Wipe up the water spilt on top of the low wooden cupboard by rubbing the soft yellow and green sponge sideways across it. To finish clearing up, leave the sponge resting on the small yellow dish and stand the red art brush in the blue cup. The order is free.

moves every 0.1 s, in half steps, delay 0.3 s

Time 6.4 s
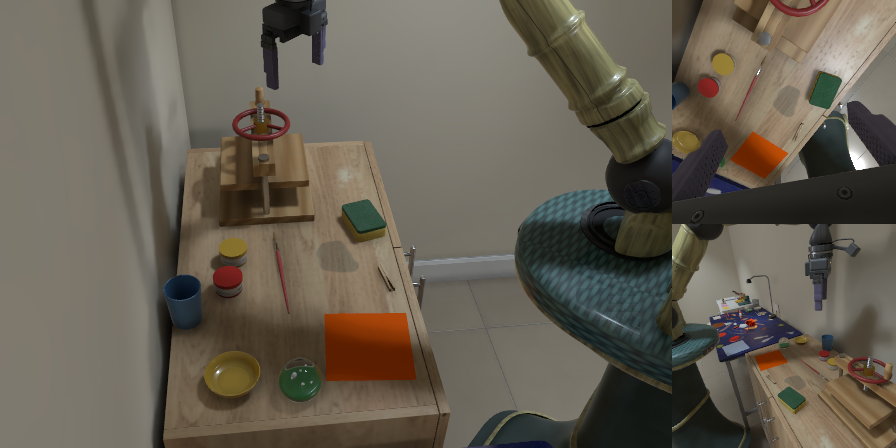C540 R486639518500600500561500579110e556575484

hold
R511510501500502500500
R528524503500506500500
R544548507500512500500
R553572507500516500492
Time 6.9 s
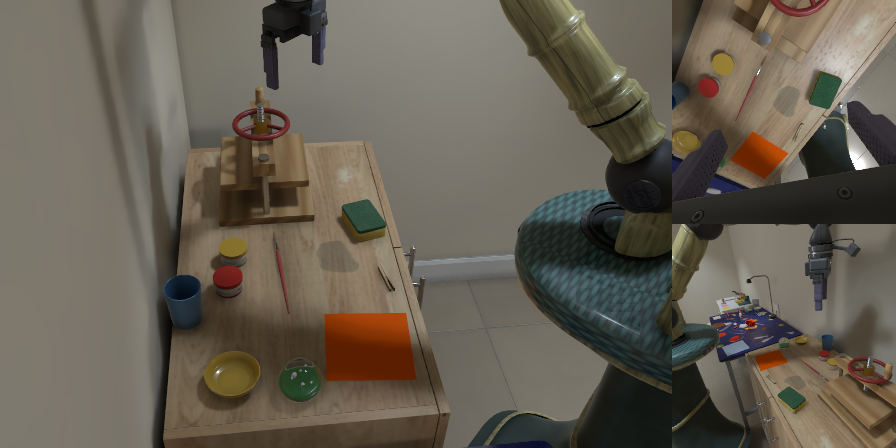C540 R487640518500600500561500579110e557575484

R555590506500522500500
R555598506500526500486
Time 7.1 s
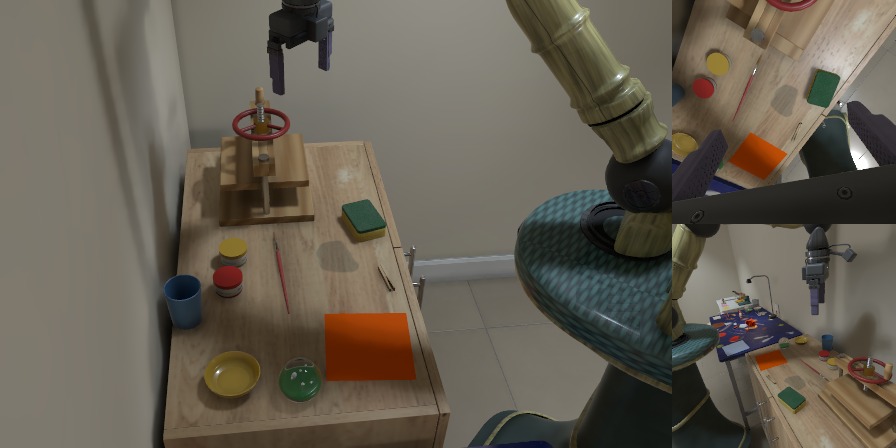C540 R492645519500600500565500576110e560572484

R555600506500528500500
R551600506500528500495
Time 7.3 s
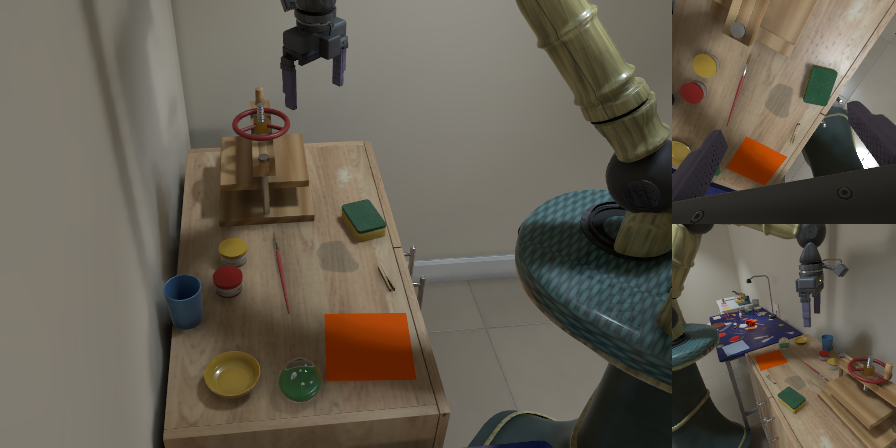C540 R497655519500600500571500571102e562570484

R548602507500528500500
R546604506500528500500
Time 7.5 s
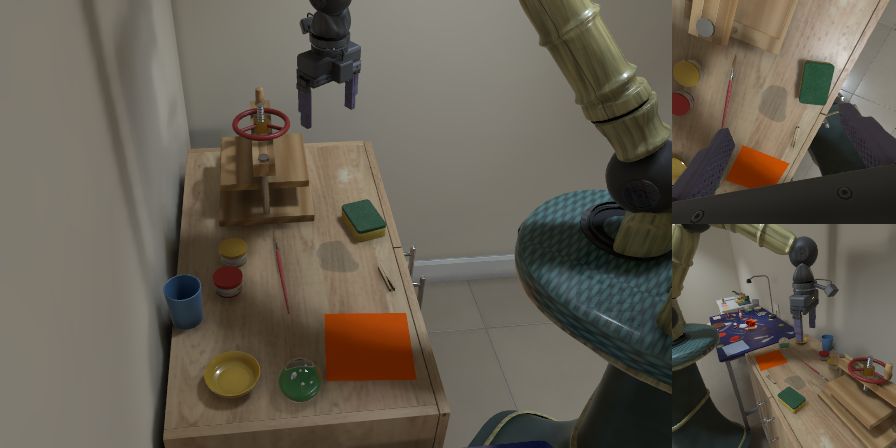C540 R503666520500600500578500563096e562570485

R545600505500524500500
R543596504500522500500
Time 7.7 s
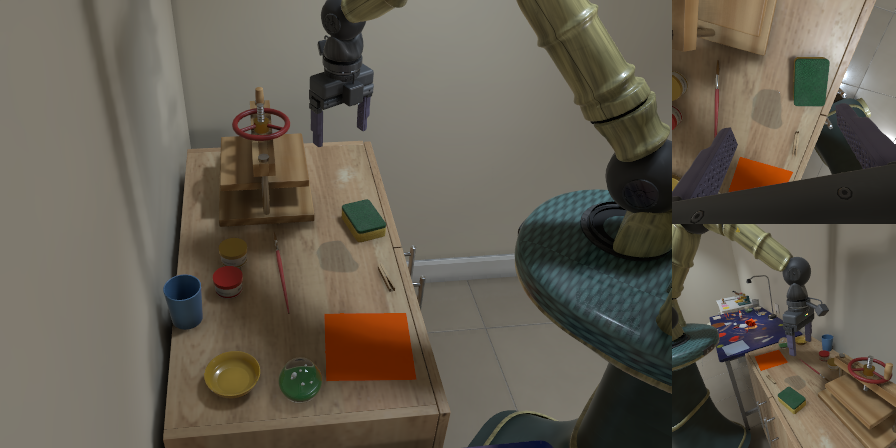C540 R509677521500600500584500554091e561572486

R534580504500516500500
R528558503501510498500
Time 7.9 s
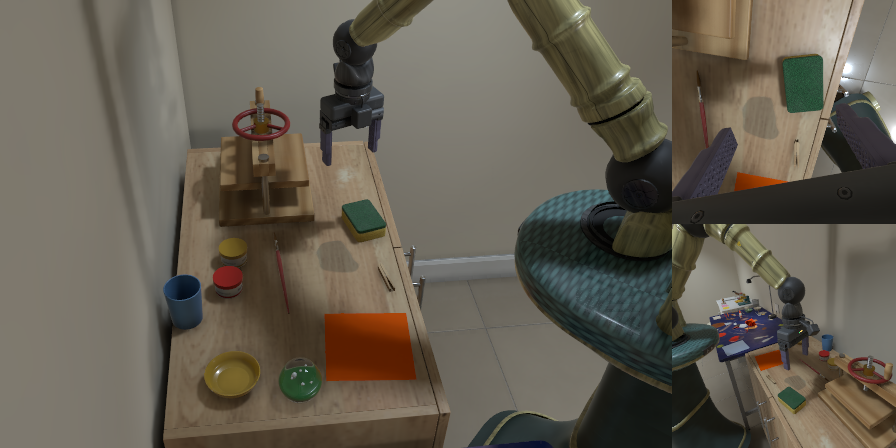C540 R514689521500600500589500546091e559576489

R515532501502506501500
hold
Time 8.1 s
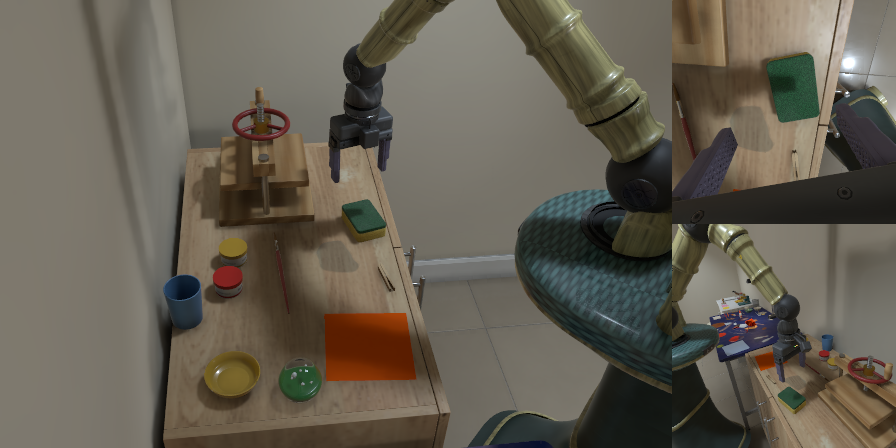C540 R518698522500600499592500540091e556579491

R500500500500500500500
hold
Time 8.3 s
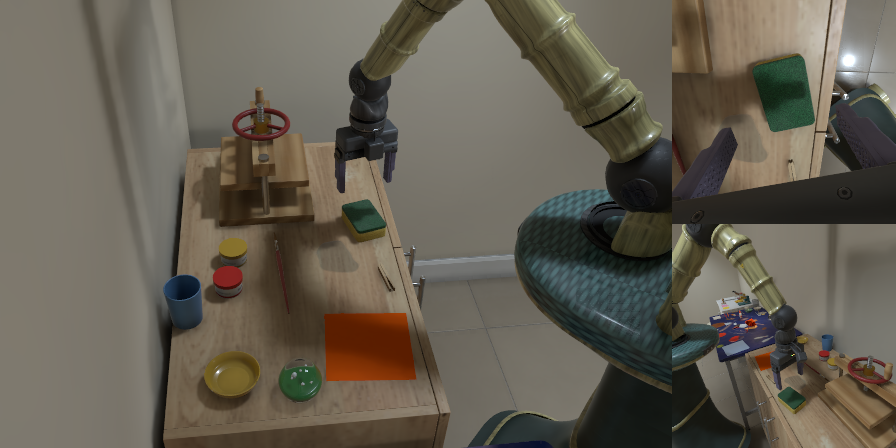C540 R519703522500600500593500537091e555581493

hold
R500514500
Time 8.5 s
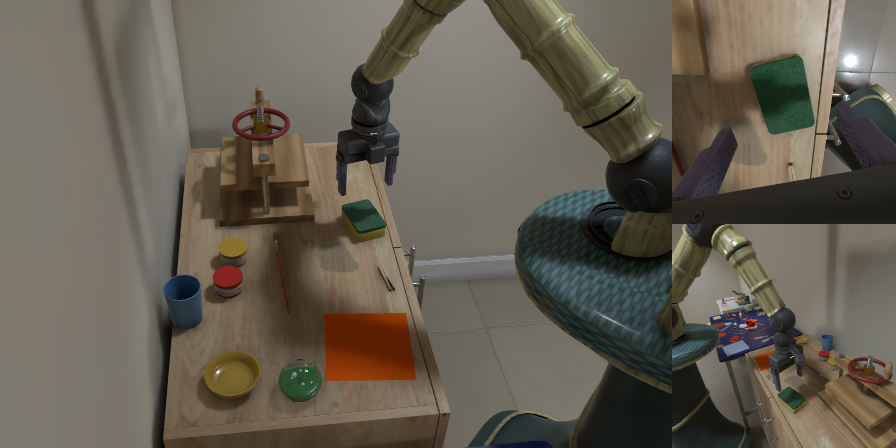C540 R519703522500600500593500537091e555581493

R501540498
R501564498
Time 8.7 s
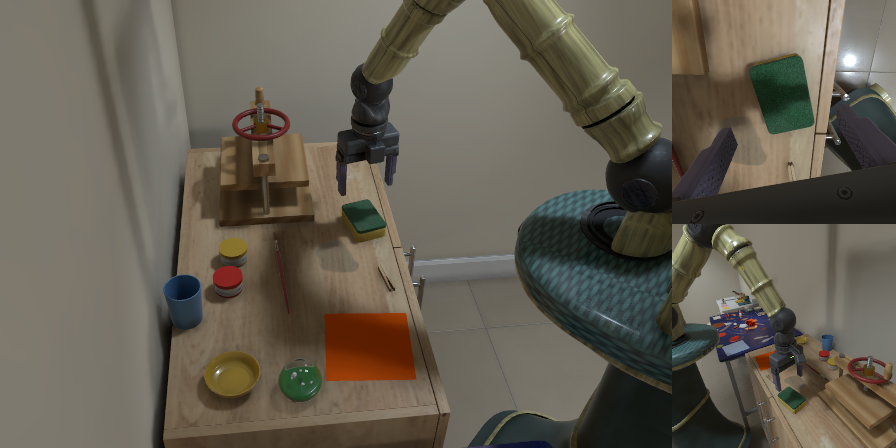C540 R519703522500600500593500537091e555581493

R500578500
R500574500
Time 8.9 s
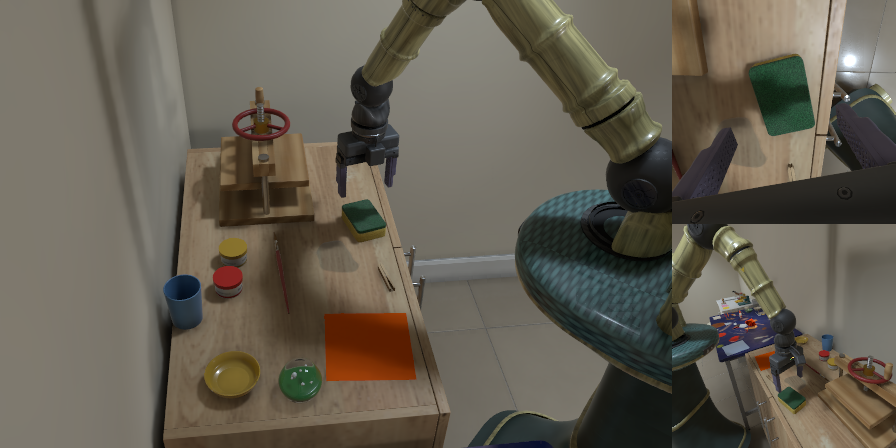C540 R520707522500600500593500537091e554584494

R500562500500498500460
R501540498500498500460
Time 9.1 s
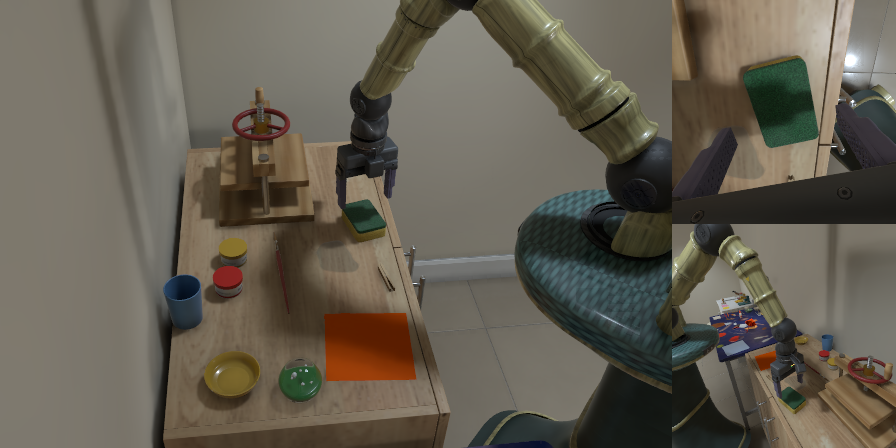C540 R520715522500600500593500537091e550590496

R501520498500500500465
R500506500
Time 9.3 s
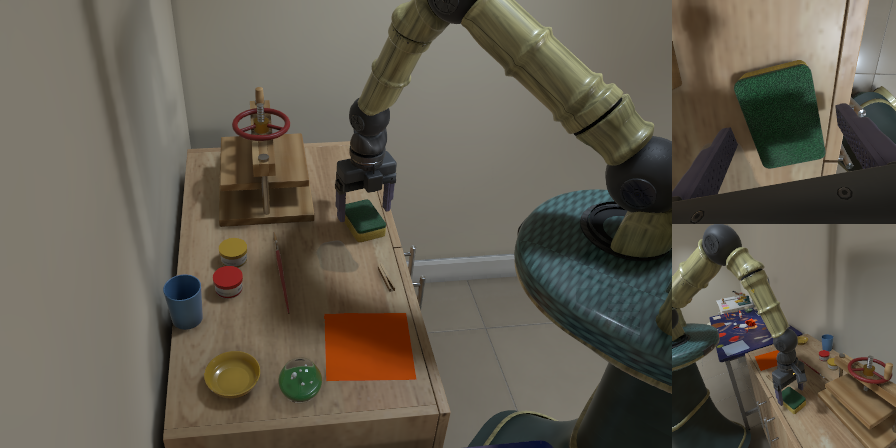C540 R519723522500600500593500538077e548595498

hold
hold
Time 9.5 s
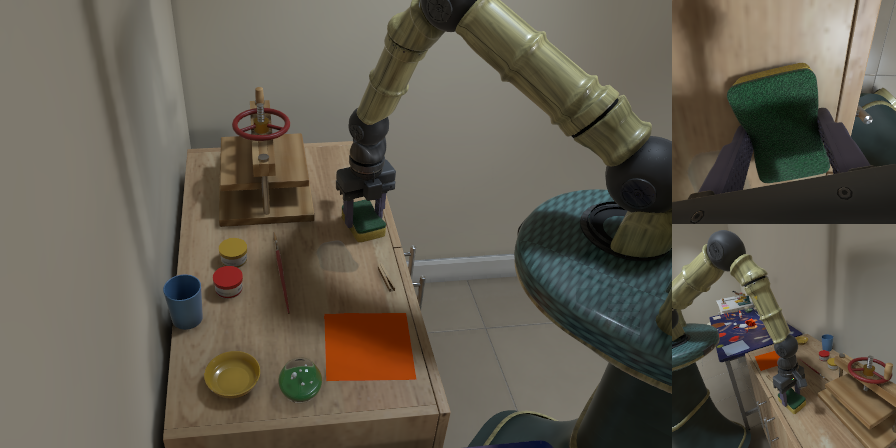C540 R519725522500600500593500538045e547597499

hold
R493484483
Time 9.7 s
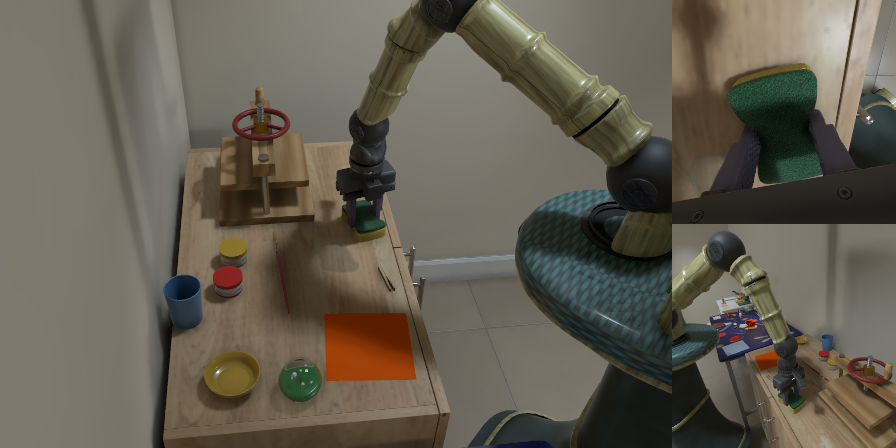C540 R519725522500600500593500538044e547597499

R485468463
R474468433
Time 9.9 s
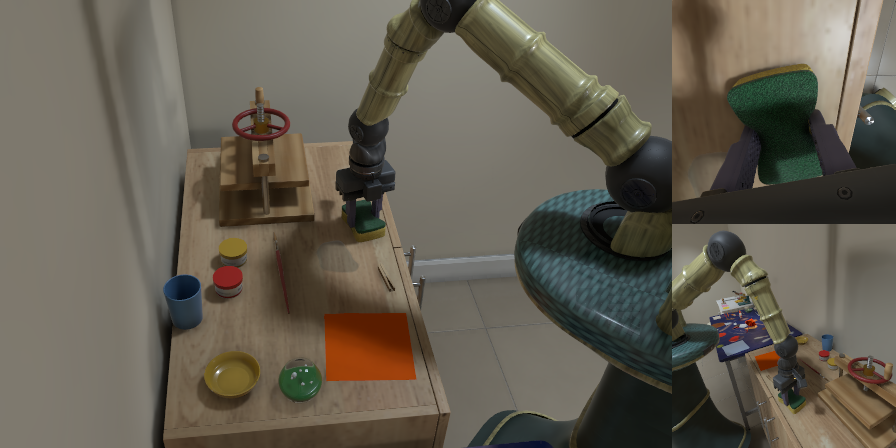C540 R519725522500600500593500538044e547597499

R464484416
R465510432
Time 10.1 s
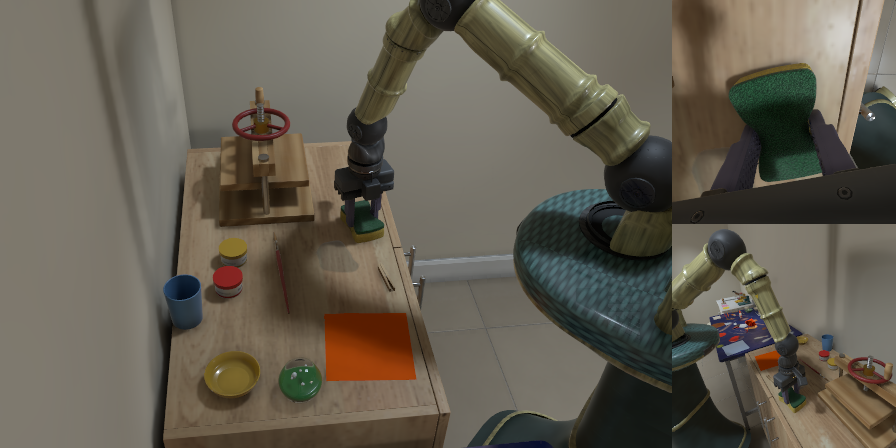C540 R518722518500600500593500537044e547594496

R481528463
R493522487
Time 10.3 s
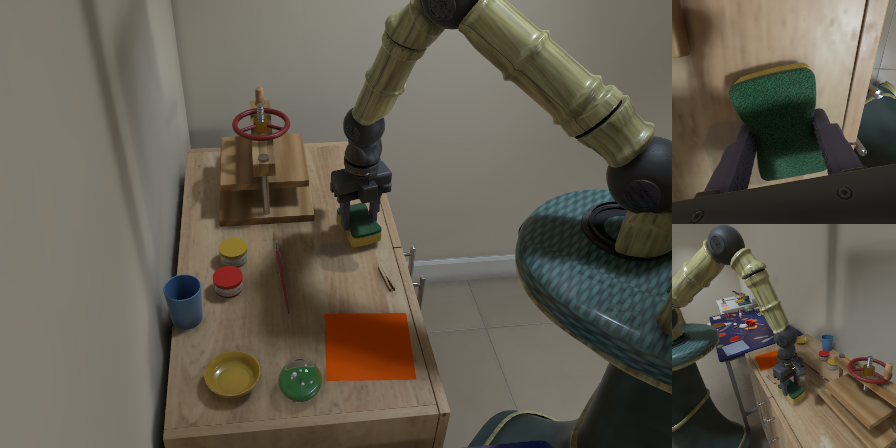C540 R514720509500600500593500537056e544592489

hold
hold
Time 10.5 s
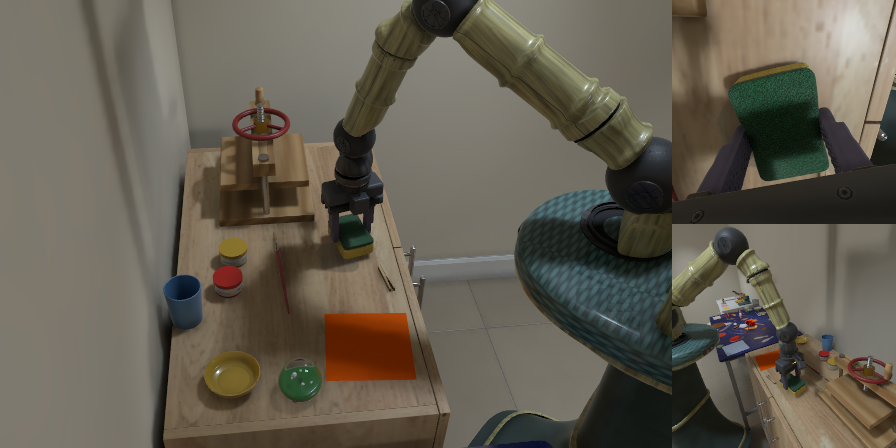C540 R511723505500600500593500538061e541595486

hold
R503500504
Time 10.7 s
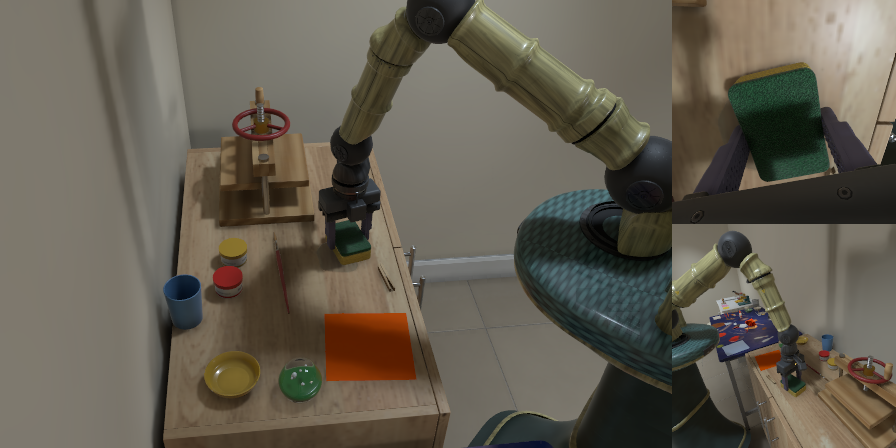C540 R511724504500600500593500538064e541595485

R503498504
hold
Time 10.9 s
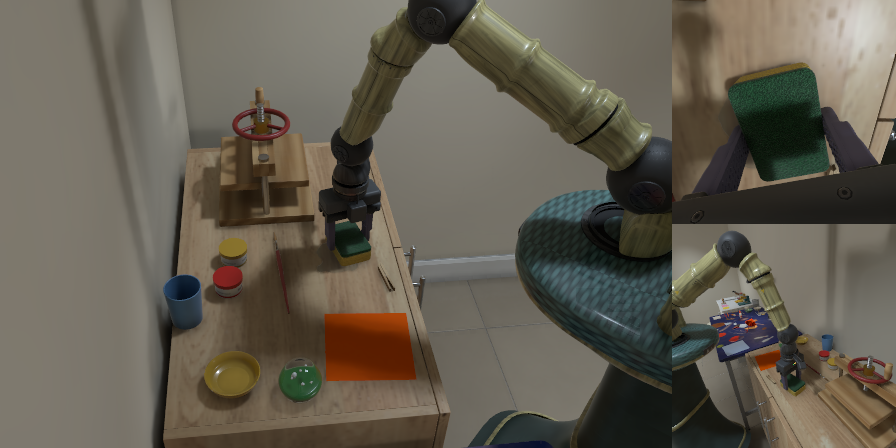C540 R511724504500600500592500538064e541595485

hold
R502502501
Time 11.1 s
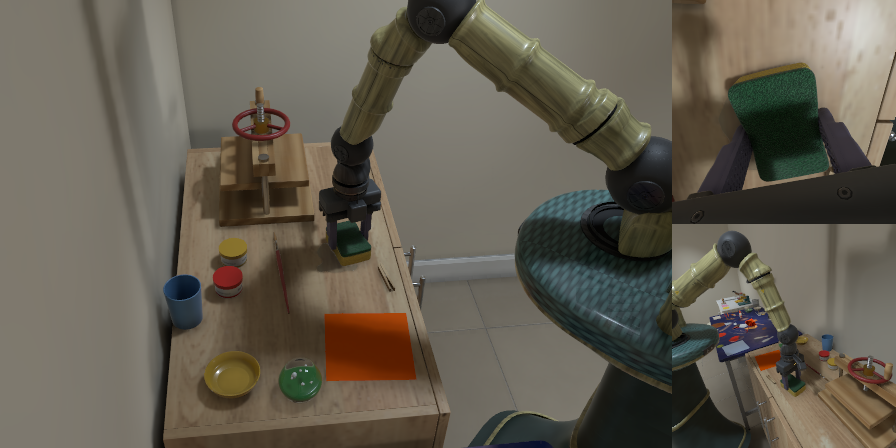C540 R511723504500600500593500537044e541595486

R501504498
R501510498
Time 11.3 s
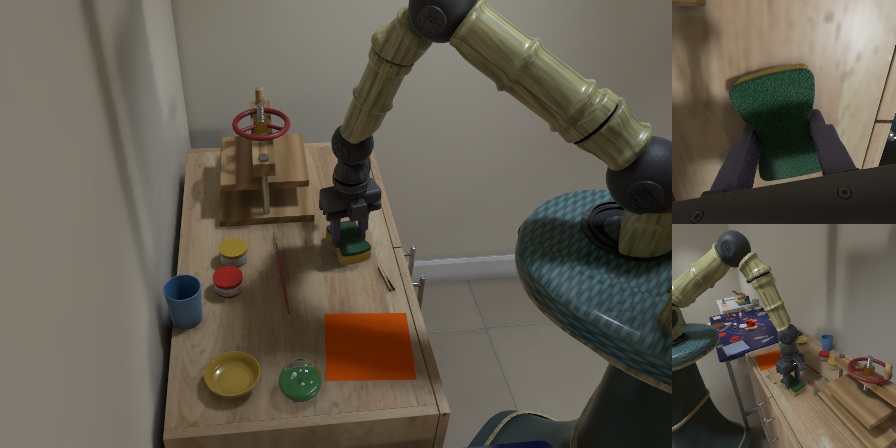C540 R511723504500600500593500537044e541595486

R491512495
R472508488
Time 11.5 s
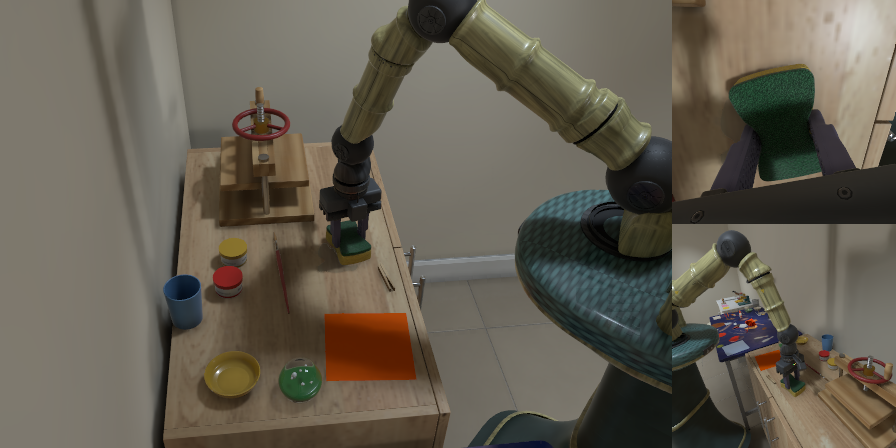C540 R511724504500600500593500537044e541595486

R454506481
R440506476
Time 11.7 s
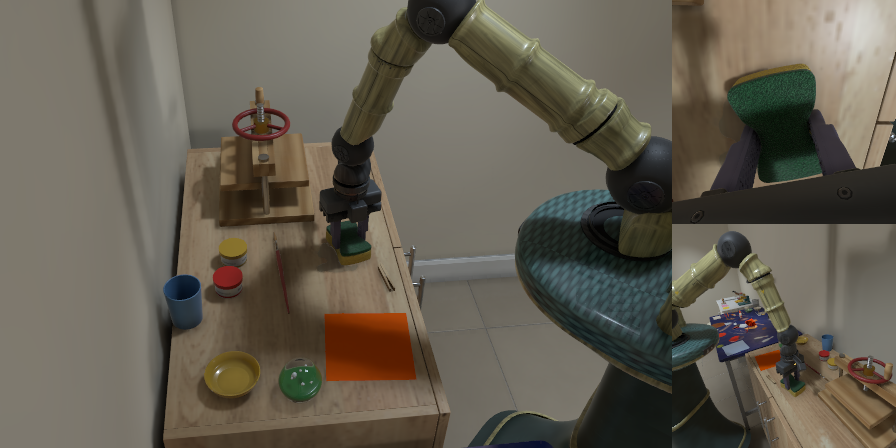C540 R511725504500600500593500537044e540596486

R439504475
R443504475
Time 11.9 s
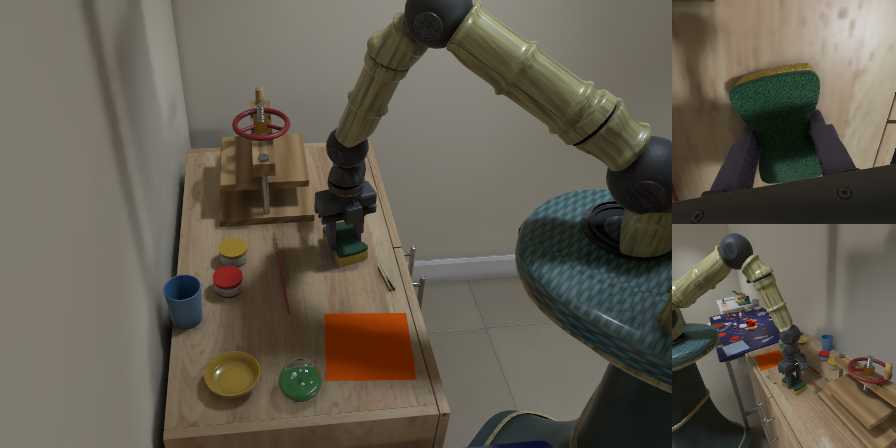C540 R506725502500600500593500537044e538598483

R466504465
R499504445
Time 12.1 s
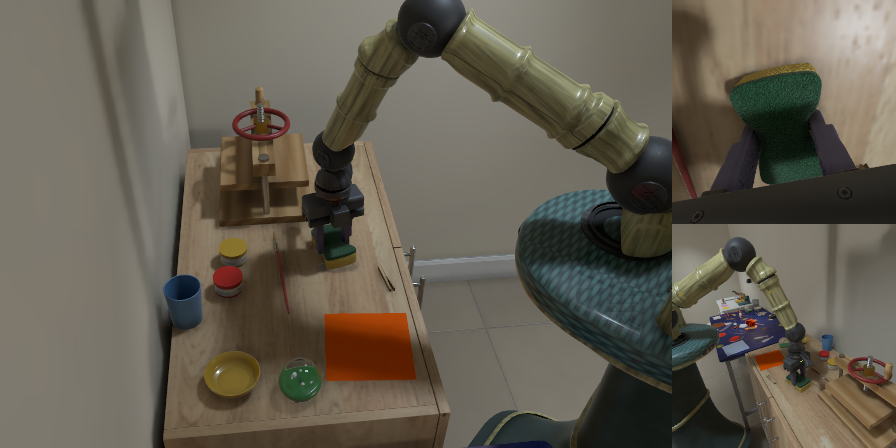C540 R500725500501600500593499537044e536600480

R522502448
R534502477
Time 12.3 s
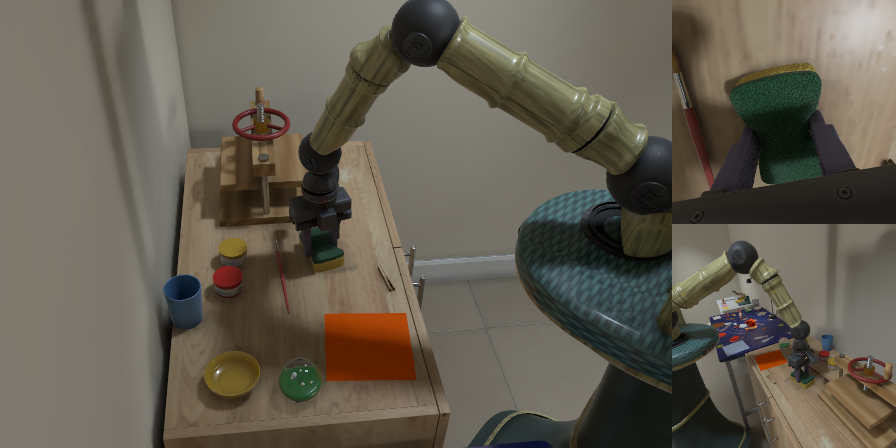C540 R496725497501600500593499537044e534601477

R540504505500500500500
R547504518
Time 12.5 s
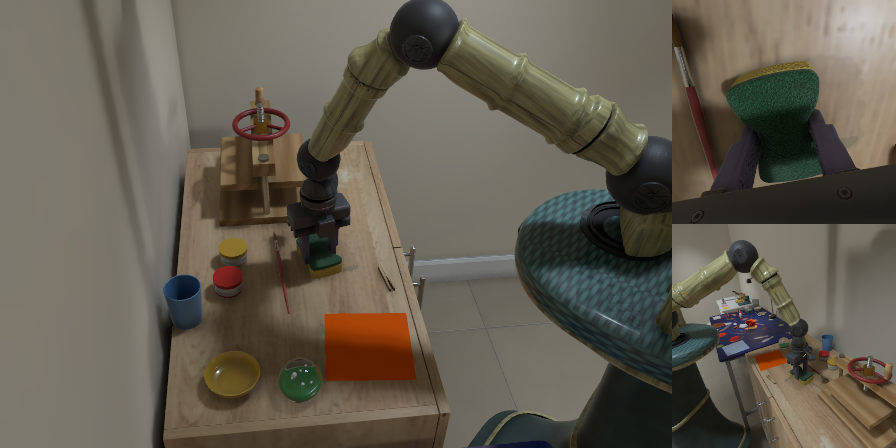C540 R498725491500600500593500538044e534599474

R551504519
R547504518
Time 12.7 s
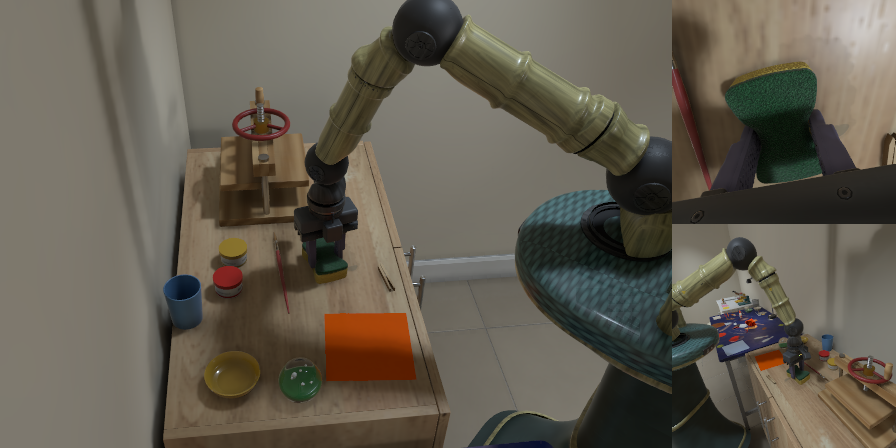C540 R502725492500600500593500538044e535598475

R534498513
R520492508
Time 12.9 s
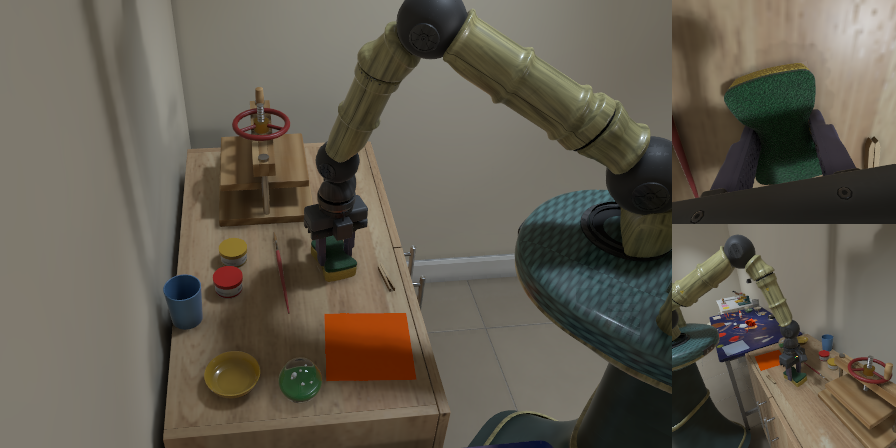C540 R507725493500600500593500538044e537596478

R510482503
R504470502
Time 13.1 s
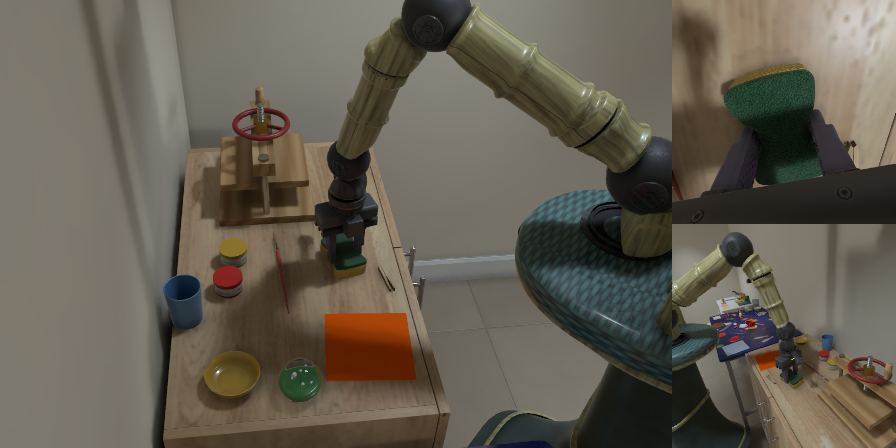C540 R511725495500600500593500538044e539595480

R500472500
R501486498
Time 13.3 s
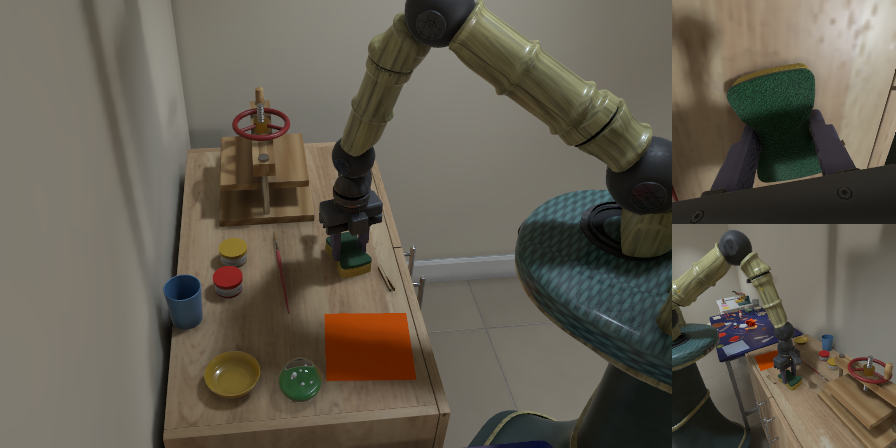C540 R512723495500600500593500538044e540593480

R500496500
hold
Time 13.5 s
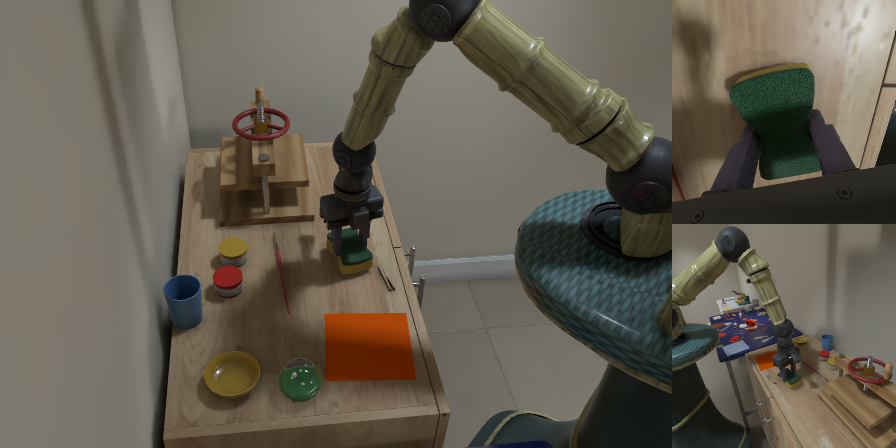C540 R512720495500600500593500538044e541591479

hold
R488488480
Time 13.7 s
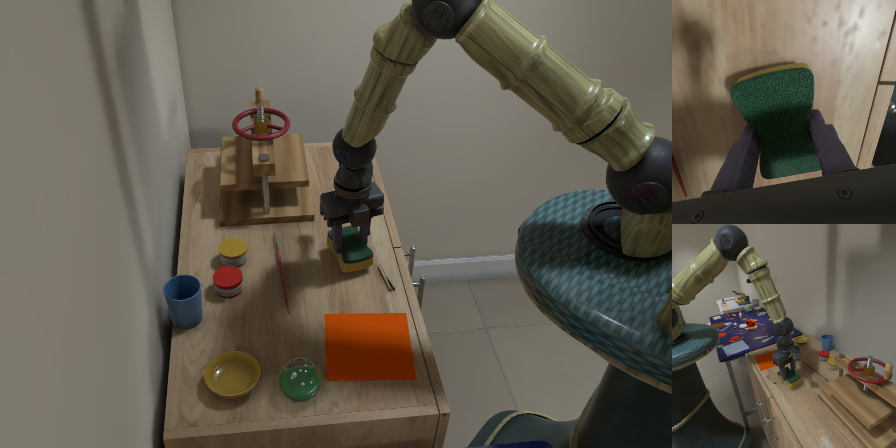C540 R512719495500600500593500538044e541590479

R474476459
R455468430
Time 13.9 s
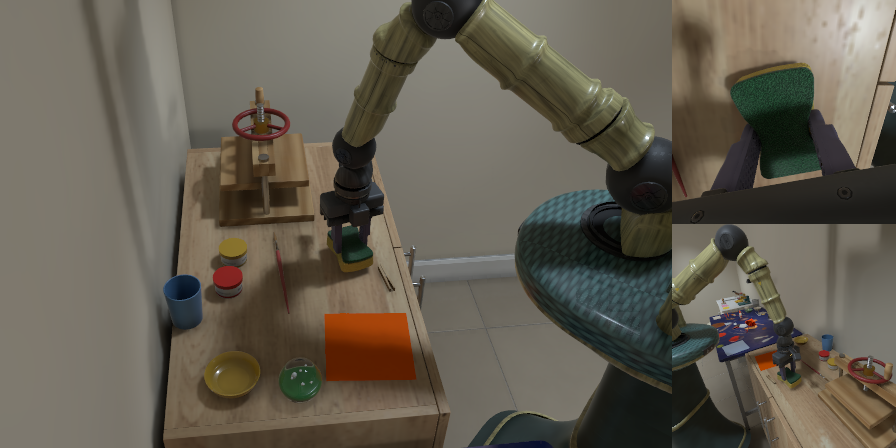C540 R512719495500600500593500538044e541590479

R439468408
R432472395
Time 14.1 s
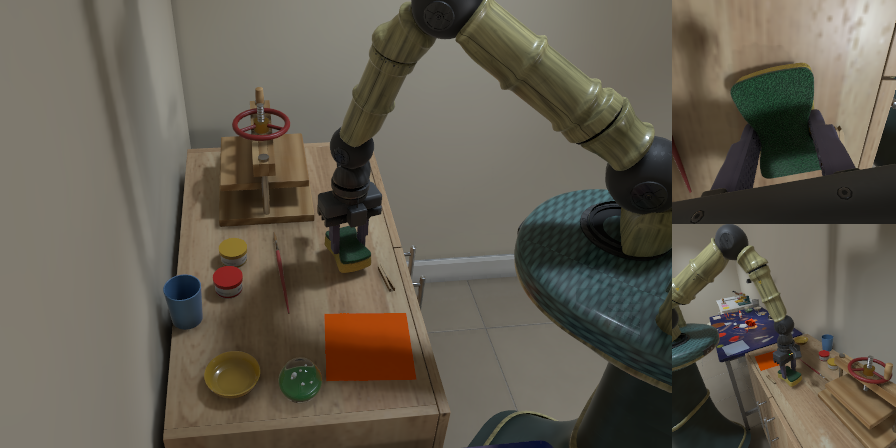C540 R509717491500600500593500538044e541589475

R432474393
R432476393
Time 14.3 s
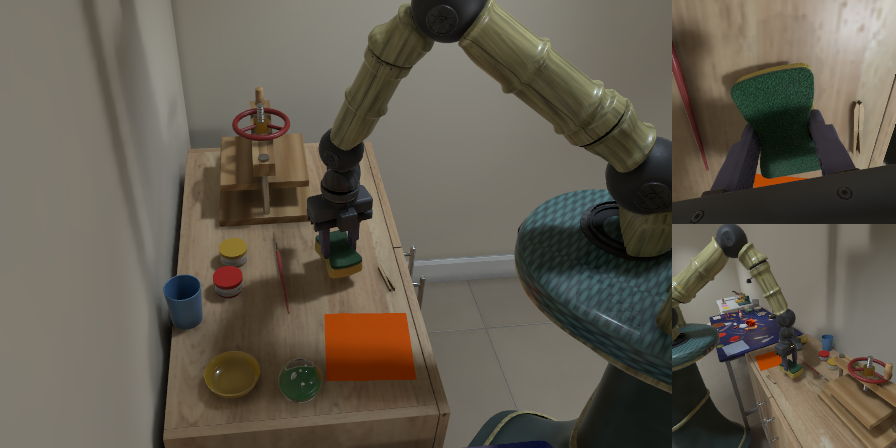C540 R502713481500600500593500538044e539588466

R430480392
R430482392
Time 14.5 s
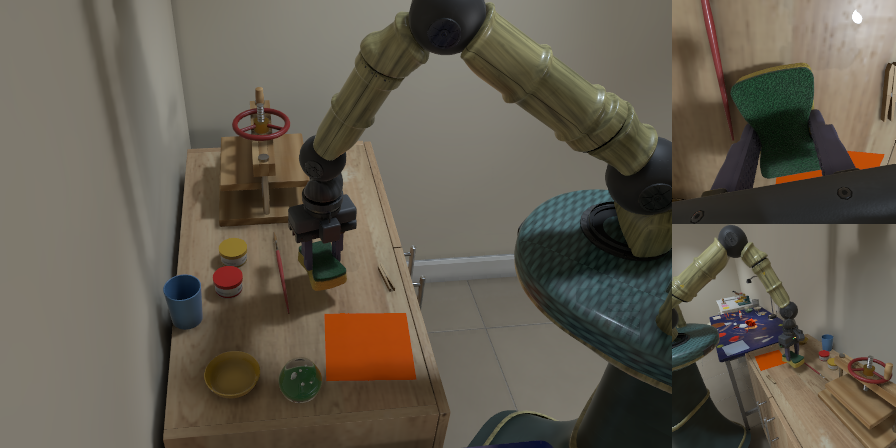C540 R495710469500600500593499538044e538588456

R430484392
R432486393499500502500
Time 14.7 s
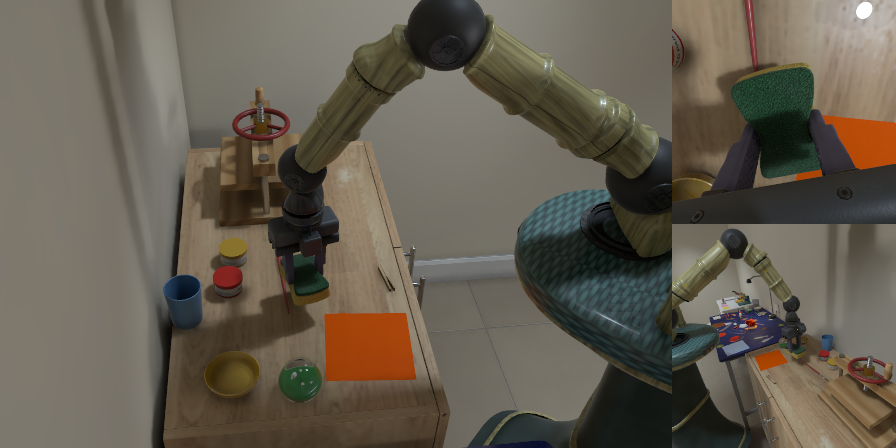C540 R487708458501600500593499538044e537590447

R437488400
R450492422
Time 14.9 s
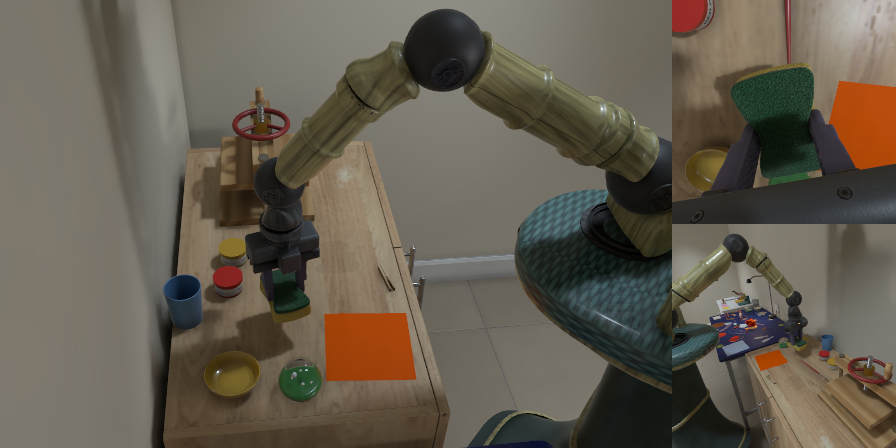C540 R479706445501600500593499538044e535594439

R465496446
R482500473
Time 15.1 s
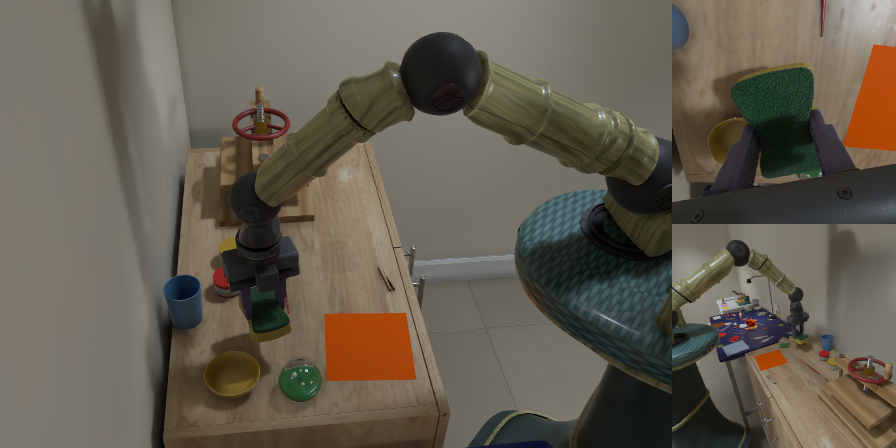C540 R472705434500600500593500537044e534598433

R496500491
R500500500
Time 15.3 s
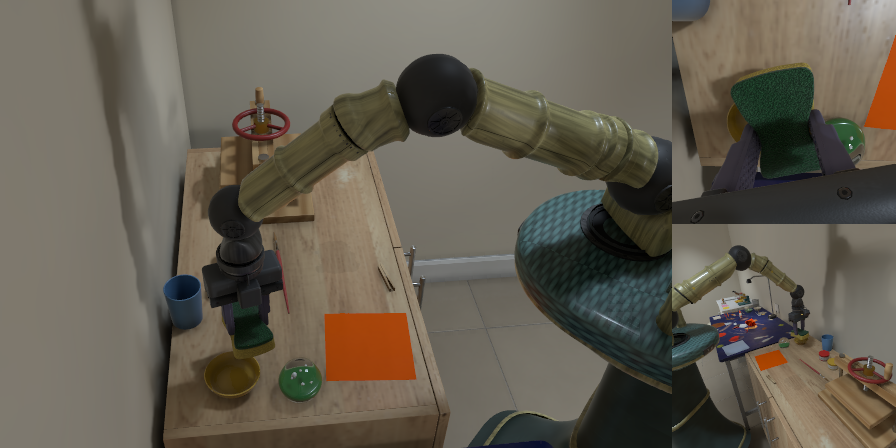C540 R468704428500600500593500537044e533602430

R500498500
hold
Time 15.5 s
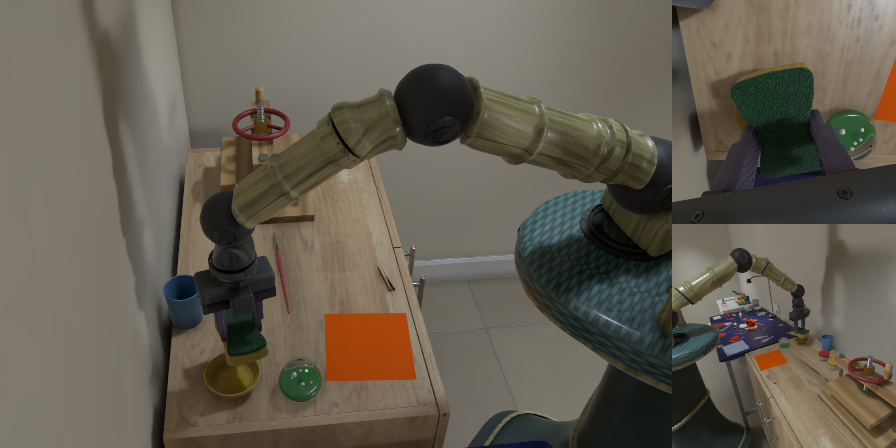C540 R467704427500600500593500537044e532603429

hold
R490512484
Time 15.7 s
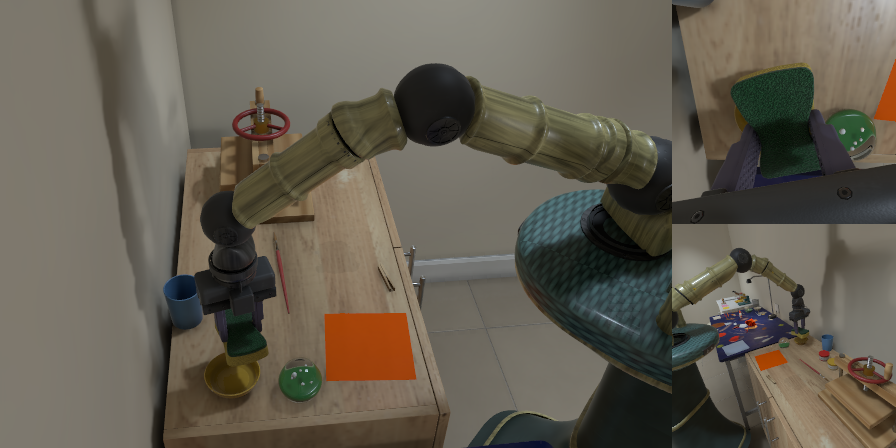C540 R467704427500600500593500537044e532603429

R482528470
R482542470
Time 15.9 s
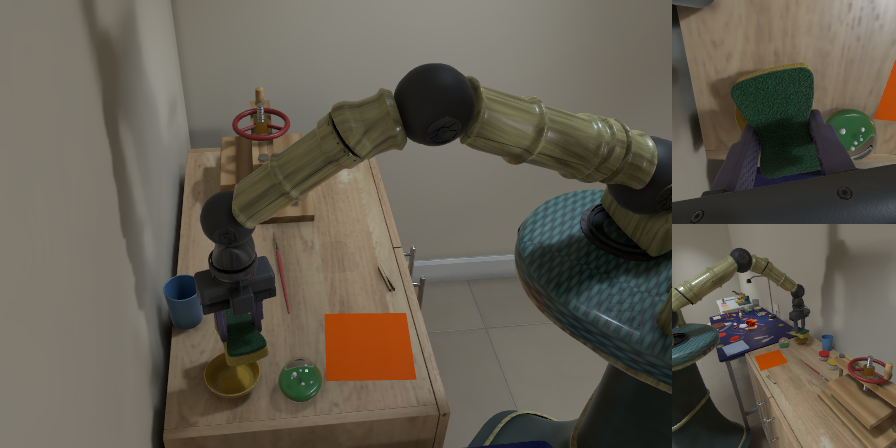C540 R467704427500600500593500537044e532603429

R488546480
R494540490
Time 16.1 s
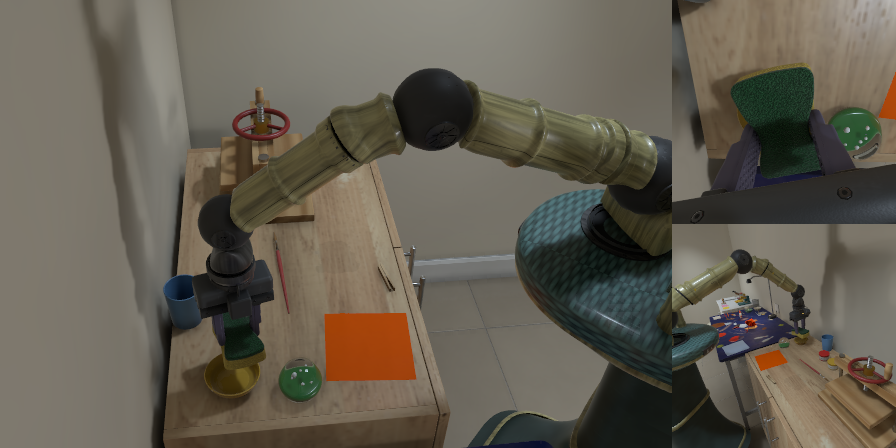C540 R465707423500600500593500538044e531607428

R497530496500500500539
R500518500
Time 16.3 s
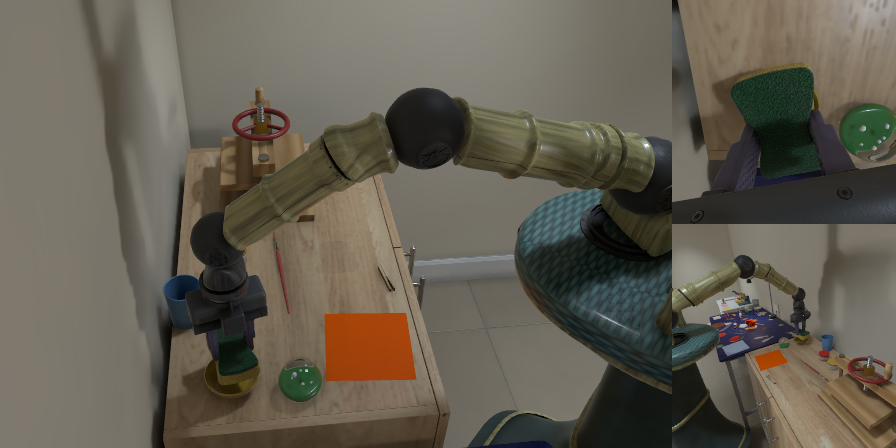C540 R464712421500600500593500538044e529612426

R502508501
hold
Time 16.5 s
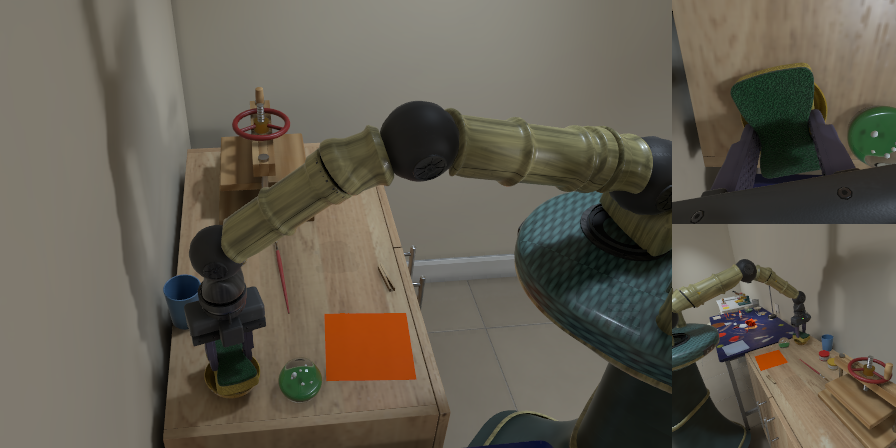C540 R463716421500600500593500538048e529615426

R500500500
hold
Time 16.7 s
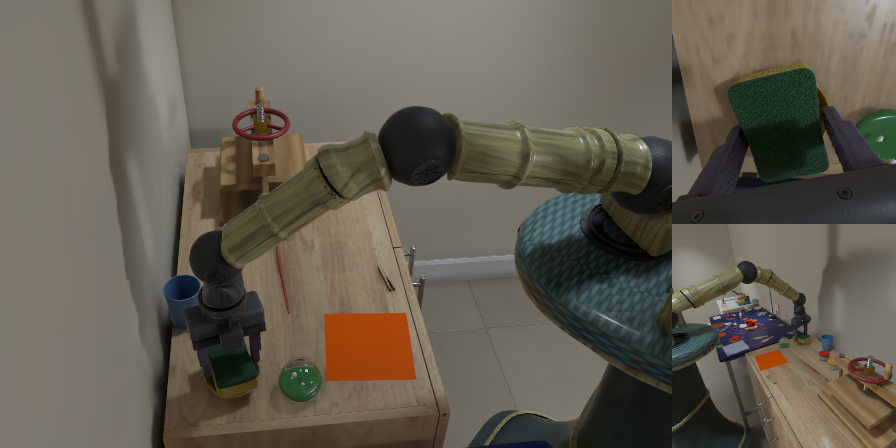C540 R463717421500600500593500538083e528616426

hold
hold
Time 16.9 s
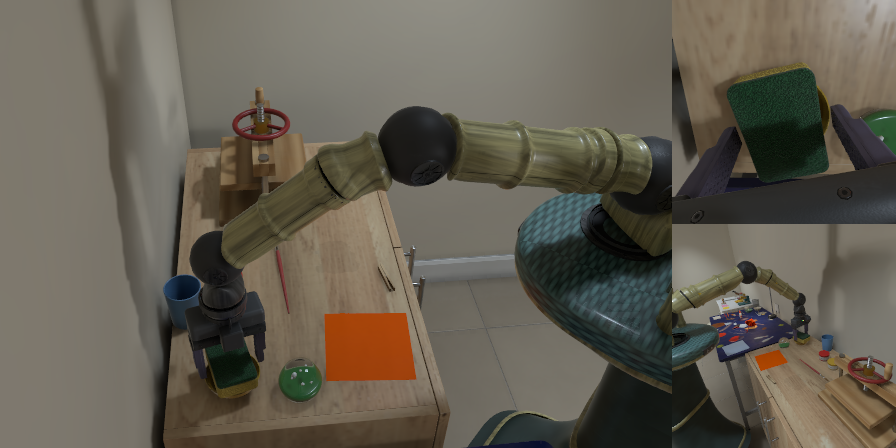C540 R463717421500600500593500538083e528616426

hold
R500476500
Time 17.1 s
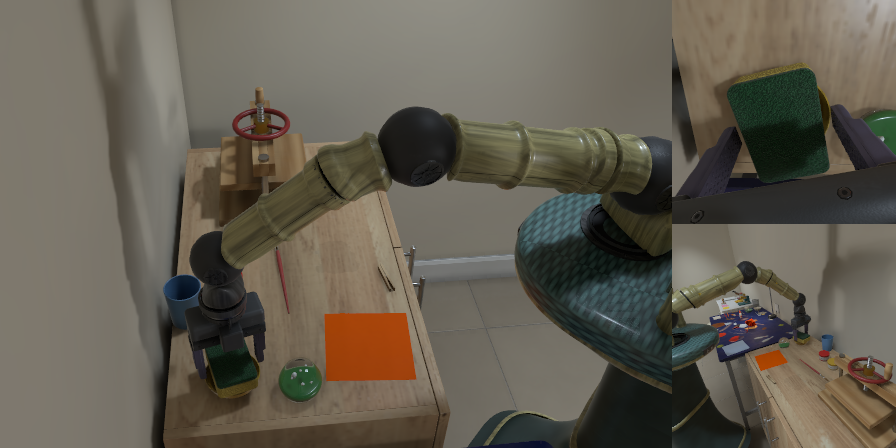C540 R463717421500600500593500538083e528616426

R501454503
R501450512
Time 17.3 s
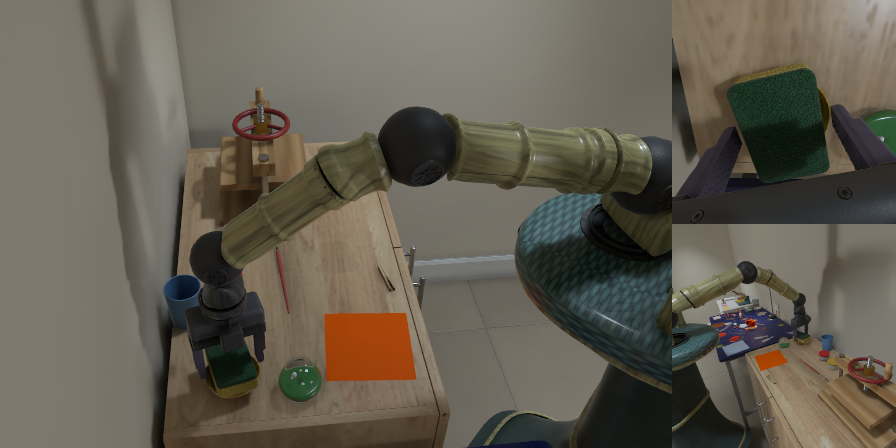C540 R463717421500600500593500538083e528616426

R502462526
R506472559498502499500
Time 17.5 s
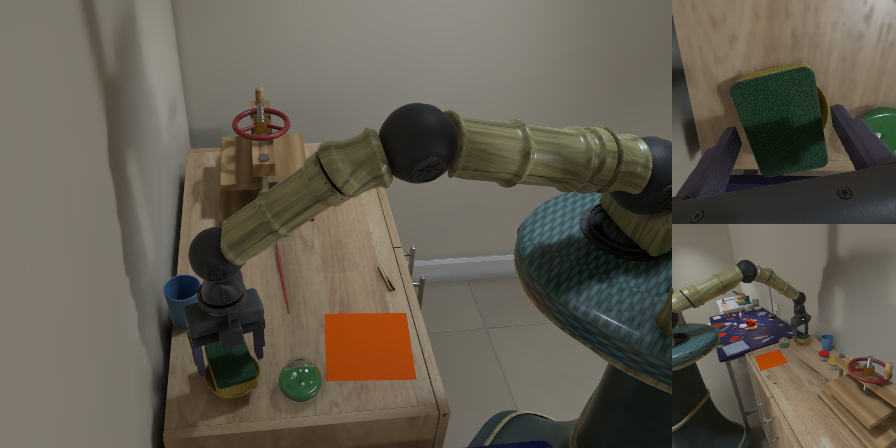C540 R463712421500600500593500538083e529612426

R512478590495506497495
R520488609492508498500
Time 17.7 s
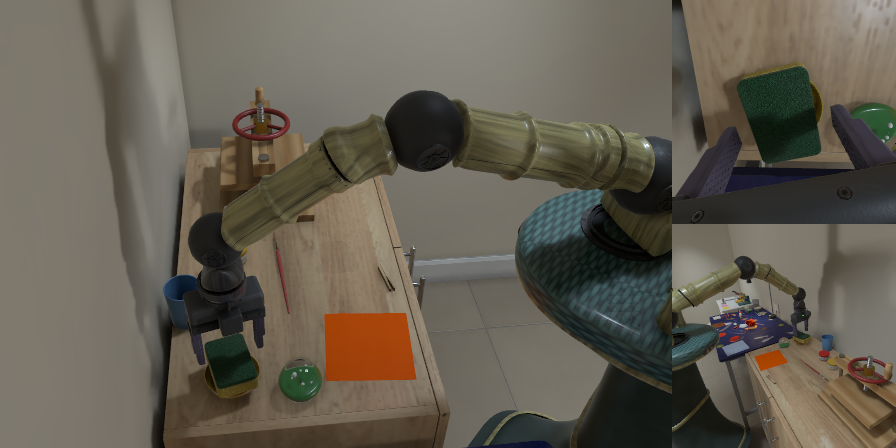C540 R463708423500600500593500537083e530609428

R525498617492510498488
R527506618491510495500
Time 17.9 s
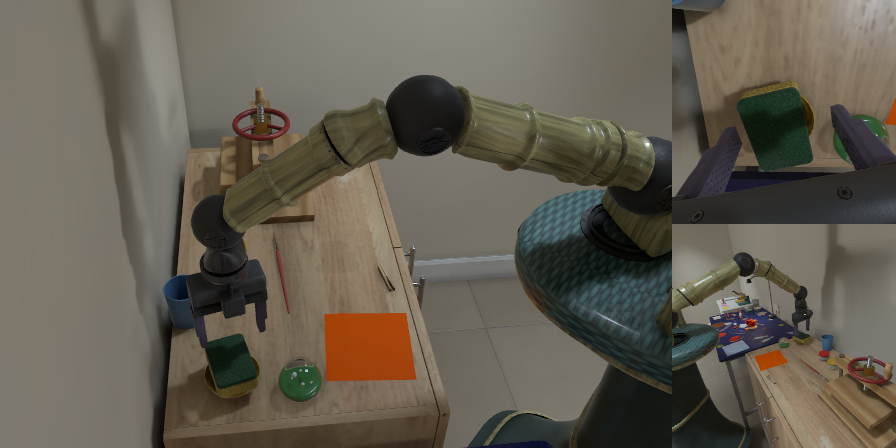C540 R465705433501600498593500536078e530605434

R527510618491510495487
R527514618490510497500
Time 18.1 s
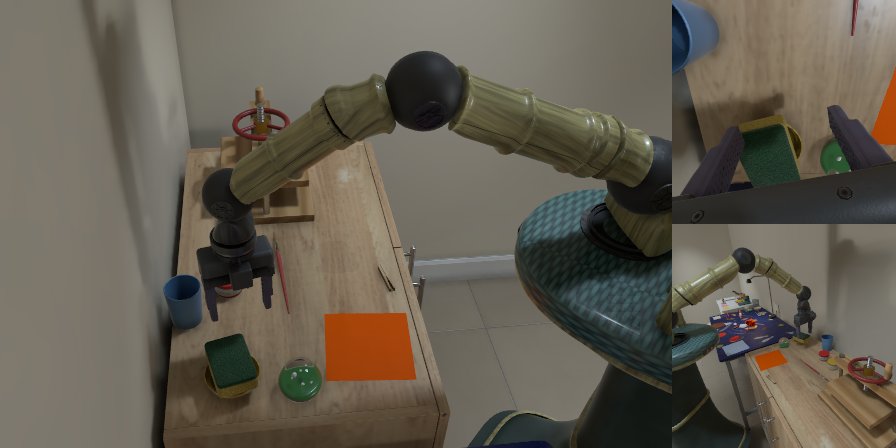C540 R467705446501600495595500532066e530602443

R526516615490510497492
R526518615492510498500
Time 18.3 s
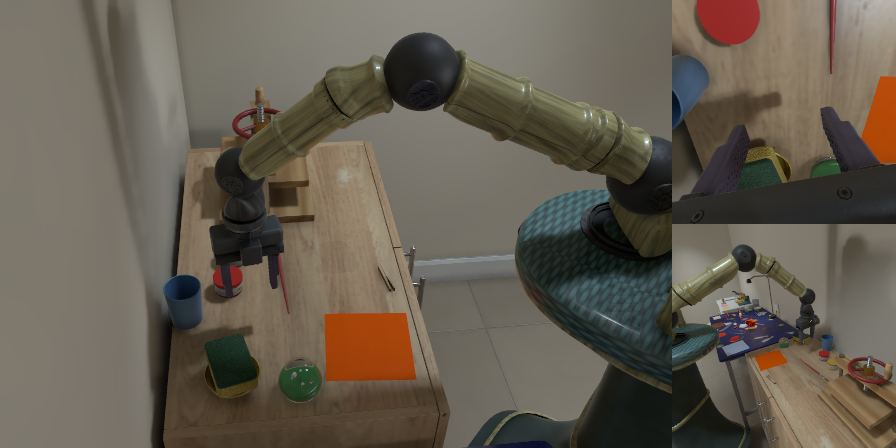C540 R470707459503600491596500529053e530601453

R524518607494508499500
R519516582494506499500
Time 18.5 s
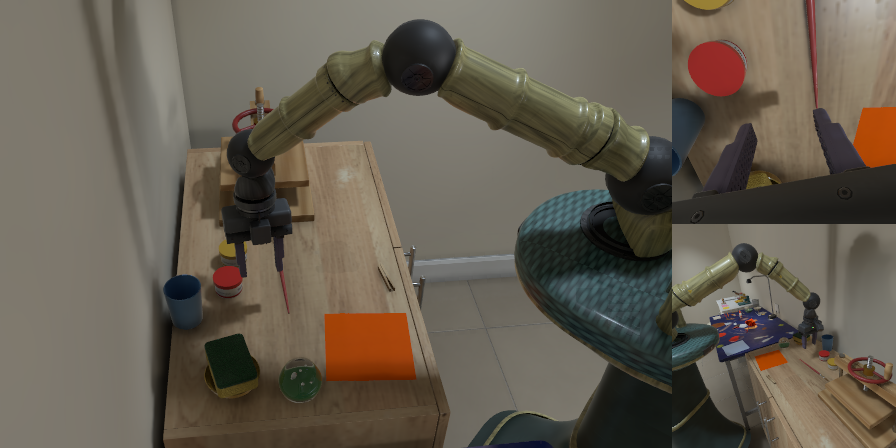C540 R473708472503599487597500525045e531602463

R512512556
R506506528
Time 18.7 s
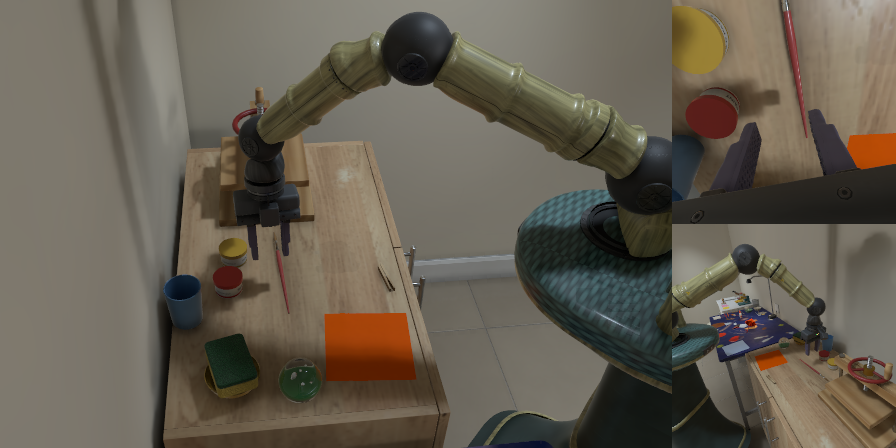C540 R476710484503599485598500522045e532604471

hold
hold
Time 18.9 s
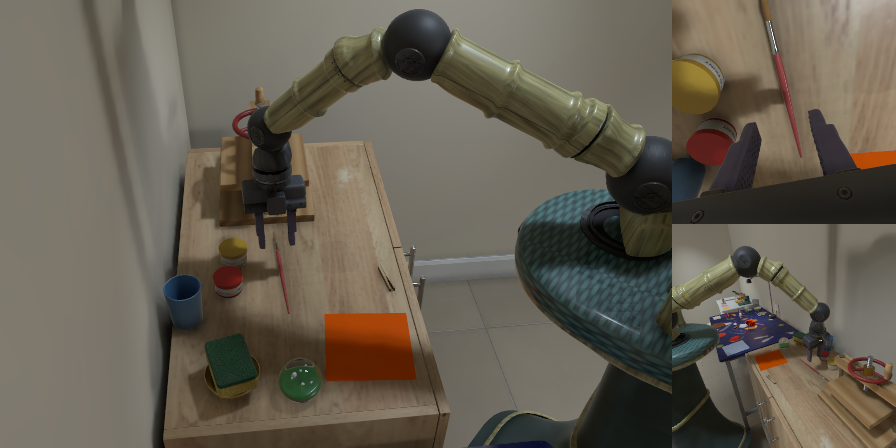C540 R477712490503598483598501520045e532605476

hold
R499524502500502500487
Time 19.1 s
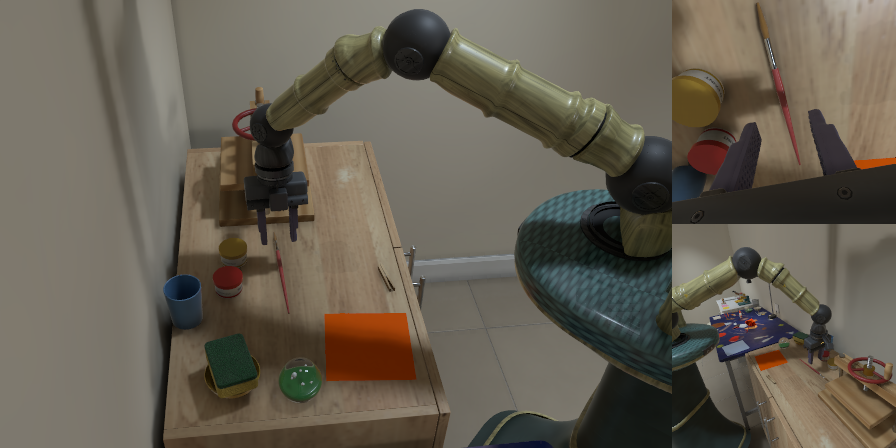C540 R478712491503598483598501521045e532606477

R499548502500502500485
R499556502
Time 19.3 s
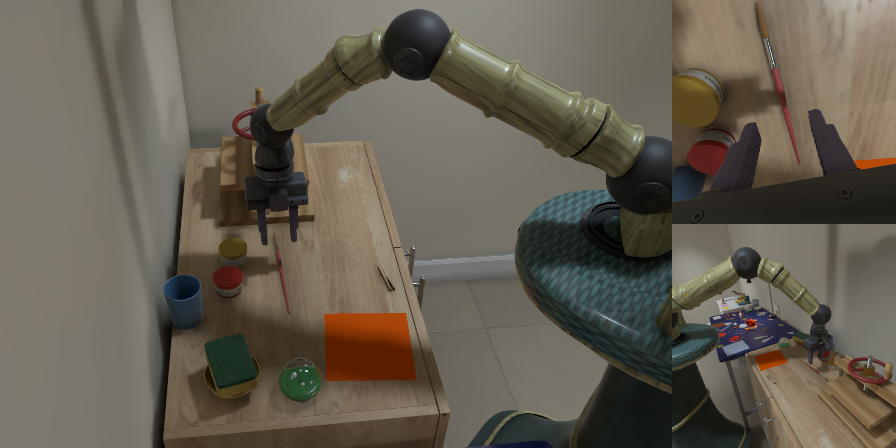C540 R478712491503599483598500521045e532606477

R499548502
R500538500
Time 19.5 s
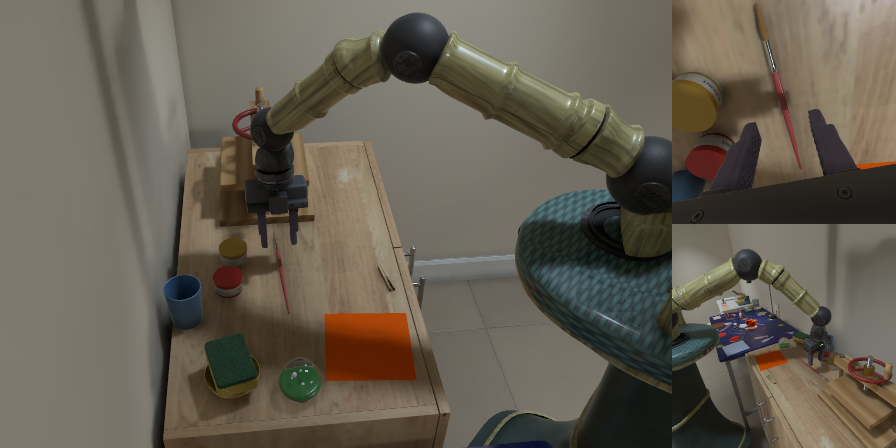C540 R478717491503598483598500520030e531609478

R500530500
R500516500
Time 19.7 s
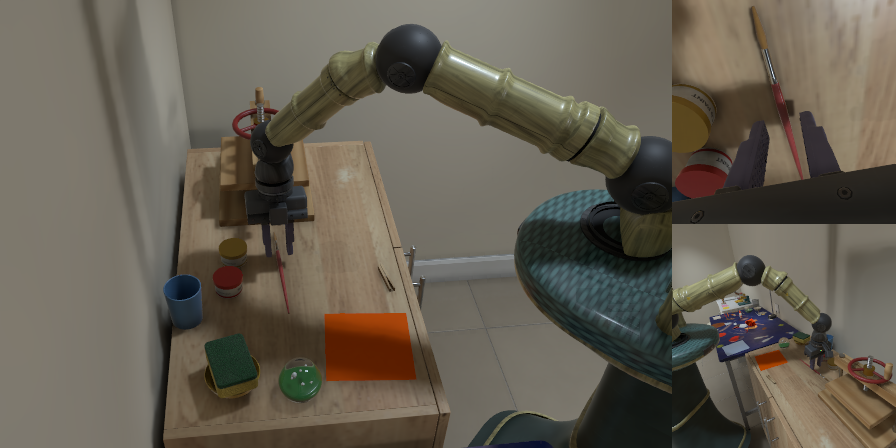C540 R478723492503598483598500520030e529614478

hold
hold
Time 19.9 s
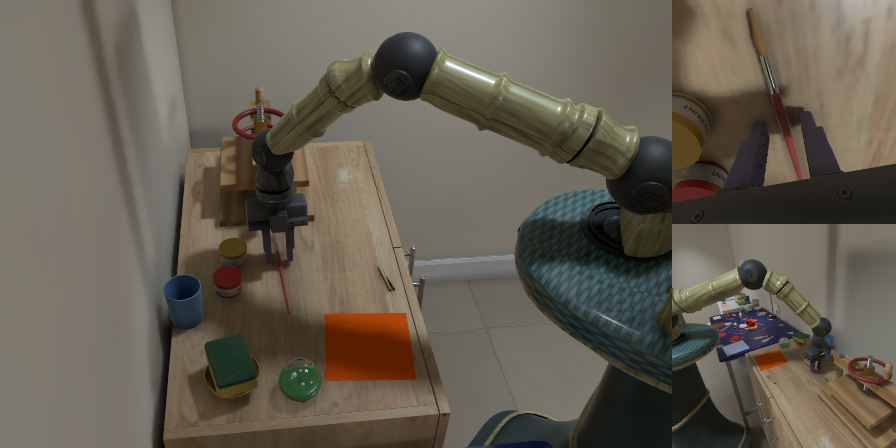C540 R477727492503598483598500520030e529616479

R501498498500500500477
hold
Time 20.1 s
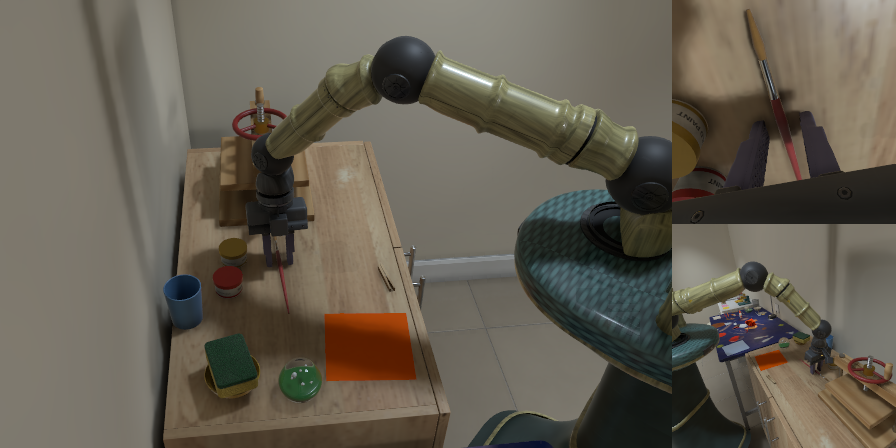C540 R477727492503598483598500520030e529617479

hold
R500500500
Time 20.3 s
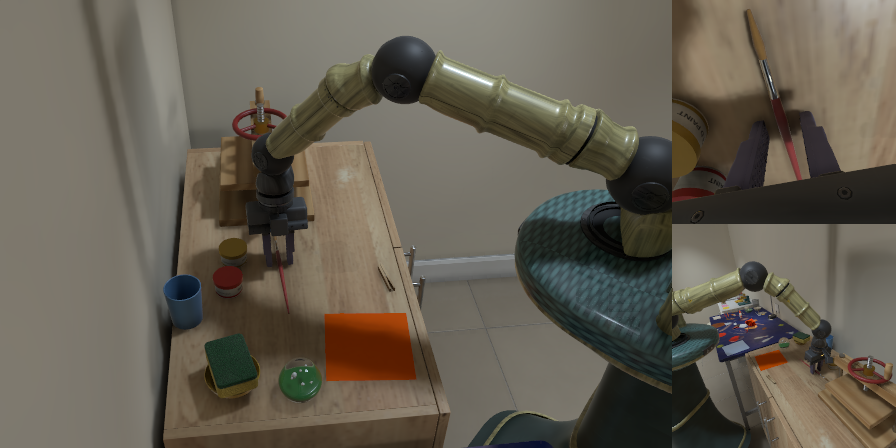C540 R477727492503598483598500520022e529616479

hold
hold
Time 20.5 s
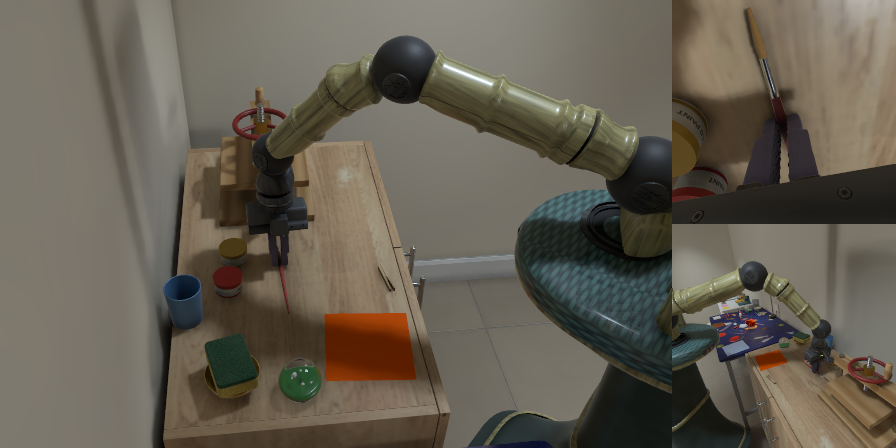C540 R478727491503598483598500520008e529616479

R503482499
R503462495502500501500
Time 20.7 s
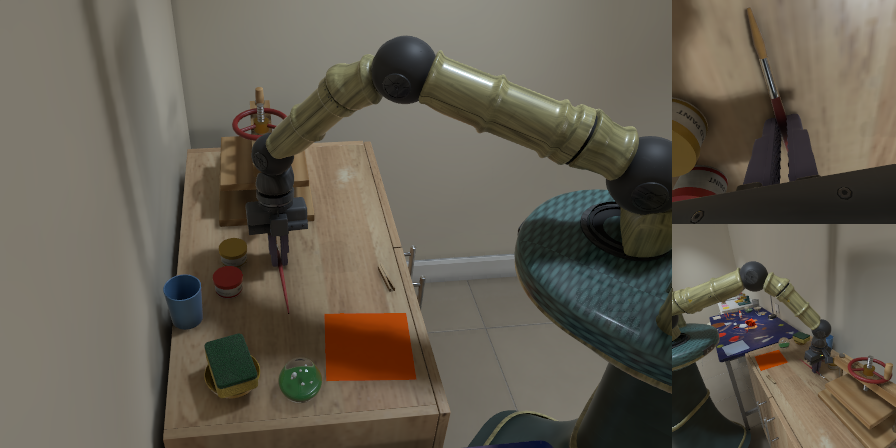C540 R477727491503598483598500520008e529616479

R494440486510494512500
R484428478518488523500
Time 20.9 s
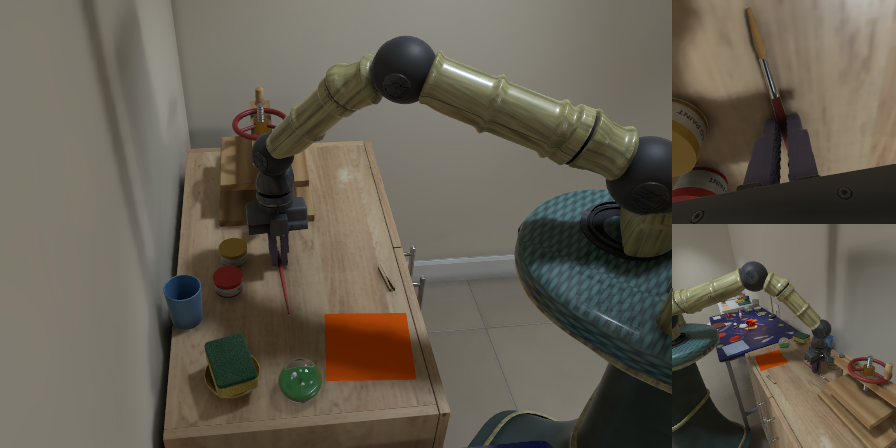C540 R478726491503598483598500520008e529615479

R472420476525484535500
R460422477532482543500
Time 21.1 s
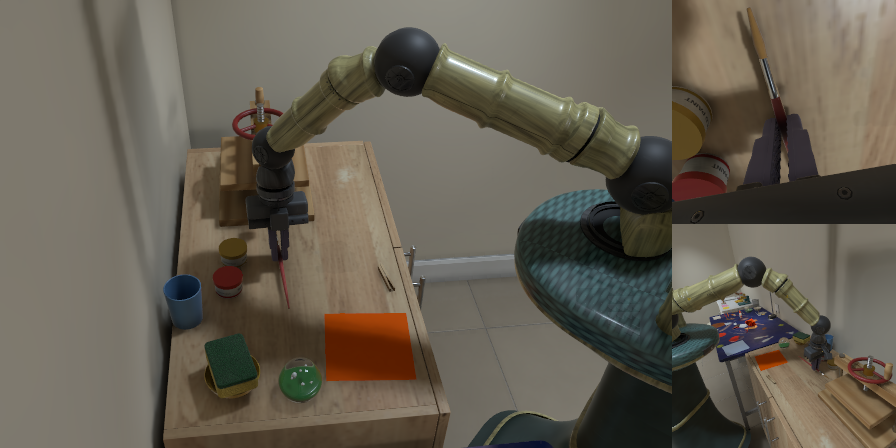C540 R477720490500599486598503521008e530609476

R453424478534480547500
R450430479534480547500
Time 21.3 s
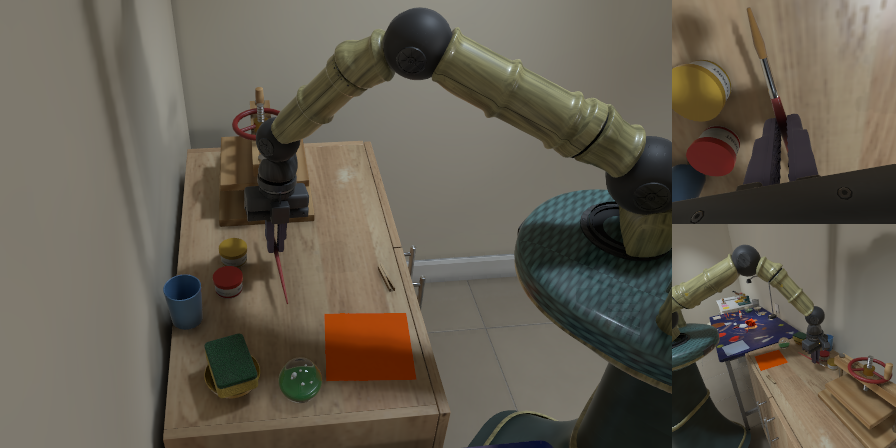C540 R474711488488599495595513528008e534599471

R449432481534480547500
R449434481534478547500
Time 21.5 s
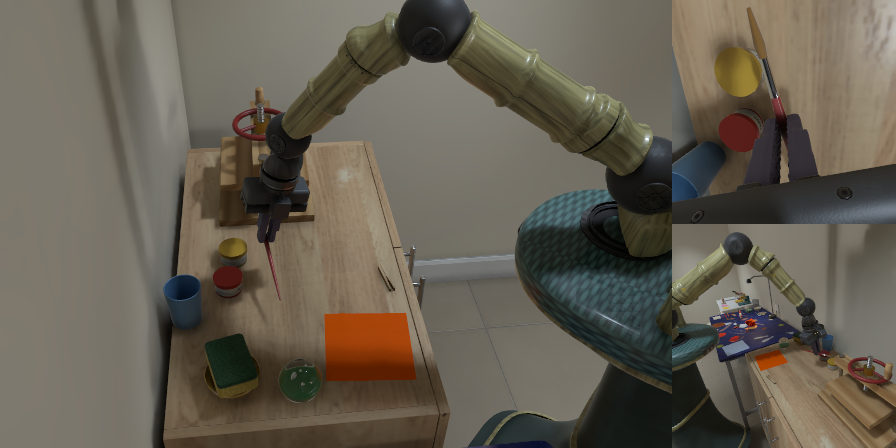C540 R469703485470595506589525537008e537590465

R448434478534480547500
R447434477534480547500
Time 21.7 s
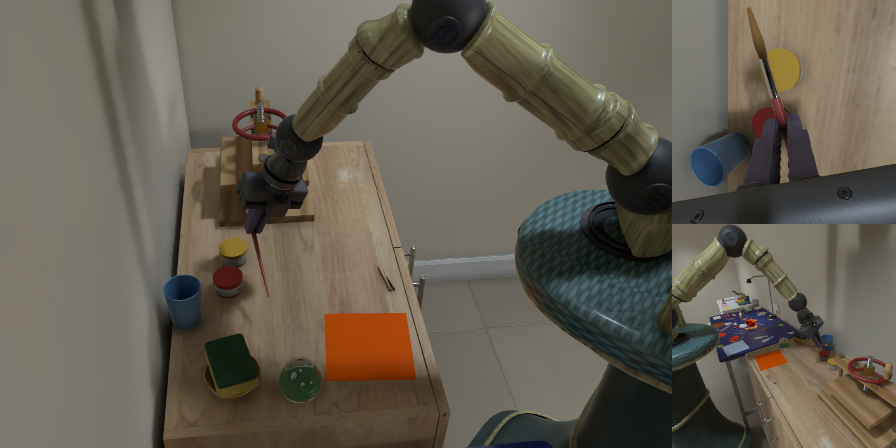C540 R464696483453587515581535548008e540586459

R443430475534480547500
R440428472534480547500
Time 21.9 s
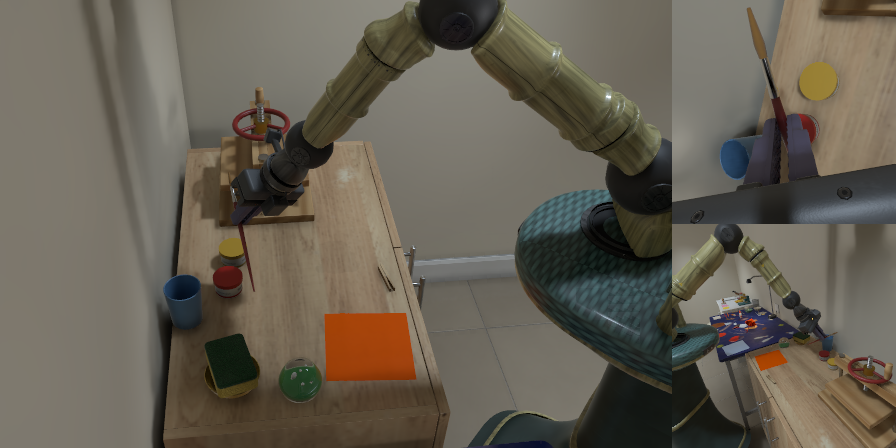C540 R458688481437575521569541559008e541583454

R440436469532482543500
R440448469526484536500
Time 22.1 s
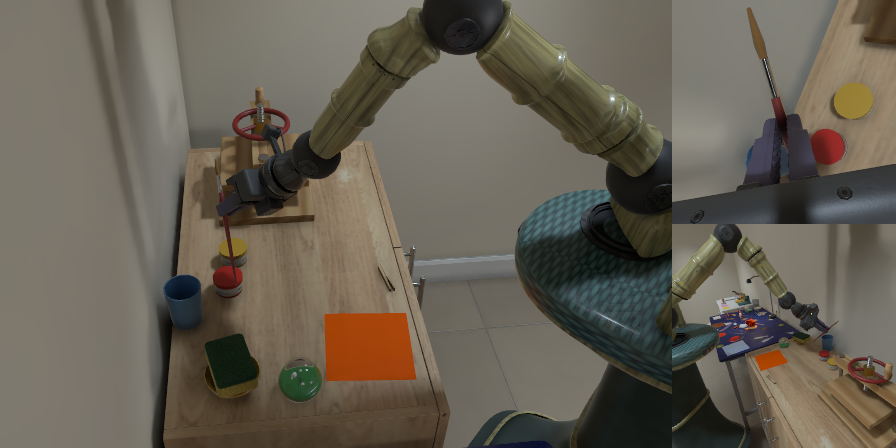C540 R452681478424560525557544570008e541583449

R454474476517490524500
R473500486509494514500e482530482
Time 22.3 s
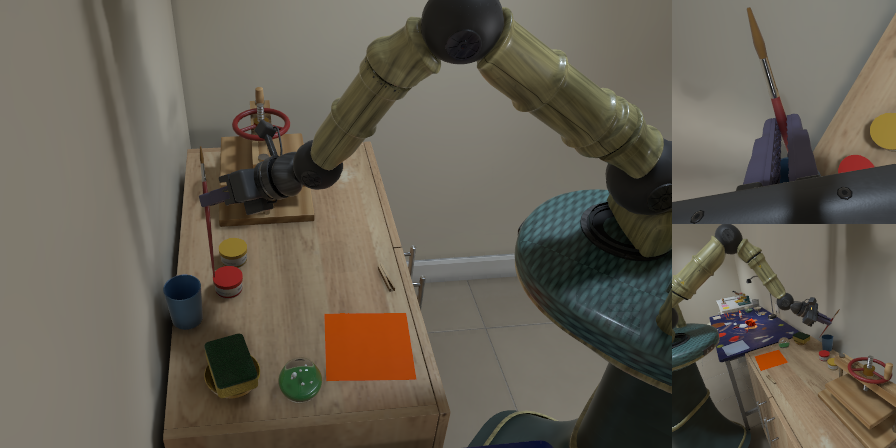C540 R445674474413543525544543579008e540586445

R489508494
hold
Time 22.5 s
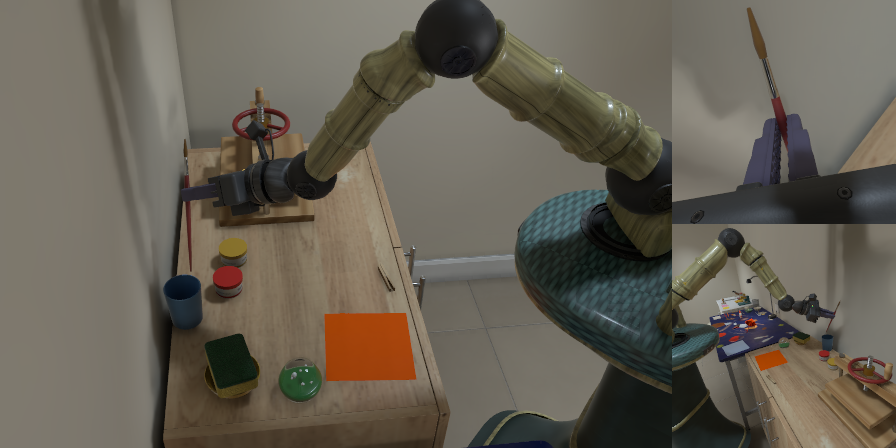C540 R440670472409533524537541583008e538589442

hold
hold
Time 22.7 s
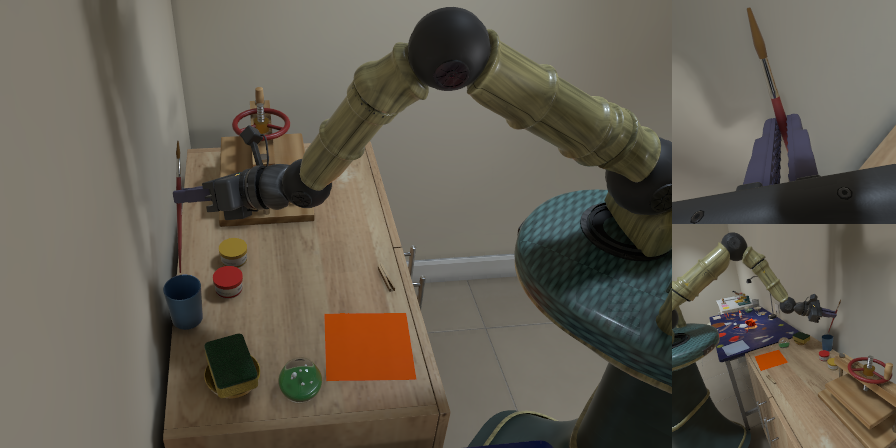C540 R438672471408531523535541584008e537591441

R499524497
R499548493
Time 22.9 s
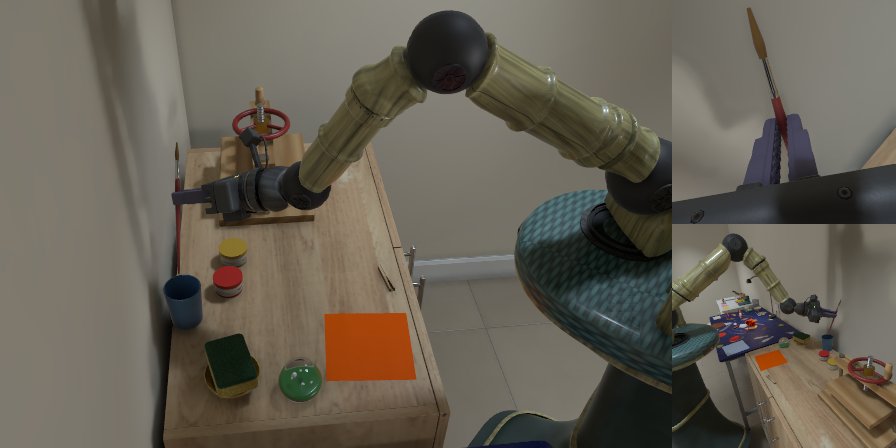C540 R438671471408530523535541584008e537591441

R500564491
R501566489
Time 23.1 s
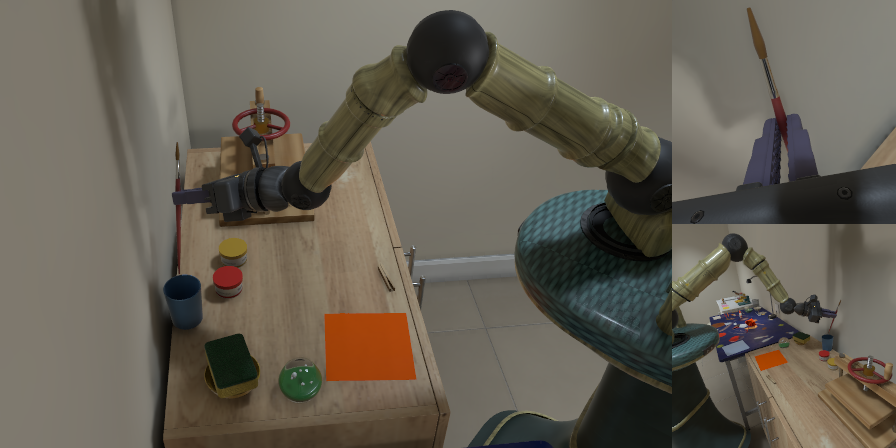C540 R438673471408530523535541584008e536593441

R502562488
R501552485
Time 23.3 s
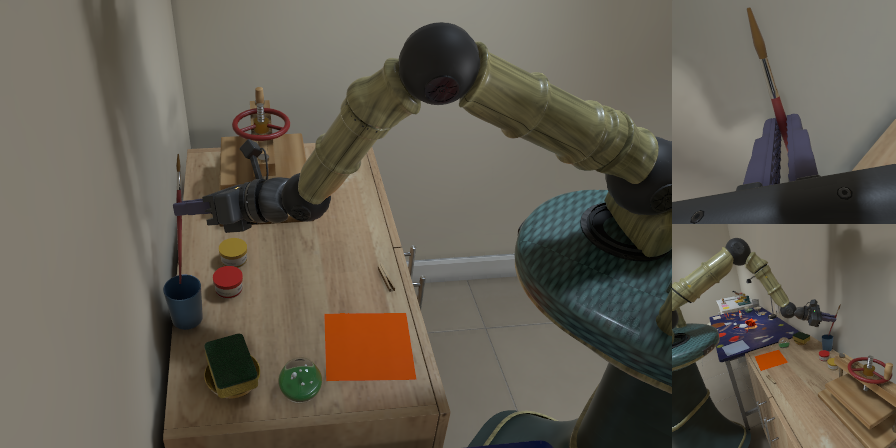C540 R438680470408531524535541584008e533598440

R500540487
R500532491500500500539
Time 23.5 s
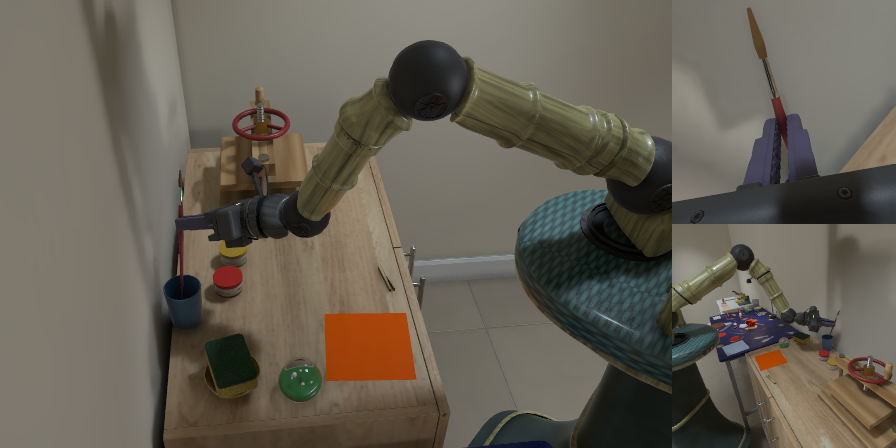C540 R438687468408531524535541584008e530603439

R500520496
hold
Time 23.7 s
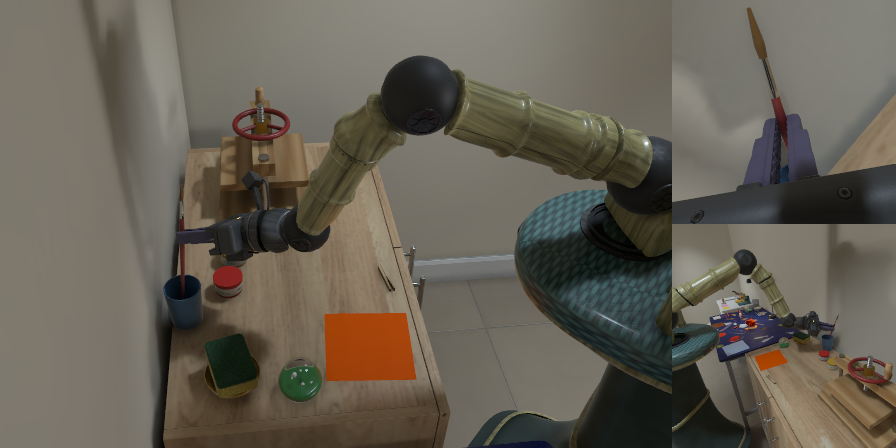C540 R438692467408531524535541584008e529607439

R503500499
hold
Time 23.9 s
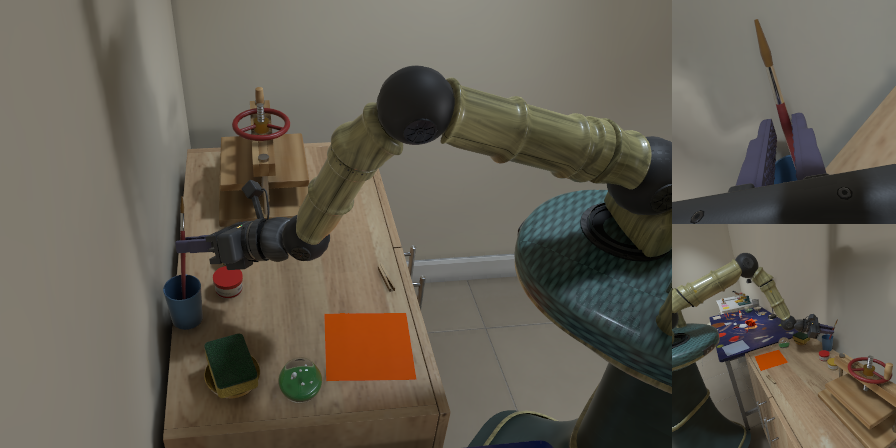C540 R438695466408531524535541584038e528609438

hold
hold
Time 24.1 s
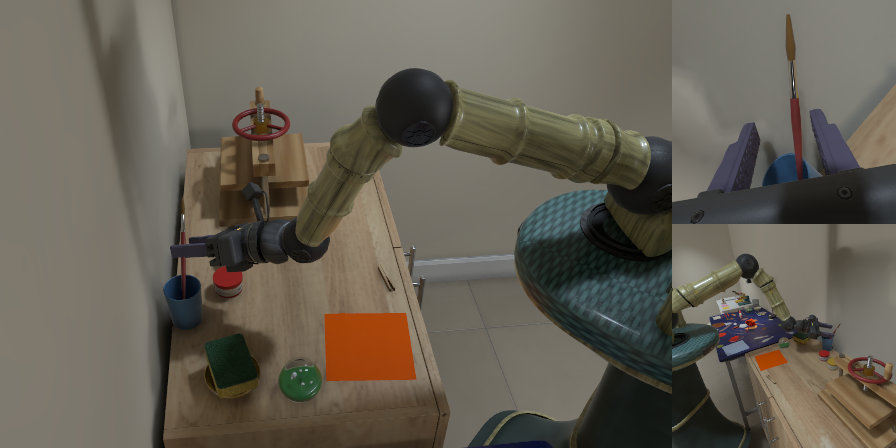C540 R438695466408531524535541584047e528609438

hold
hold
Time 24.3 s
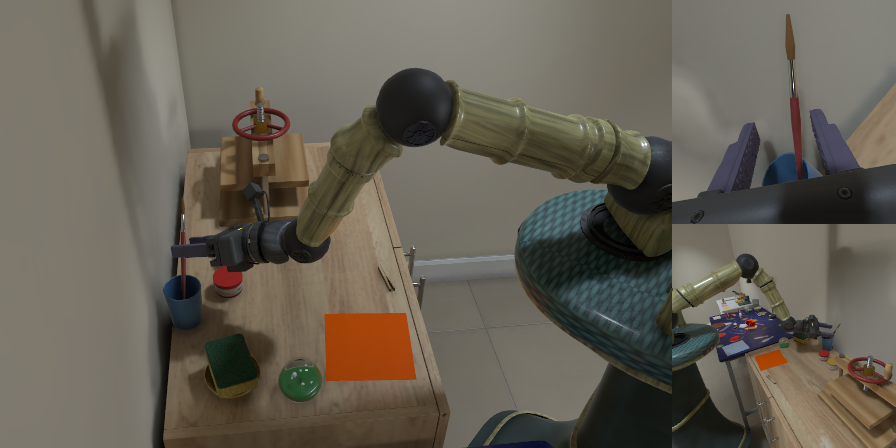C540 R438695466408531524535541584047e528609438

R521488495500500500503
R543474491500500500528
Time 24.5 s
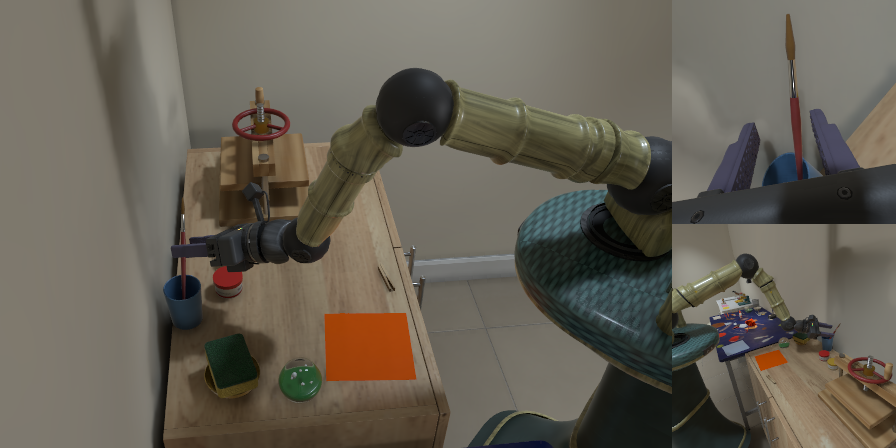C540 R438695466408531524535541584047e528609438

R560452484e529442479
R567438483500500500509
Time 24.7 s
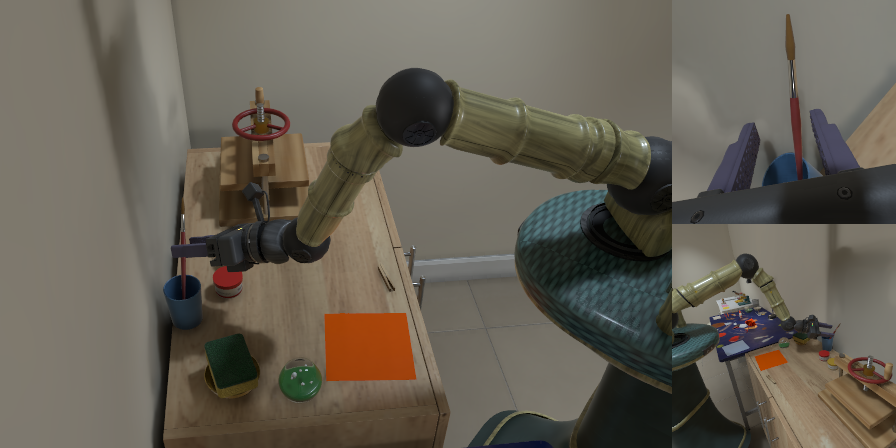C540 R440694466408531524535541584050e529607438

R557444486
R539460491
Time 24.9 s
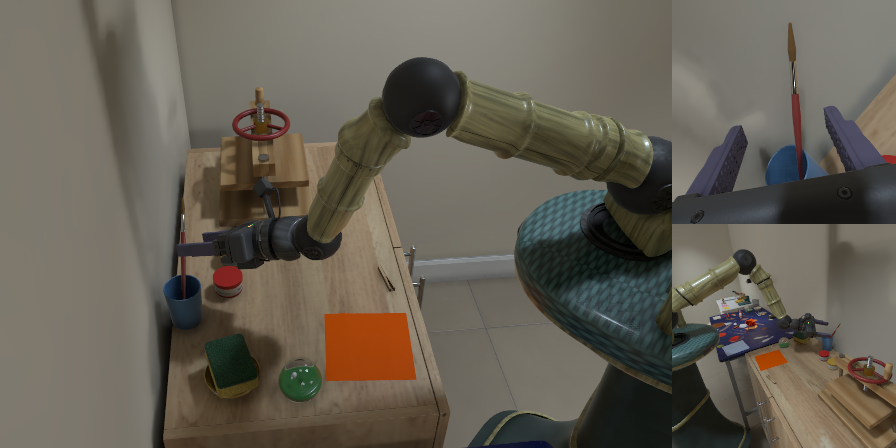C540 R446689464408531523535541584075e532601436

R518480496
hold
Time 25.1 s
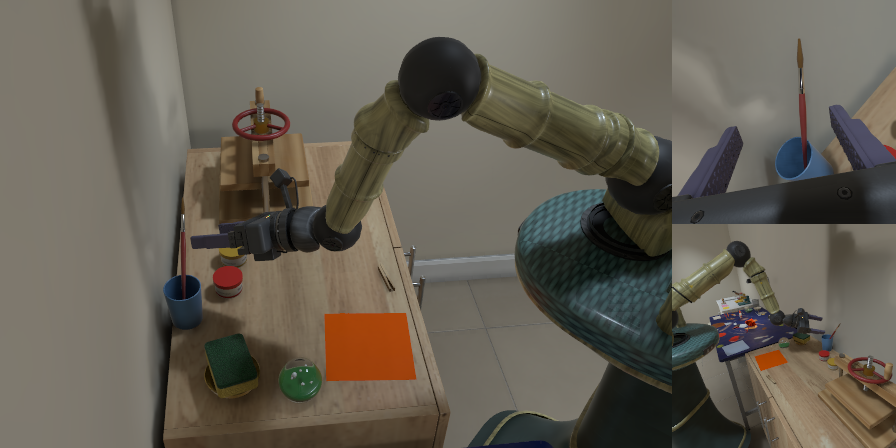C540 R453683462408531523535541584080e536594434

hold
hold
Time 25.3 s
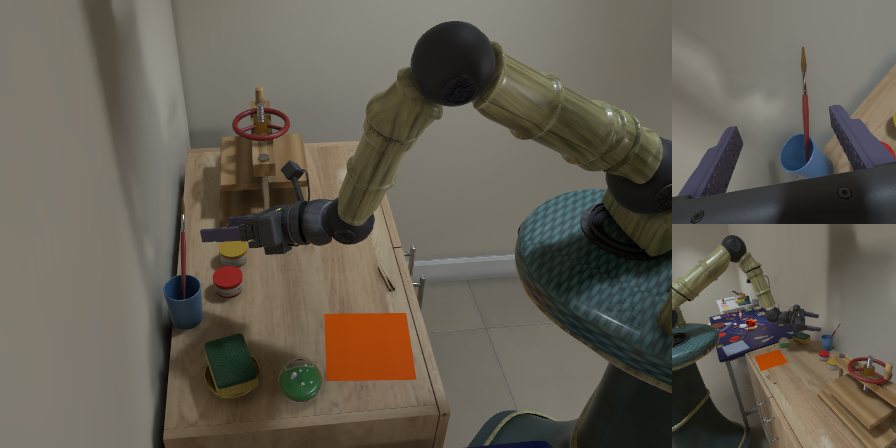C540 R455680462408531523535541584080e538591434

hold
hold
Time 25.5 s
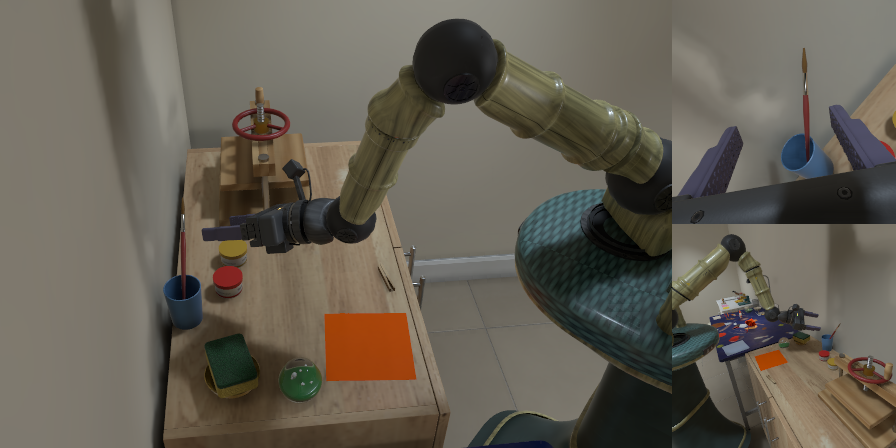C540 R455680462408531523535541584080e538591434

hold
hold
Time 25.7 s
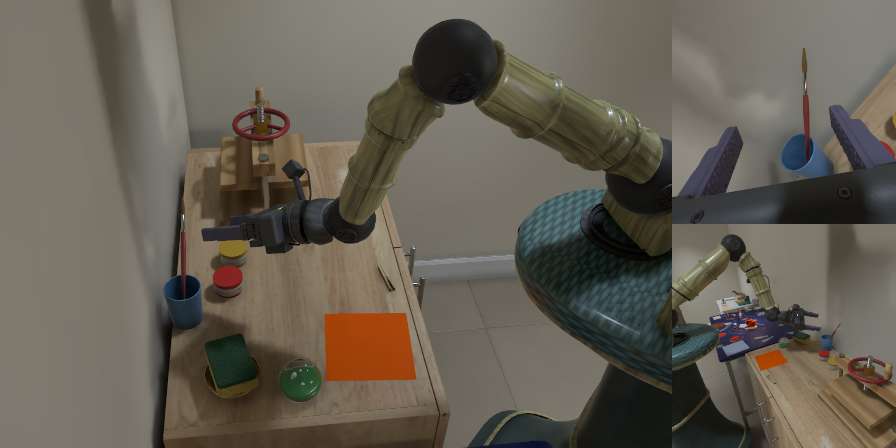C540 R455680462408531523535541584080e538591434

hold
hold
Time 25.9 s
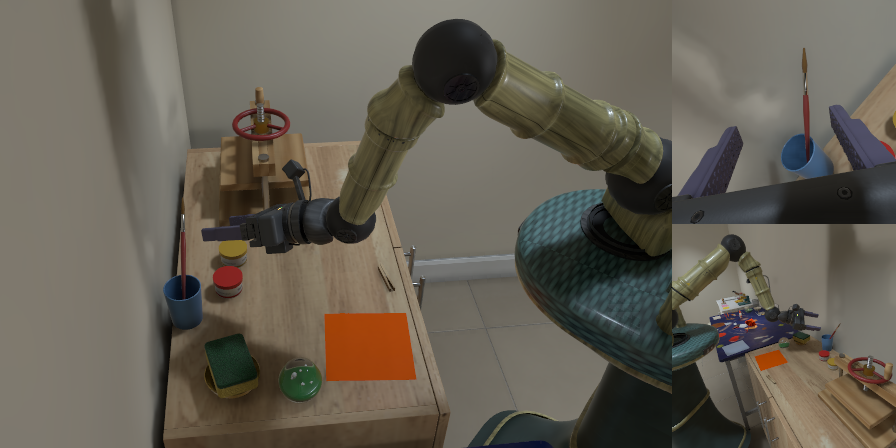C540 R455680462408531523535541584080e538591434

hold
hold
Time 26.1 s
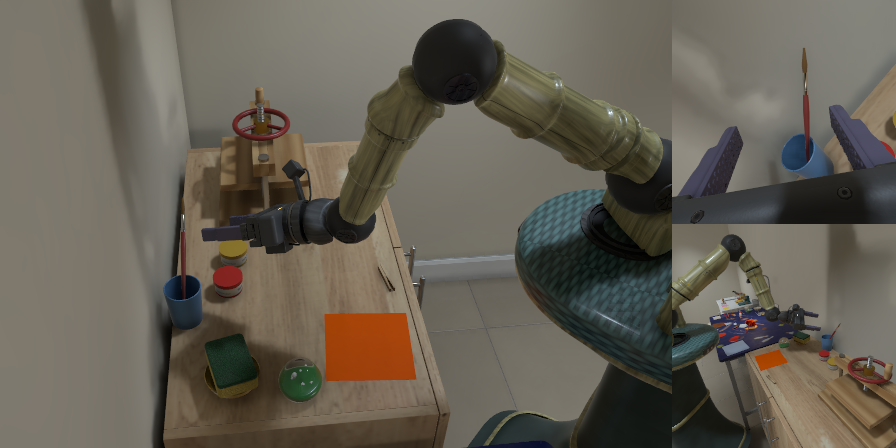C540 R455680462408531523535541584080e538591434

hold
hold
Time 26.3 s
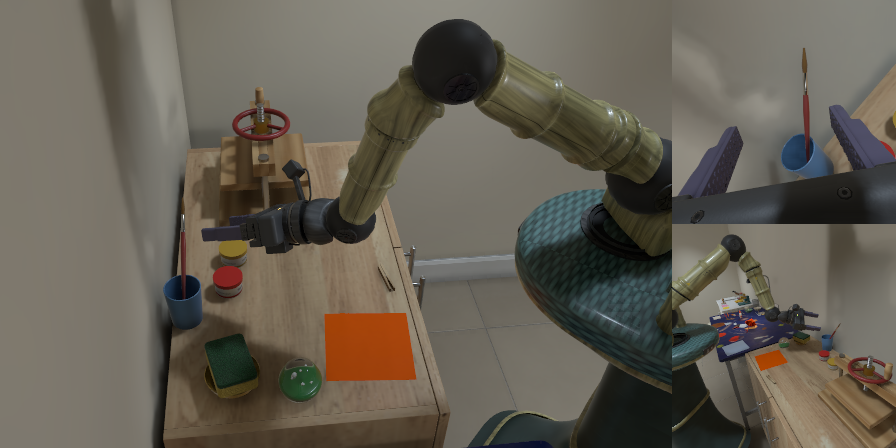C540 R455680462408531523535541584080e538591434

hold
hold
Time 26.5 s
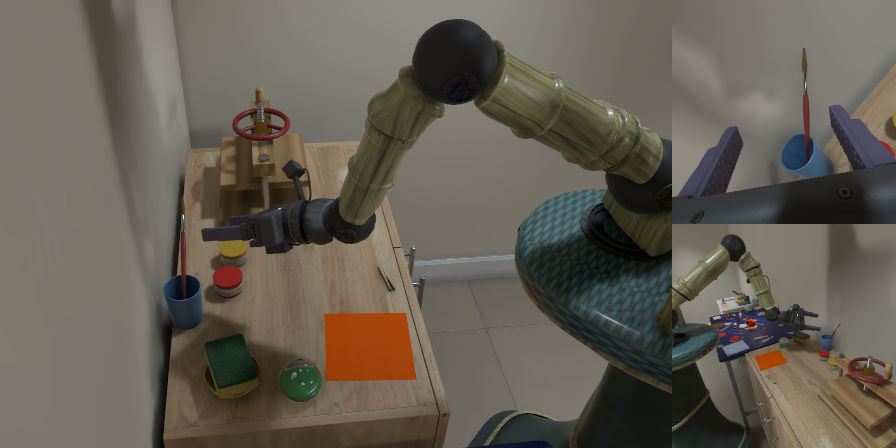C540 R455680462408531523535541584080e538591434

hold
hold
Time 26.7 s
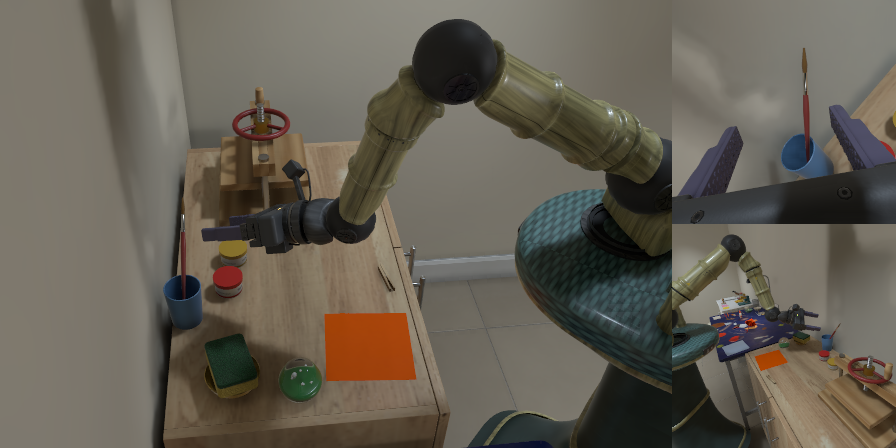C540 R455680462408531523535541584080e538591434

done
